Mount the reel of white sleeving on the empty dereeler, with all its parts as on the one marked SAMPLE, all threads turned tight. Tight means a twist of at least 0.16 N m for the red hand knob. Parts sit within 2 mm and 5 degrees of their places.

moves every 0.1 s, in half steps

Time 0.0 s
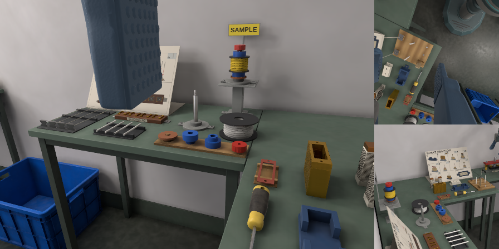C521 R499504273499600500402499521090e447383217

R497498499
B503501500
B511503500
B521506500
R497498503 B532510500
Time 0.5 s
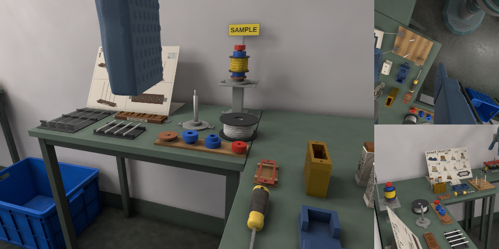C521 R498504278499600500402499521090e447383222

B542513500
B551515501
B558517501
B564518501
B567520500
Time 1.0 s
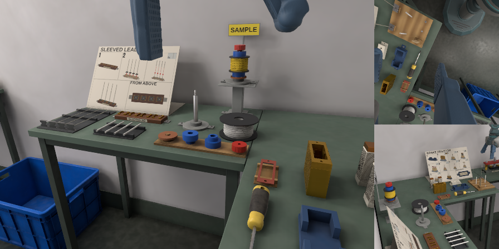C521 R496504309499600500402499521090e445383249

B568520500
B568520500
B565519501
B561518501
B554516501
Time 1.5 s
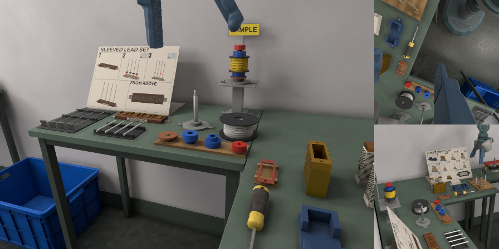C521 R492504343499600500402499521090e442383284

B547514500
B538511500
B527508500
B516505500
B508502500
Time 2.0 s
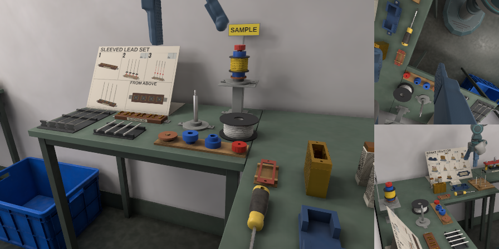C521 R491504358499600500402499521090e440383302

B513501500
B526502500
B541504500
B552505499
B558505499
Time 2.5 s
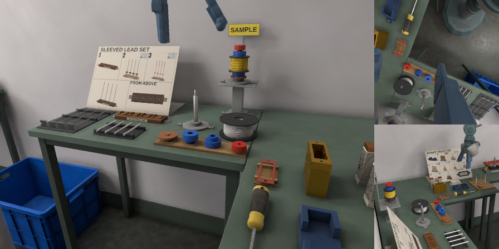C521 R493504374499600500402499521090e442383318

B557505499
B551504500
B540503500
B525502500
hold
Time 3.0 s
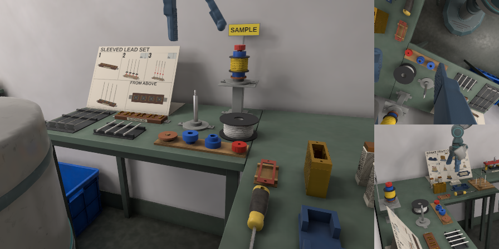C521 R496504397499600499402499521090e444383340

hold
hold
hold
hold
hold
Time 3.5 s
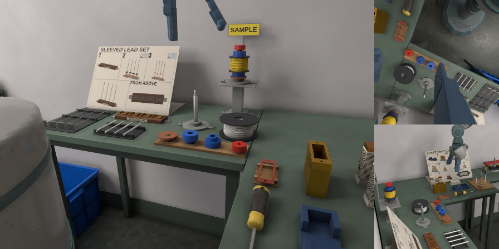C521 R496504397499600500402499521090e445383341

hold
R489526511505482502500
R482560526509460507500
R474592540512440510500
R470606546518430513500
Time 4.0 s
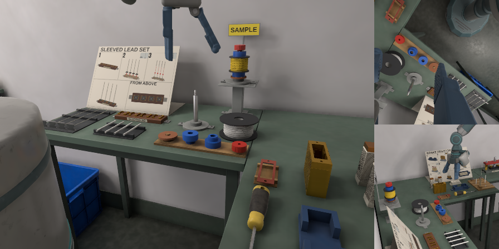C521 R492518403493600505401494490090e450386347

R465614548520426514500
R464614546520424514487
R466614547520424514500
R466614547520424514500
R466614547520426514500
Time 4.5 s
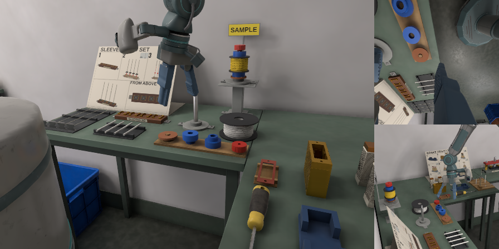C521 R484548416474596511431489428090e466404367

R465608543520428514500
R470590535517440511500
R478566526514456508500
R488534513510476503500
R495510504504490500500
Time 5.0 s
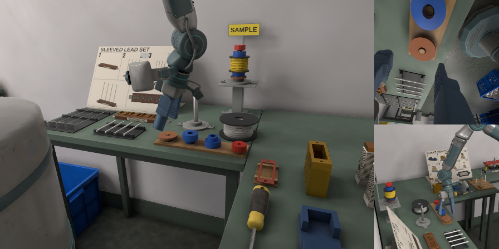C521 R479566423463593509466495406077e473423381

hold
hold
R498498501500502500500
hold
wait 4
R497494497
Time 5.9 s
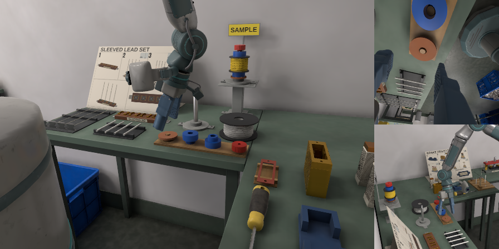C521 R479566423463593509465495406077e473424381

hold
hold
hold
R501516502
R506536504
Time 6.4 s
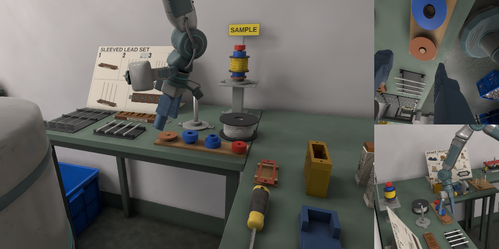C521 R479566423463593509465495406077e474424381

R506546504
R501540502
R498526501
R499514503
hold
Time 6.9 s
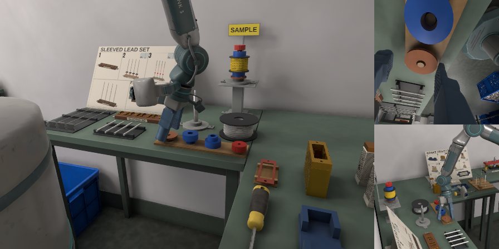C521 R480576424463592509466495406077e476432384

hold
hold
R497496499500500500460
R498498501500500500460
R498498501500500500460
R497498499502500499460
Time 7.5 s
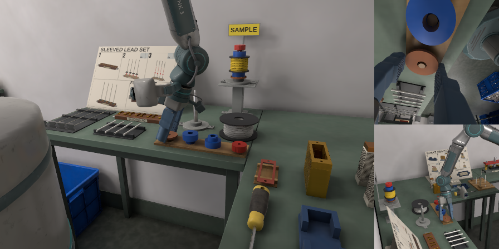C521 R480576425463592508466495406059e476432385

R499496498502500499490
R499496498499500498490
R497498499500500500490
R497498499500500500500
hold
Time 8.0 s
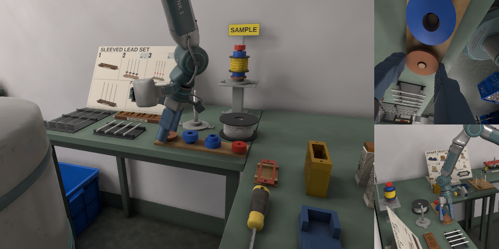C521 R480576425463593509465495406058e476432385

hold
hold
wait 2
R497462499
R500426504500504500500
R512398525500520500500
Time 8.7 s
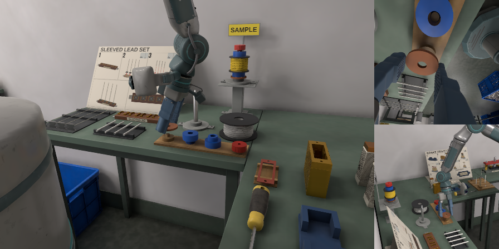C521 R481567425464593510463495407058e475426382

R524394551500538500500
R537394576500554500500
R545402590500564500500
R552422604503568501500
R557444611503566501500
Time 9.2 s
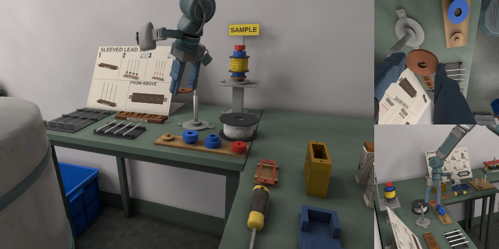C521 R492543447473593526422494438058e469416377

R551470600502556499500
R538488578504542499500
R520496542504524499500
R507496512
R500498500
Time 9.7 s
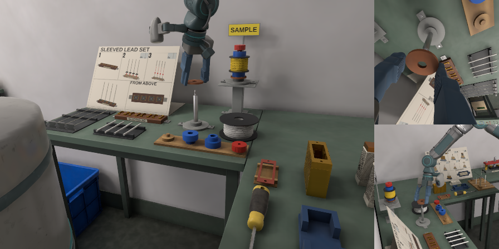C521 R500541461480593532409495460058e469420381

hold
hold
hold
R499518498
R499538498499500498500
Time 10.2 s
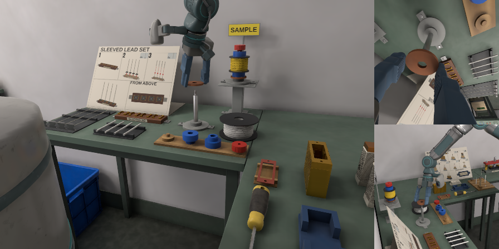C521 R500542461481593532409495459058e469421382

R499550498
R499544498501500497500
R499538498
R497540497
R497558499
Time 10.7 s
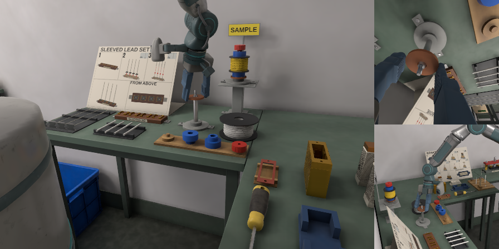C521 R500554461481593532409496459058e472428385

R497578497
R497586497
R497576497
R497556497
R497534497
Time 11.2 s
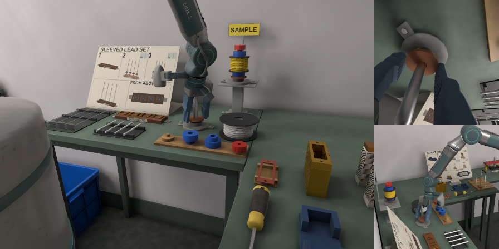C521 R500575461482593533409496459058e475441390

R497514497
hold
hold
R497498497498500501518
hold
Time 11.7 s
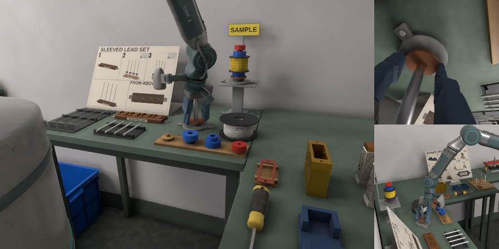C521 R500576461482593532409496459058e476443391

hold
hold
hold
hold
R499492496
R499474487
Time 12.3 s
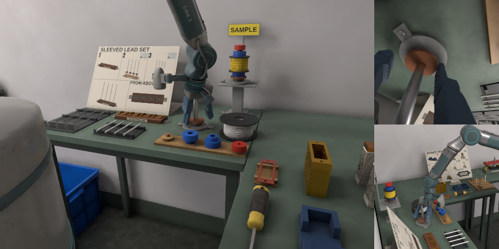C521 R500575461481593532409496459076e476443391

R505452473
R517434442499496498500
R529434412493490494500
R536454386484480487500
R537482371475468479500
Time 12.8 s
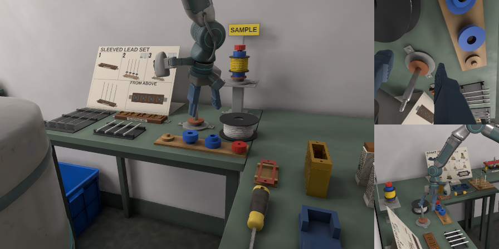C521 R506562441485596525413499451076e477427381

R536504362471462475500
R535510367469460473485
R528512387473466478500
R522512417478474483500
R512508453488486490500
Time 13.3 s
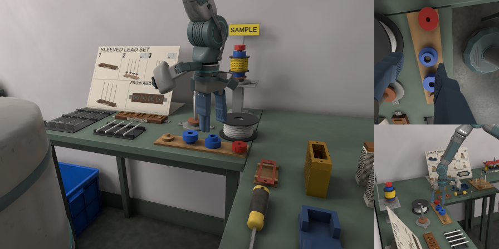C521 R514566413499600502431501428061e478421375

hold
R499498496
R497498499497500499500
R497498499
R497498499
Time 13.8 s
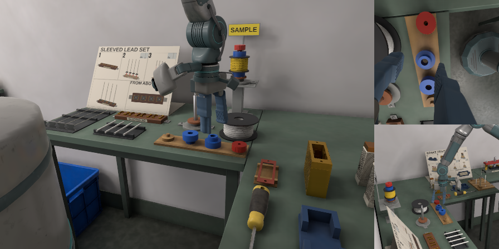C521 R514566412500600500431500428061e478421375

hold
hold
R500520500
R503540501
R503552501
R501544502
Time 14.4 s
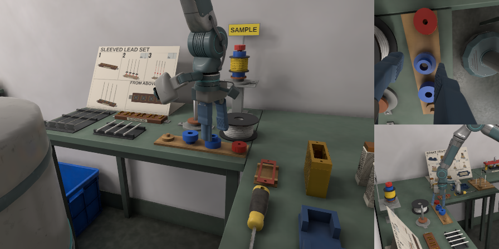C521 R515573413500600500431500428061e480427377

R500530500
R501514502
R501502502
hold
hold
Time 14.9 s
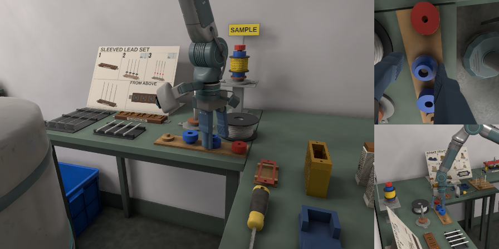C521 R515577413500600500431500428061e482431379

R499498498500500500460
R499498498500500500460
R497498499500500500460
R497496499500500500460
R497496499500500500460
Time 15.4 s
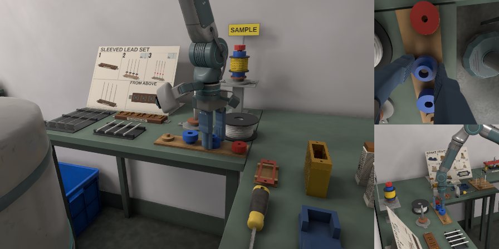C521 R515577413500600500431500428043e482431379

R499496498501500497490
R499498498501500497490
R497498499500500500490
hold
hold
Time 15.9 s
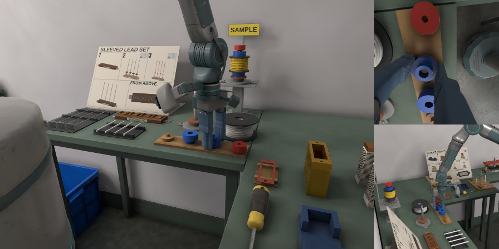C521 R515578413500600500431500428043e482431379

hold
hold
R497466499
R498432501500502500500
R496408512500514500500
R494406530500532500500
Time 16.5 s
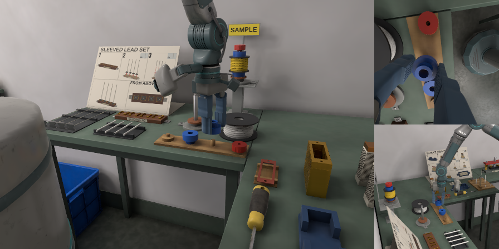C521 R515564415500600500426500432043e478423376

R490408559500560500500
R484416583500582500500
R480426595500594500500
R483434601502596499500
R481444603502596499500
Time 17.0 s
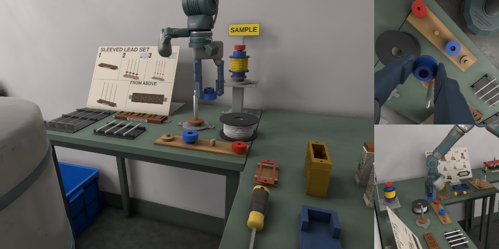C521 R512545437500600499400500502043e469418379

R481458608503596501500
R480476612502596499500
R480488612502594499500
R480496595504578499500
R485498572504558499500
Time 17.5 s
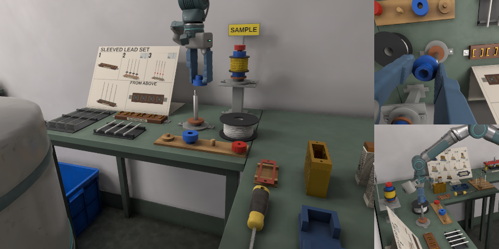C521 R508541464500600499430501572043e465431392

R491498538504532499500
R496498512502512499500
hold
hold
R497496499
hold
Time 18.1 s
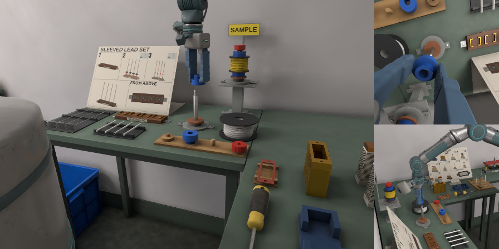C521 R507541468500600500437500578043e465434394

R495498498
R488506490
R479514484
R481522488
R489528493
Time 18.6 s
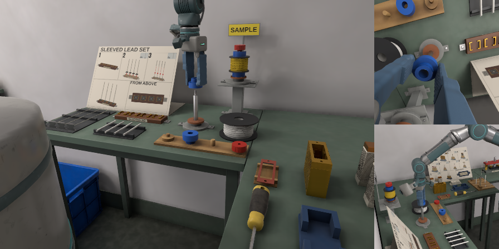C521 R504544466500600500437500578043e464433394

R497532497
R499532498
R497532499
R497538497
R497554497
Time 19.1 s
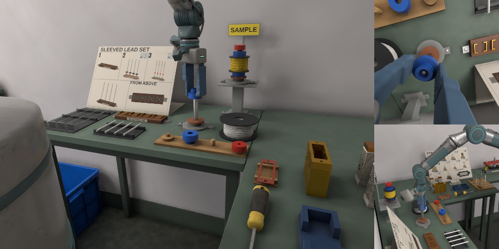C521 R504554466500600499437500578043e465438396

R497572497
R497578497
R497570497
R497548497
R497530497
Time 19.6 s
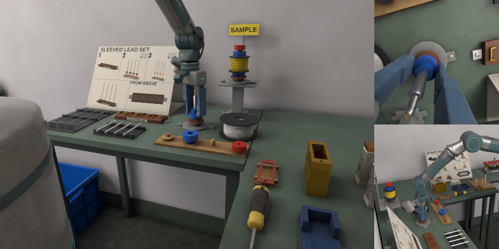C521 R504571466500600499437500578043e467450399

hold
R497502497
hold
hold
R497498497500500500518
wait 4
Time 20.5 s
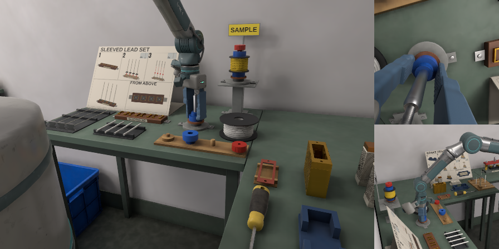C521 R504573466500600500437500578043e467451400

hold
hold
hold
R490486495
R475468486
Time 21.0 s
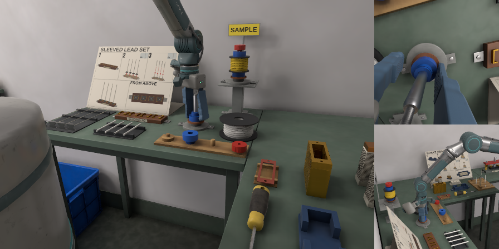C521 R503572465500600500437500578061e467450400

R468454465504508499500
R468452433510520492500
R484458414523534487500
R512466414540546481500
R534476427548544480500
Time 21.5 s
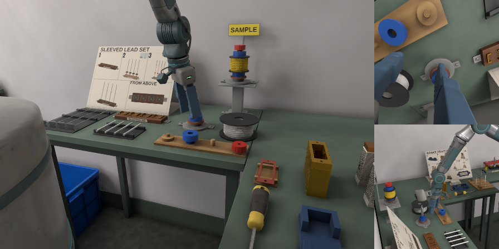C521 R501562448513597519459488591061e463425389

R537486445547530482500
R536490459542518482500
R538490460542518482460
R548492456550532490500
R551494459558544500500
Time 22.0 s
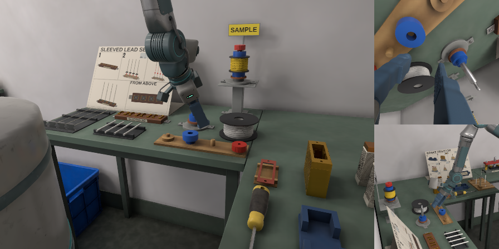C521 R511560437533579551478454586037e469419380

R551498466563548508500
R554502469567548513500
R557506470570544516500
R559506469570540516500
R555506471564532512500
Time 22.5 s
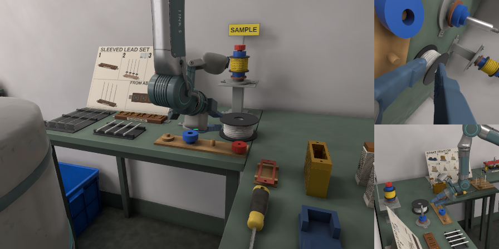C521 R526562429550547573515413546021e486435377

R548506475552524508500
R529502485530514506500
R511498494511506502500
hold
hold
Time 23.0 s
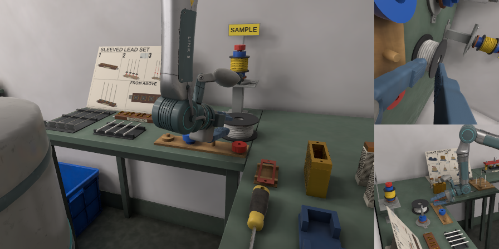C521 R531562426555535576521406527021e494446376

hold
R501500502
R510506515499500498500
R522514530
R527514537
R523512532
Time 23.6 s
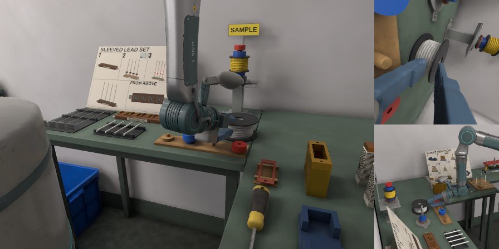C521 R535565431555534576520406528021e493449378

R512506519
R505502509
hold
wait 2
R497496499500500500479
hold
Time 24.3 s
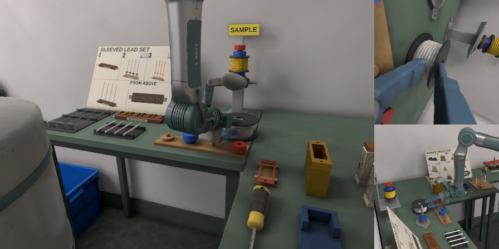C521 R537567434555535576520406528021e493450378

hold
hold
hold
hold
hold
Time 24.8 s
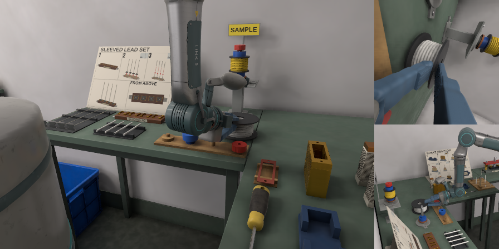C521 R537566435556533576519405526008e493451379

hold
R500480500510500492500
R501456504525500482500
R500442504532500477500
R497434508532500477500
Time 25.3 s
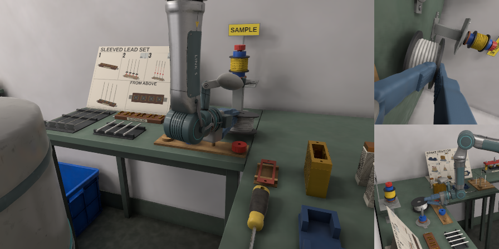C521 R538559436558514580508401512003e494456379

R483416513523500483500
R468406518514500491500
R453400524
R442404528
R430418535
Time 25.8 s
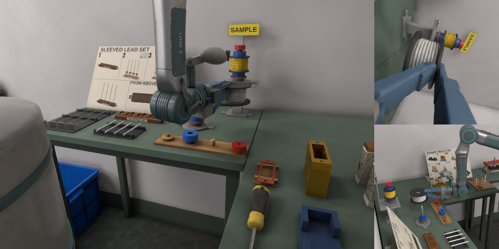C521 R530537441559501581501400501003e485442383

R418434542
R406458546
R403476548
R414490543
R431496533
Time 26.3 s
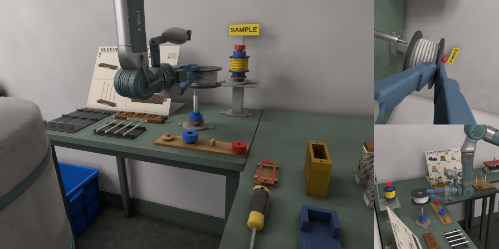C521 R507528453559501580500400501003e465433393

R461498517
R484498504
hold
R499496498
hold
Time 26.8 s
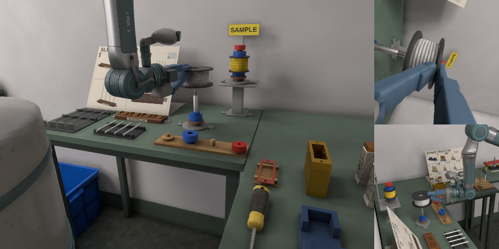C521 R503528455559501581500400501003e461434396

hold
R500518500504500499500
R501542502506500498500
R501564502
R497568499
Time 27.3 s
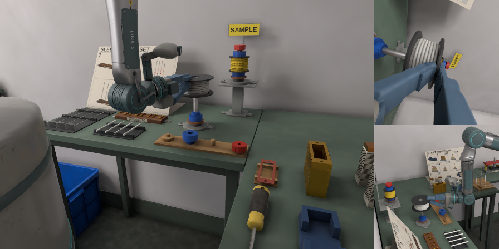C521 R503536456559499581500400499003e462443399

R496564495
R497554497
R499538498
R499522498
R497508497
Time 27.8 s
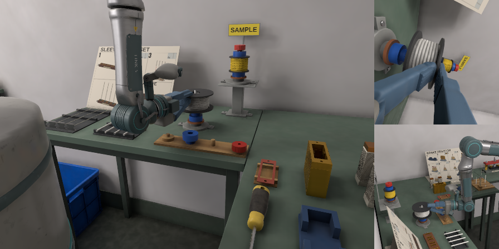C521 R503549455559499581500400499003e464456402

hold
hold
hold
R499498498
R499500498
R499504496
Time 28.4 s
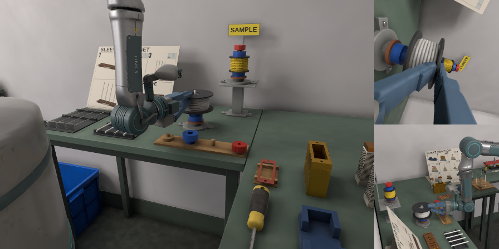C521 R503550455559499581500400499003e464457403

R498508494
R496508495
R496508495
R497504497
R499502498
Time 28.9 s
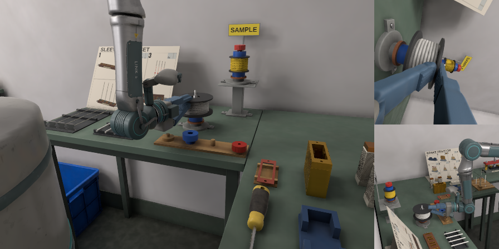C521 R503553454559499581500400499003e465459403

hold
R499498498
R497502499
R497504499
R497508499
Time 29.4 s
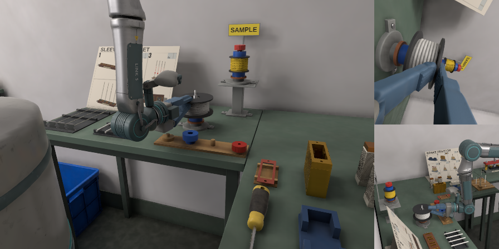C521 R503553455559498581499400498003e465461403

R497510499
R497512499
hold
R499496498
hold
hold
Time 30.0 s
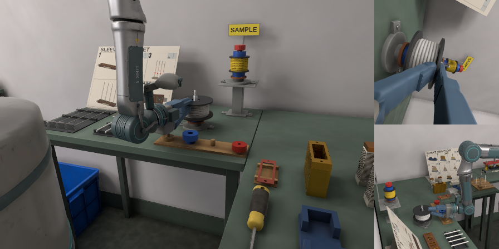C521 R503556455559499581500400499003e465462403

R497496497500500500510
R493492492500500500508
R483490477
R472488461497500499500
R472482453480500497500
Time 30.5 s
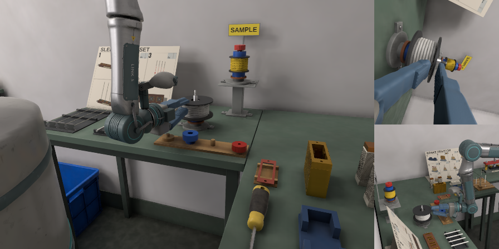C521 R499554449559501581499400501014e464461403

R479474455459498492500
R489472466437492487500
R498476473423486484500
R502478478420480481500
R502482476422474480500
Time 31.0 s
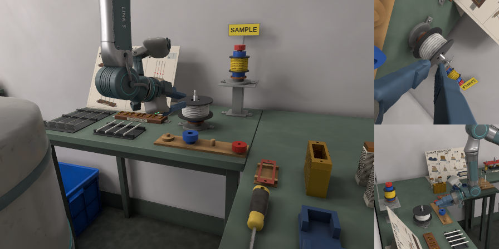C521 R498549441553540574484419556014e462431393

R503492473423466482500
R504500471426460485540
R502510471429456486540
R500522472431454492540
R497532475431458505540
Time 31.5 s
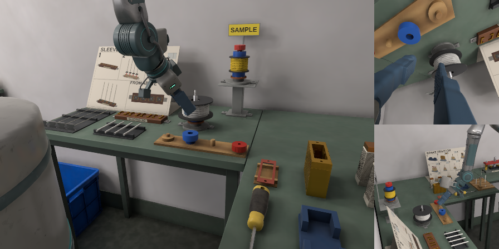C521 R498552435536577552450468581054e461412379

R496536474432466519521
R499532475443478524500
R498528477455486523500
R494526483464490522500
R492526484464488522500
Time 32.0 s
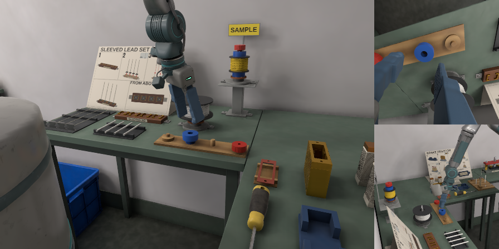C521 R498560430511598518440492579061e464413379

R494526483465476520500
R496524484468468516500
R498514488480476510500
R498504494
hold
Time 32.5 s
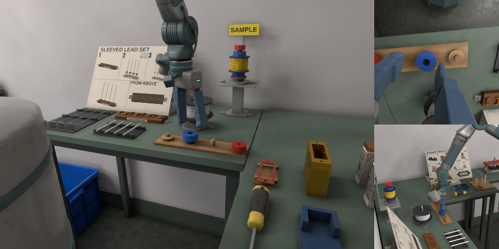C521 R498564428500600500427500569061e467421383

hold
R498516501500502500500
R500534500
R499542498
R499534498500500500500
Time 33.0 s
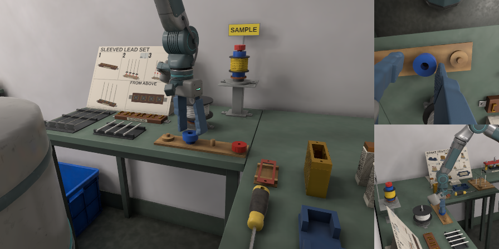C521 R498571428500600500428500569061e469425386

R500524496
R502512495
R500504496
hold
hold
R497496499500500500460
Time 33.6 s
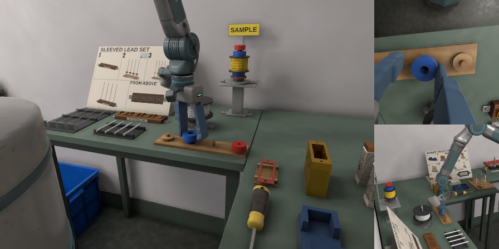C521 R498574427500600500428500569061e470428387

R499496498500500500460
R499496498500500500460
R499498498500500500460
R497498499500500500490
R497498499500500500490
R497498499500500500490
hold
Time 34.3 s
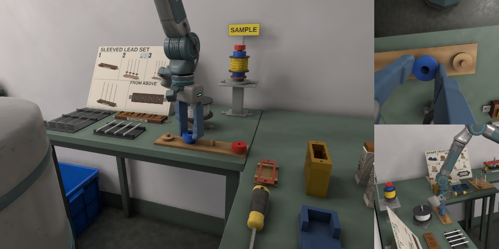C521 R498574427500600500428500569043e470428387

hold
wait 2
R497462499
R499426503500498500500
R500396517502484499500
R501392536500466500500
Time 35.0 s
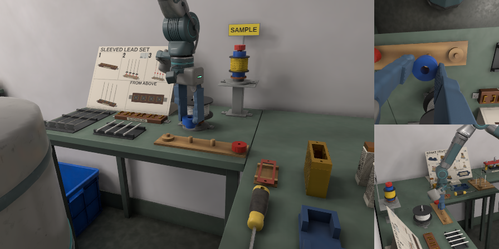C521 R498559429500600501423499564043e467420383

R504392567498444501500
R508400593498428501500
R507420615500418500500
R507442621500416500500
R507470609500430500500
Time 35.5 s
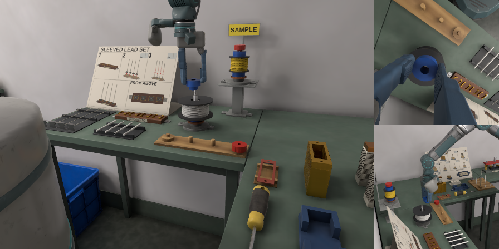C521 R501539456499600499400500503043e462420386

R504488584500448500500
R502496546502472499500
R499496515
hold
R497498497502500499500
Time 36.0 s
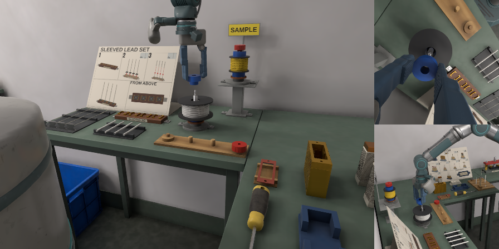C521 R502538464500600500401500485043e462427391

hold
hold
R501506485498500501500
R505514474
R504524477
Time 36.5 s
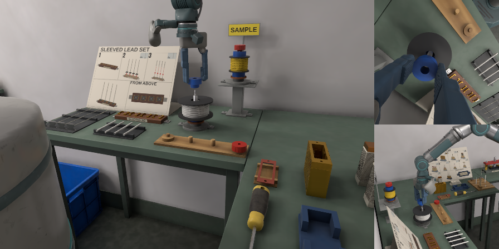C521 R503541461499600499401499485043e462427391

R500530489
R497534497
R497532499
R497528499
R497530497502498499500
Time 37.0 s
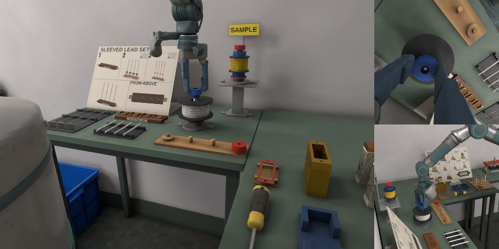C521 R503550461499600499401499485043e464431393

R498522494502484499500
R499514492500470500500
R500512489500462500500
R498516490498464501500
R497518493497476503500
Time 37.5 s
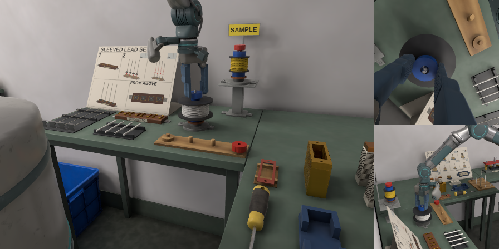C521 R503552459501600501408501460043e464432393

hold
hold
hold
R496510500497514503500
R494506502497530503500
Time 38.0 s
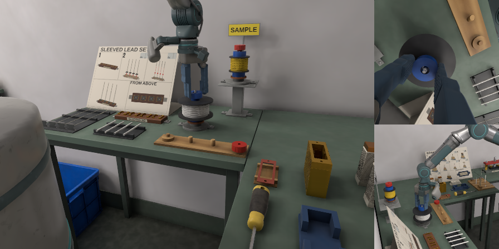C521 R503552460500600501408500462043e465432393

R493504505499538503500
R495506504499540503500
R496502506500540500500
R496496506502538499500
R498494505502538499500
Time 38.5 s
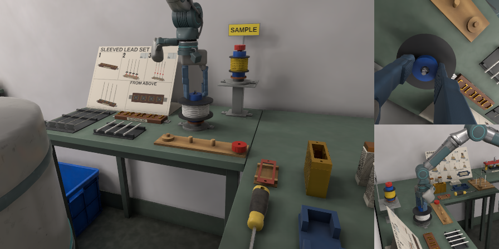C521 R503554461499600499400499496043e464434394

R498498505502536499500
R499502503500522500500
R498506501500508500500
hold
hold
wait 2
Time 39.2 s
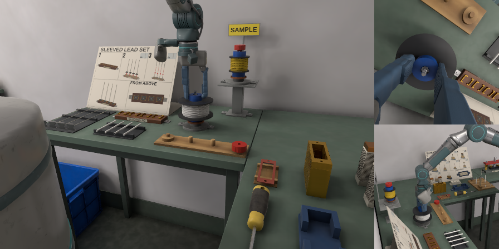C521 R503554462499600500401499513043e465435394

R497500497500500500518
hold
hold
hold
R496488491
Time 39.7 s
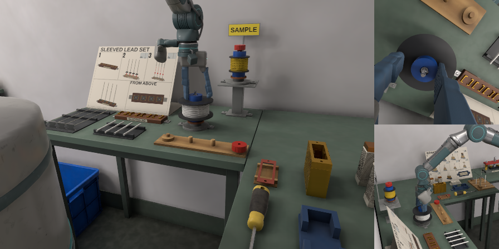C521 R502555462498600500401498513061e465435394

R492472479
R494462455499496498500
R501468423499488498500
R520488400500476500500
R541512395500460500500
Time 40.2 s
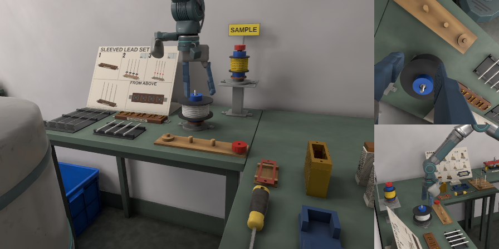C521 R504550445499600500400499501061e465423387

R558530399500450500500
R563536401498446501500
R563536401497448499495
R561536400499446498500
R561534402499446498500
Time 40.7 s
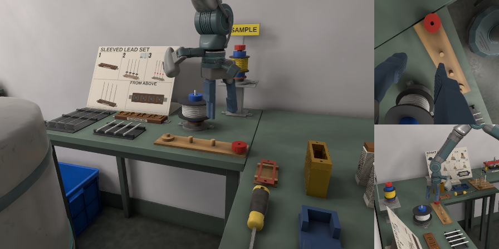C521 R521560420499600501411500454056e477422377

R561534402499448498500
R555530413497454499500
R542522431497462499500
R527512458499476498500
R510504481499490498500
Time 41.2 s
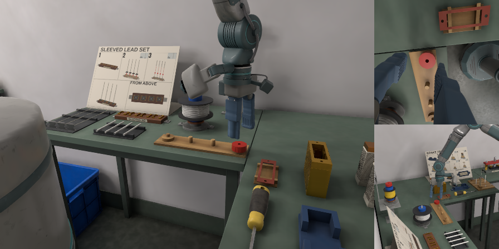C521 R532566403500600500431500428056e487425368

hold
hold
R497498499
R498508501
R501528502
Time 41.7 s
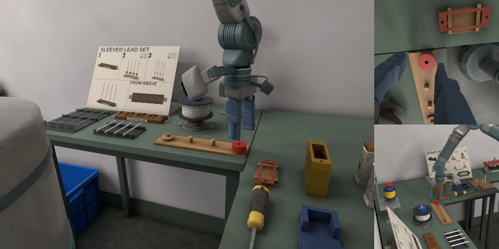C521 R532568403500600500431500428056e488425368

R501542504
R501544502
R501534502
R500520500
R501508502
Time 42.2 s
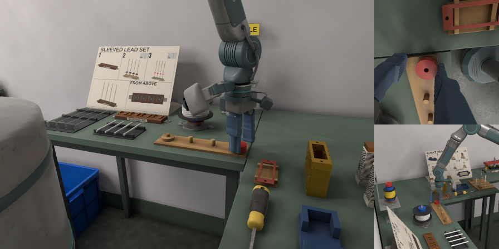C521 R533577404500600500431500428056e491433371

hold
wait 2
R497496499500500500460
R497496499500500500460
R499496498500500500460
hold
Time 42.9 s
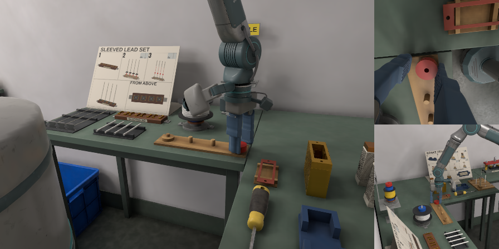C521 R533577404500600500431500428037e491434371

R497498499500500500463
hold
hold
hold
R497468499
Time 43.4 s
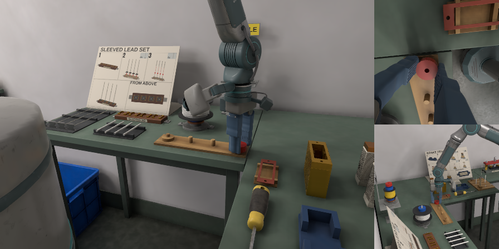C521 R533577404500600499431499428036e491434371

R497438503500496500500
R489414521499480498500
R477410541500460500500
R467410564500442500500
R461414579500430500500
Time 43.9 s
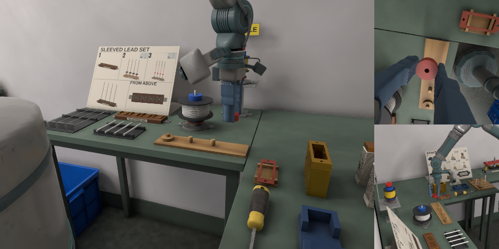C521 R528556414500600500457500410036e482421371

R456422587500424500500
R455428590500422500500
R451444596500422500500
R449456603500422500500
R446476606500422500500
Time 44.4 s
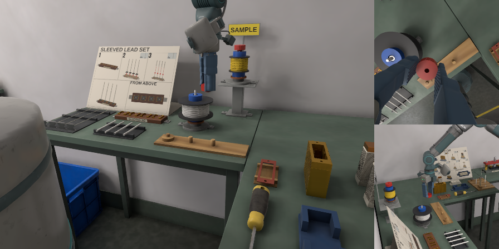C521 R517541439500600499526499403036e471418379

R448488605502426499500
R455498585502440499500
R467498564502456499500
R482498532503476501500
hold
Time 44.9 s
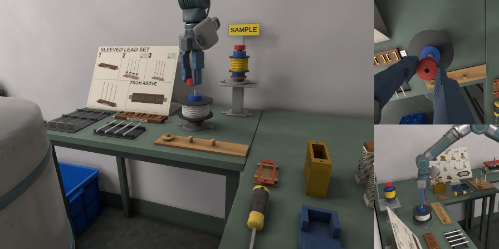C521 R509541457500600500562500422036e466426388

hold
R497496497
hold
hold
R505504507
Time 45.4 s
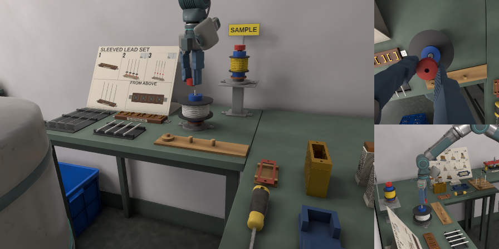C521 R509541457500600500562500422036e466425388

R512512515497500499500
R511520511
R504520505
R499514498
R497512497
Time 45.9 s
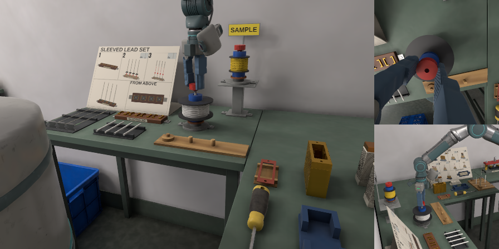C521 R511546459500600499562499421036e467431391

R497514499
R497512499
R497504499
hold
hold
R492500497500534500500
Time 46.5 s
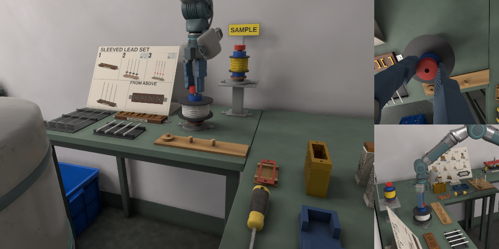C521 R511548459500600499562499422036e468432391

R487498494500572500500
R483498494502602499500
R480498497502616499500
R477498502503624501500
R479498506503626501500
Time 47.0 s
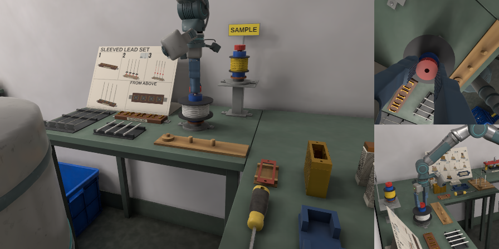C521 R507548457500600499480499402036e466430391

R480498510503626501500
R482498515503626501500
R486498518503626501500
R491498521504626499500
R495498521504624499500
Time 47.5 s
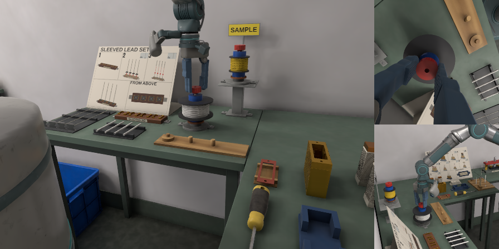C521 R504548461499600499403499475036e464432392

R500498522504624499500
R504498522504626499500
R508498521504626499500
R513498517503626497500
R516498513503624497500
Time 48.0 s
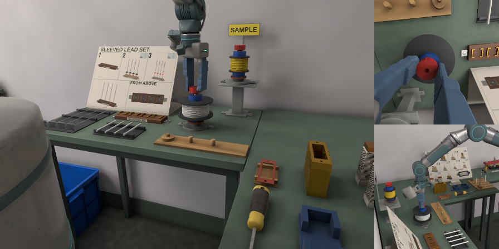C521 R505548465499600500435499576036e465435394

R519498510501626497500
R519498506501626497500
R520498501501626497500
R520498497501624497500
R518498491501626497500
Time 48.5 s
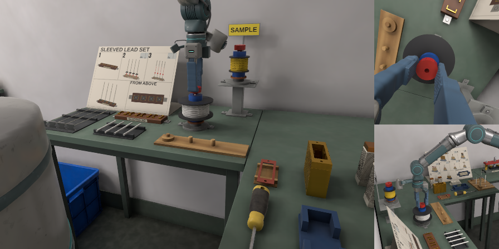C521 R510548466499600501540500592036e467438394

R517498487499626498500
R513498484499626498500
R508498482499622498500
R504498483499606498500
R501498487499584498518
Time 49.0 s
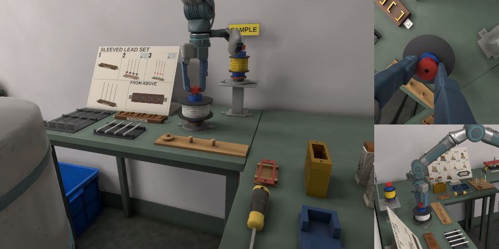C521 R512548463500600501599500510036e468436393

R499498492497550499500
hold
hold
R499498496
hold
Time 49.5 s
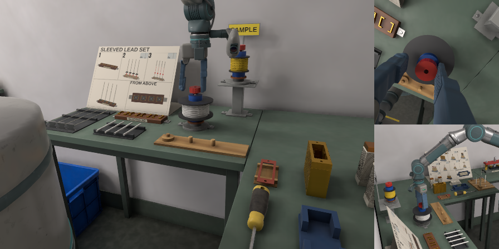C521 R513549462501600499599499488054e468436393

R499496498500494500500
R501496504500466500500
R504496511500432500500
R500498517500400500500
R493498520502384499500
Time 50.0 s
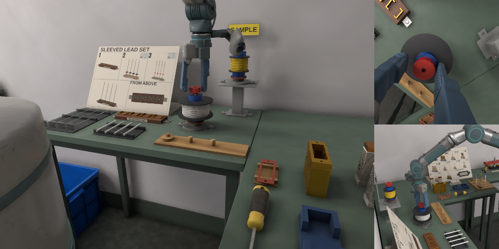C521 R514548463500600499598500521054e469438393

R484498519502376499500
R480496514500376500500
R476496511500376500500
R474496505500376500500
R473496502502376499500
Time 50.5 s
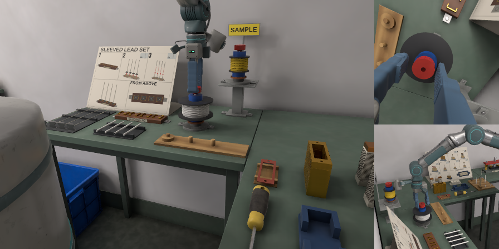C521 R509549468500600500515500599054e466439395

R473496495500376500500
R475496490500376500500
R477496485501376502500
R481496479501376502500
R485498478500376500500
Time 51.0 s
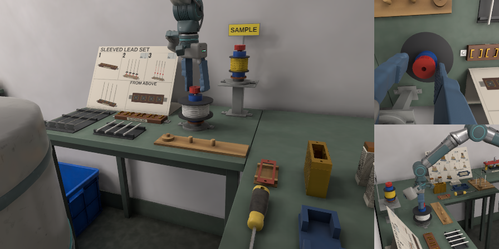C521 R503549466500600501418499557054e464434394

R491496476498374501500
R495498474498374501500
R502498471498376501500
R507496474500376500500
R510496477498376501500
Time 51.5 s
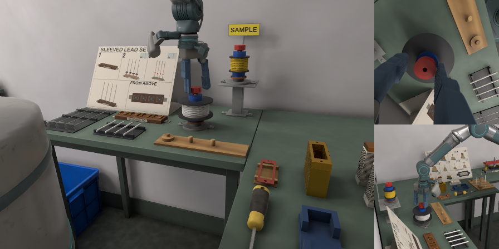C521 R503548459499600501413500450054e464430391

R514498482497376499500
R518498487499376498500
R522496490500376500500
R521496494497376499500
R522498500497378499500
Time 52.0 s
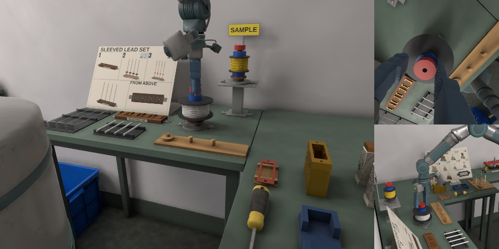C521 R508548457499600500495500400054e467430390

R514498508499394498500
R509496512500418500460
R501496508501454497460
R497498503499484498460
R496498500500498500460
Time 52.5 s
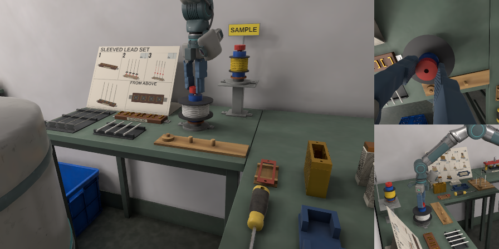C521 R511548459500600499562499422036e468433391

R497498499500500500490
R497498499500502500490
R497498499500502500490
hold
hold
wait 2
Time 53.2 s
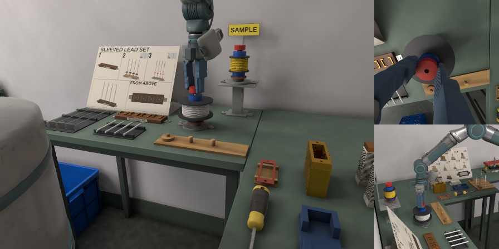C521 R511548459500600499562499421036e468433391

R492498497502534499500
R486498492502572499500
R481498494500602500500
R479498495500616500500
R477498500503624501500
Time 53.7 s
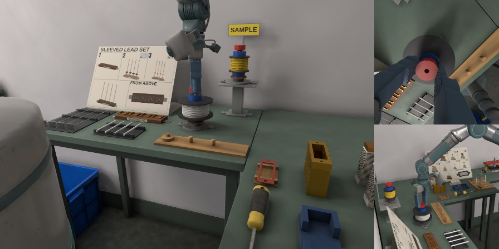C521 R508549457500600499491499400036e466431391

R477498507503626501500
R478498510503624501500
R482498515503624501500
R486498518503624501500
R489498521504626499500
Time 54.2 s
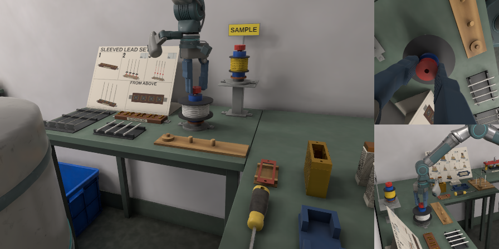C521 R504549460499600499407499464036e465431392

R493498522504626499500
R500498522504624499500
R504498522504624499500
R508498521504624499500
R513498518503626497500
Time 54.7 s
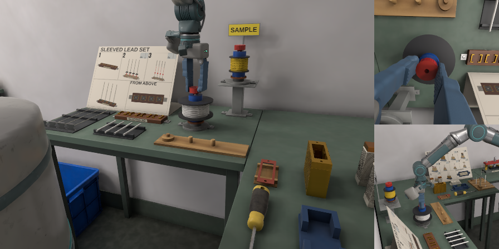C521 R504549464499600500420499560036e465435394

R516498515503626497500
R519498510501624497500
R521498505501624497500
R522498500501626497500
R522498496500626496500
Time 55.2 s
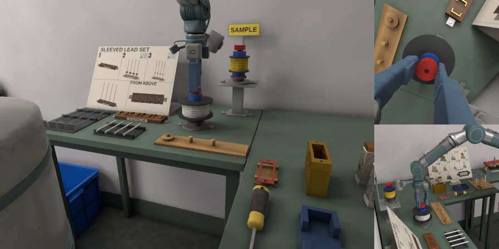C521 R509549466499600501530500595036e467438394

R518498491499624496500
R517498487499624498500
R513498482499626498500
R510498481499624498500
R504498481499606498500
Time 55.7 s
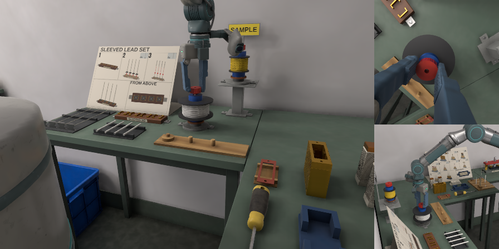C521 R512549463500600500599500517036e468437393

R501498485499582498518
R500498489499546498500
R500498494499518498500
hold
R499498498
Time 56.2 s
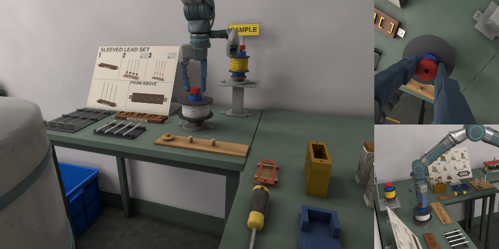C521 R513549462500600500599500487037e468435392

hold
hold
R497496499500498500500
R497496499500492500500
R501496504500464500500
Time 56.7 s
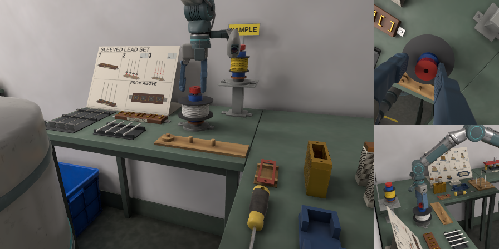C521 R513549462501600500600499492054e469436392

R504496511500432500500
R500498517500402500500
R493498520499384498500
R486496518499376498500
R480496516500376500500
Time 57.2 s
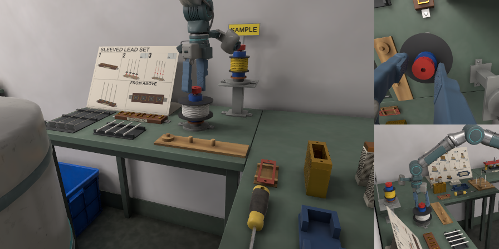C521 R512549467501600500565500576054e468439394

R478498509500376500500
R474496505502376499500
R472496500502376499500
R473496495500376500500
R475498490498376501500
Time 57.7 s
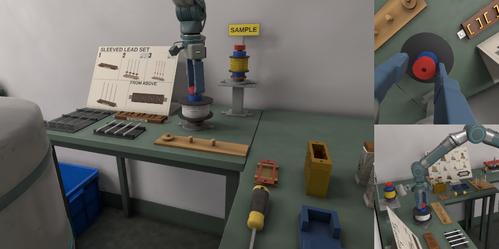C521 R506549467501600501460500592054e465437395

R478496487499376503500
R481496479501376502500
R485496478500376500500
R490496474500374500500
R495498474498374501500
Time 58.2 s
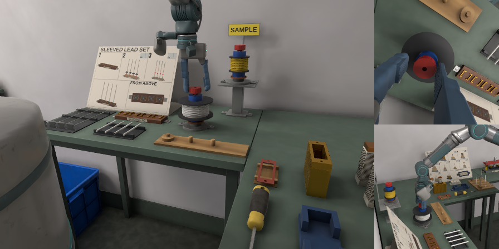C521 R502549463500600501401500515054e463432393

R501498474498376501500
R505496474498376501500
R510496477498376501500
R516496479497376499500
R518498487499376498500
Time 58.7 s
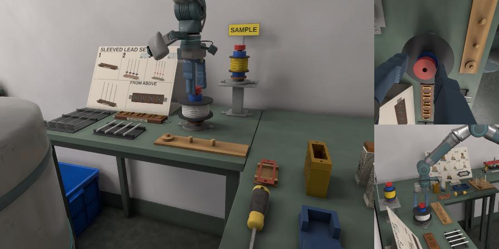C521 R505549457500600500453499412054e465429391

R520498490500376500500
R522498496498376501500
R522496500497378499500
R515498507499394498500
R506496511501418497460
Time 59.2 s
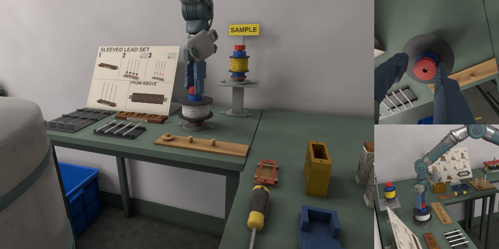C521 R511549458499600499551500414054e468432391

R501496508501454497460
R499496503499484498460
hold
R497498499500500500462
hold
hold
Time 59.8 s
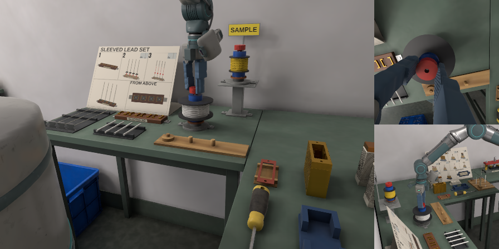C521 R511549458500600499562499422036e468433391

hold
R494498496500536500500
R487498494500572500500
R483498494500602500500
R480498497503616501500
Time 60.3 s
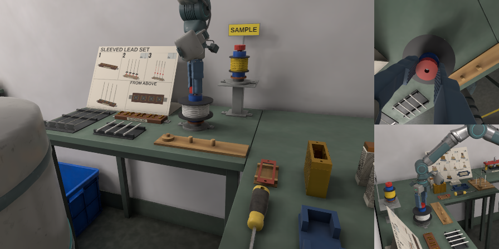C521 R509549457500600499513499401036e467432391

R479498501503624501500
R479498506502624499500
R480498510503624501500
R483498513503624501500
R487498516502624499500
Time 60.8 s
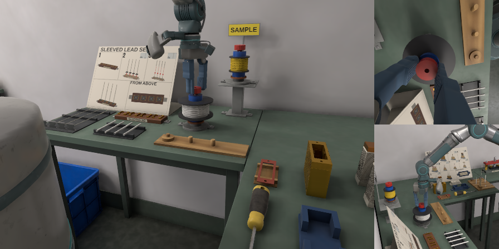C521 R505549459499600499423499436036e465431392

R490498519504624499500
R495498521504626499500
R500498522504626499500
R503498520504624499500
R509498518503624497500
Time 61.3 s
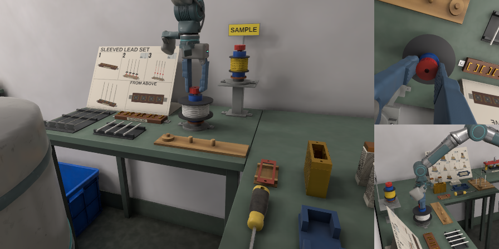C521 R504549464498600500414499551036e465434394

R513498517503624497500
R516498513501624497500
R518498508501624497500
R521498505501624497500
R521498499501624497500
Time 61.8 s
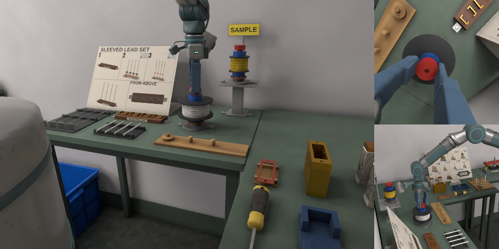C521 R508549467499600501508499600036e466438395

R519498495500624496500
R518498491499624496500
R517498487499626498500
R513498482499626498500
R508498482499622498500
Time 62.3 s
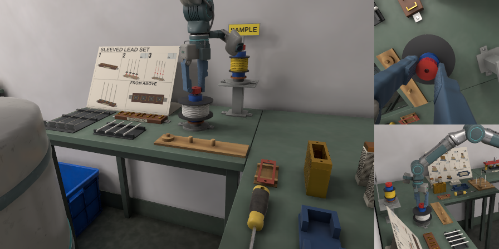C521 R512549464500600501593500536036e468437393

R504498483499604498500
R501498485499582498518
R501498491497546499500
R498498494498518501500
R497496497500502500500
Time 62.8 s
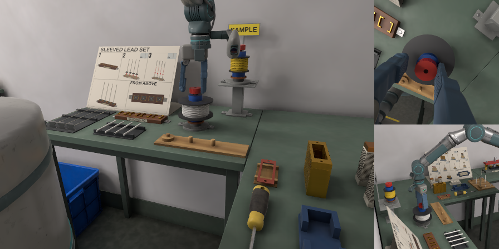C521 R513549462500600500599500488054e469436393

R497496499500494500500
R502496506499464498500
R504498511499430498500
R500496517500400500500
R492496518500384500500
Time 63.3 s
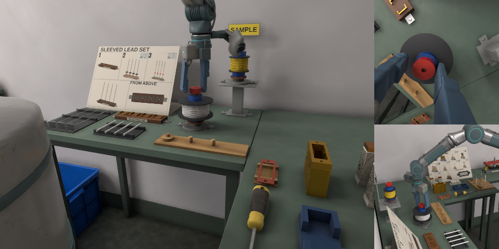C521 R514549465500600500591500541054e469438393

R486496518500378500500
R480498516500376500500
R476498511500376500500
R474496505502374499500
R474494499502374499500
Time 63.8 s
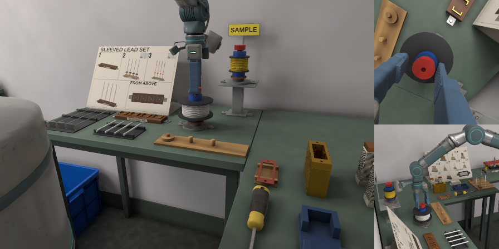C521 R509549468501600500514500599054e466439395

R473496495500376500500
R475498490500376500500
R477498485501376502500
R481496479499376503500
R484496476498376501500
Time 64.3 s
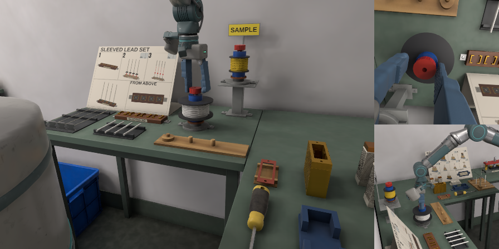C521 R504549465500600501417499556054e464434394

R491496476500376500500
R495496474500376500500
R501498474498376501500
R506496476498376501500
R510498477498376501500
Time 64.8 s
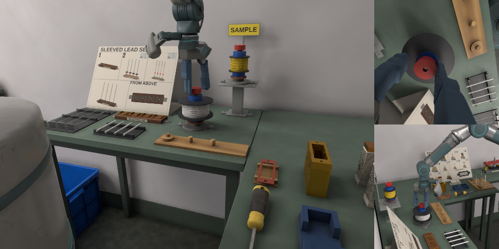C521 R504549459499600500419499441054e464430392

R514498480497376499500
R518498485499376498500
R522496490499374498500
R524496495497374499500
R522498500497378499500
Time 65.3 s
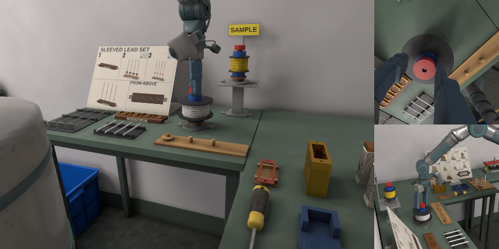C521 R509549456500600500507500400054e467430390

R514498508500396500500
R506496511500420500460
R501496508499454498460
R499498503499482498460
R498498501502498499460
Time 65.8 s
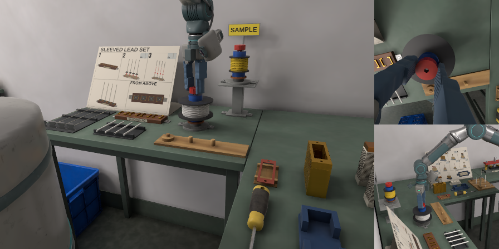C521 R511549458500600499563499422037e468433391

R498498501502502499490
R497498499502502499490
R497498499500502500490
hold
hold
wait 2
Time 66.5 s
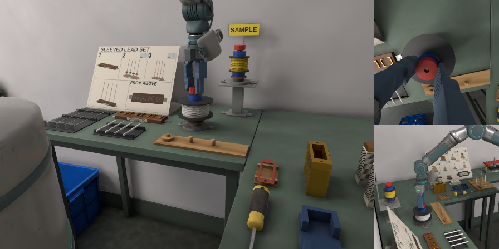C521 R511549458500600499562499421037e468433391

R494498496502534499500
R487498494502572499500
R483498496500602500500
R480498497501616502500
R479498501503624501500
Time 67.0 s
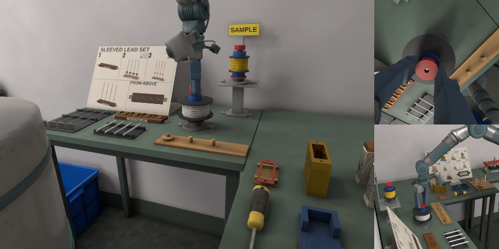C521 R508549457500600499502499400037e467431391

R479498506503624501500
R482498509503624501500
R485498512503626501500
R489498515503626501500
R492498518503624501500
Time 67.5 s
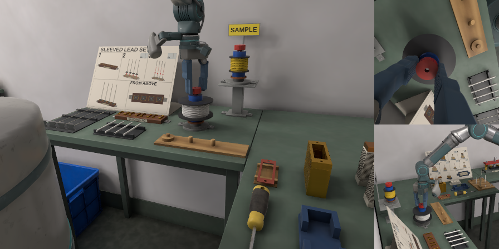C521 R504549461499600499406499465036e465432392

R496498519502624499500
R501498519504624499500
R505498518504624499500
R508498516504624499500
R511498513501624497500
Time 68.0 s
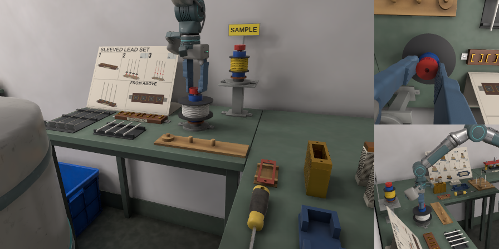C521 R505549465499600500427499569036e465435394

R515498511501626497500
R517498506501626497500
R518498502501624497500
R518498497501624497500
R517498494501624497500
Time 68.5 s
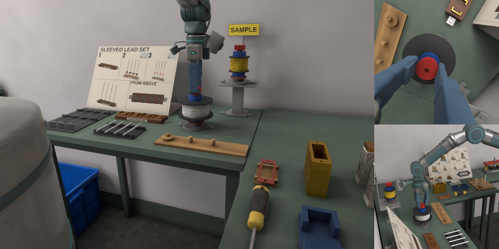C521 R510549466499600501530500595036e467438395

R515498490499624498500
R514498486499624498500
R511498483499624498500
R506498483499622498500
R503498484499604498500
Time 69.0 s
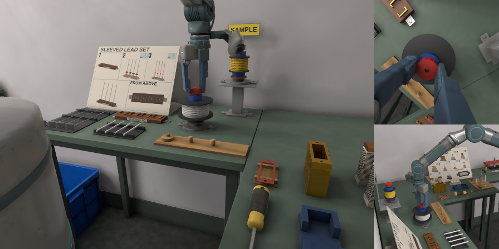C521 R513549463500600501599500517036e469437393

R501498487499582498518
R499498492499548498500
hold
hold
R497496499498492501500
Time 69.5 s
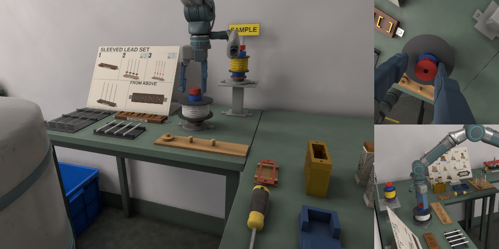C521 R513550462501600500599499488054e469436392

R501496504498466501500
R506496511500434500500
R501498515500406500500
R492496518502392499500
R484498519501384497500
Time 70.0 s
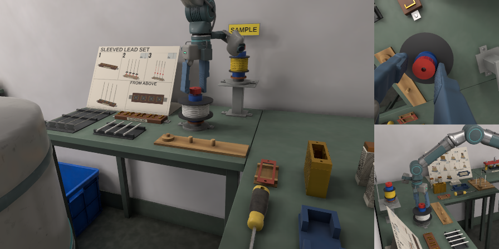C521 R513550465500600500583500556054e469439394

R481496518501382497500
R479496512500382500500
R479496506500382500500
R475498501500382500500
R473496497500382500500
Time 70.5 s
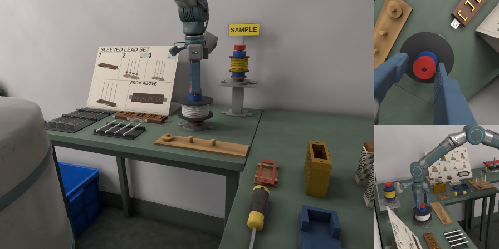C521 R508550468501600500491500600054e466439395

R474496493500384500500
R476496488500384500500
R481496484501382502500
R484496480499382503500
R487498477498384501500
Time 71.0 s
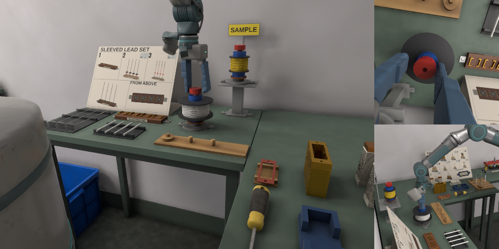C521 R503549465499600500409499542054e464434394

R491496476500384500500
R497496475500382500500
R502498476498386501500
R506498483498402501500
R511498489498422501460
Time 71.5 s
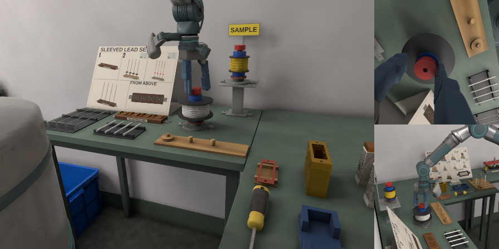C521 R504549460499600500414499449054e464431392

R509496495500456500460
R503496497499484498460
R502496499499498498460
R500496500500502500490
R499496498500502500490
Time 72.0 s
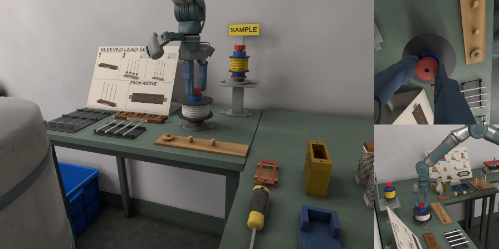C521 R504549459499600500422499438036e465431392

R499496498500502500490
hold
hold
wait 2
R497496503500536500500
R495496508502572499500
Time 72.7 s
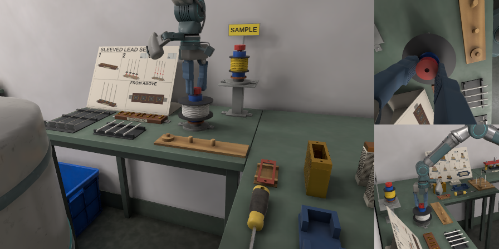C521 R504550460499600500417499444036e465431392

R494496513502602499500
R496498517502618499500
R500498517502626499500
R505498518502626499500
R508498516502624499500
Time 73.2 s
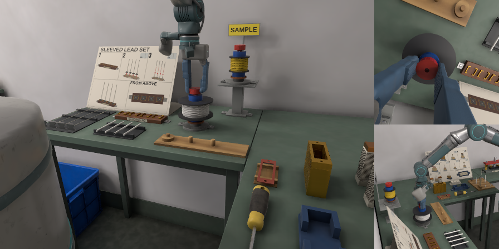C521 R504550464499600500409499542036e465434394

R511498513502624499500
R514498510501624497500
R515498507499622498500
R514498503502606499500
R511498500501584497500
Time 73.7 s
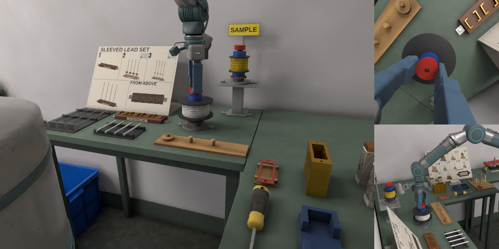C521 R508550467499600501493499600036e466438395

R508498499499560498500
R506498498500544500500
R504496499501538497500
R504496499499536498500
R504496499500536500500
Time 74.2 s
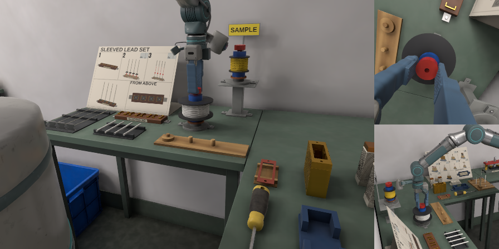C521 R510550466500600500533500594036e467439395

R504496499502536499500
R503496497501536497500
R503496497499536498500
R503496497500536500500
R503496497502536499500
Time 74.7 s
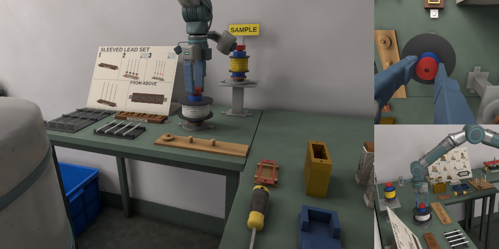C521 R511550465500600500561500579036e468438394

R503496497502536499500
R503496497500536500500
R501496497500528500500
R501496497502520499500
R499496498500514500500
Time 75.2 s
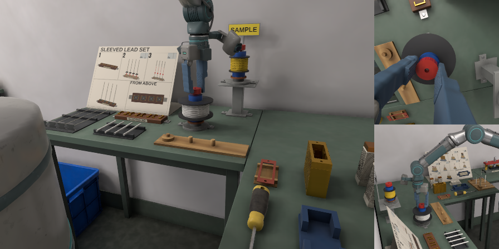C521 R512550465500600500580500560036e468438394

R497496499500498500500
hold
hold
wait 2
R497496499500498500522
hold
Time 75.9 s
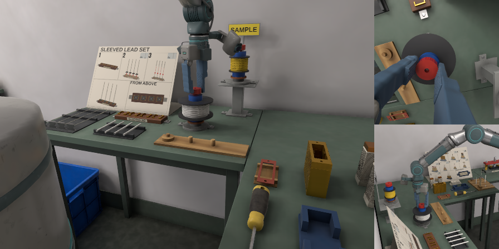C521 R512550465500600500580500560036e468438394

hold
R497496499500500500500
R497498497
hold
R499492498
R502472499
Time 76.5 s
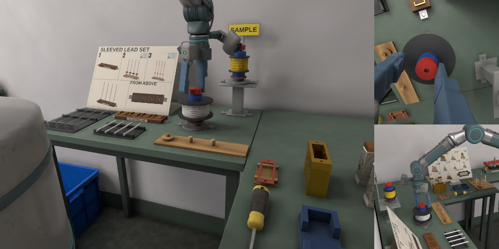C521 R512549465500600500580500560058e468438394

R501446497
R495418487
R487404464
R474406431
R463422407
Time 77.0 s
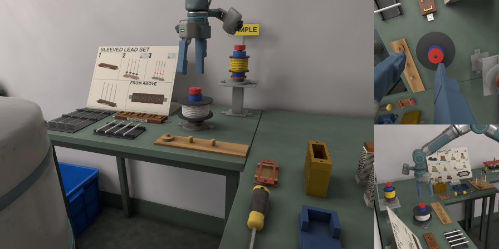C521 R510531458500600500580500560058e465422386

R464442411
R473460433
R487480464
hold
R497498499
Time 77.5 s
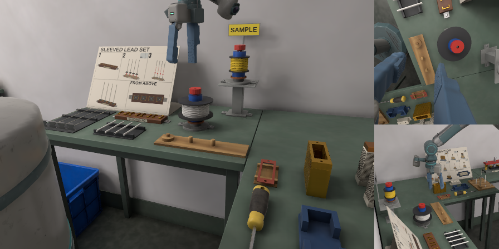C521 R504522444500600500580500560058e460408376

hold
hold
hold
hold
R497496499
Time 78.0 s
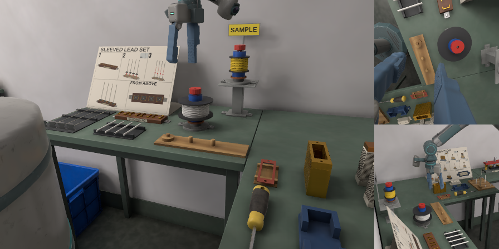C521 R504522444500600500580500560058e460408376

hold
hold
hold
hold
hold
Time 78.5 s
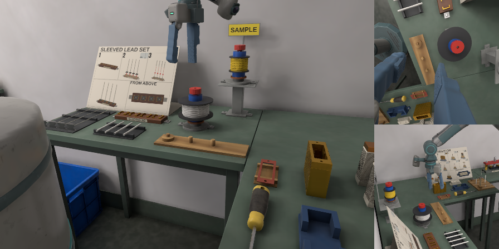C521 R504522444500600500580500560058e460408376

done
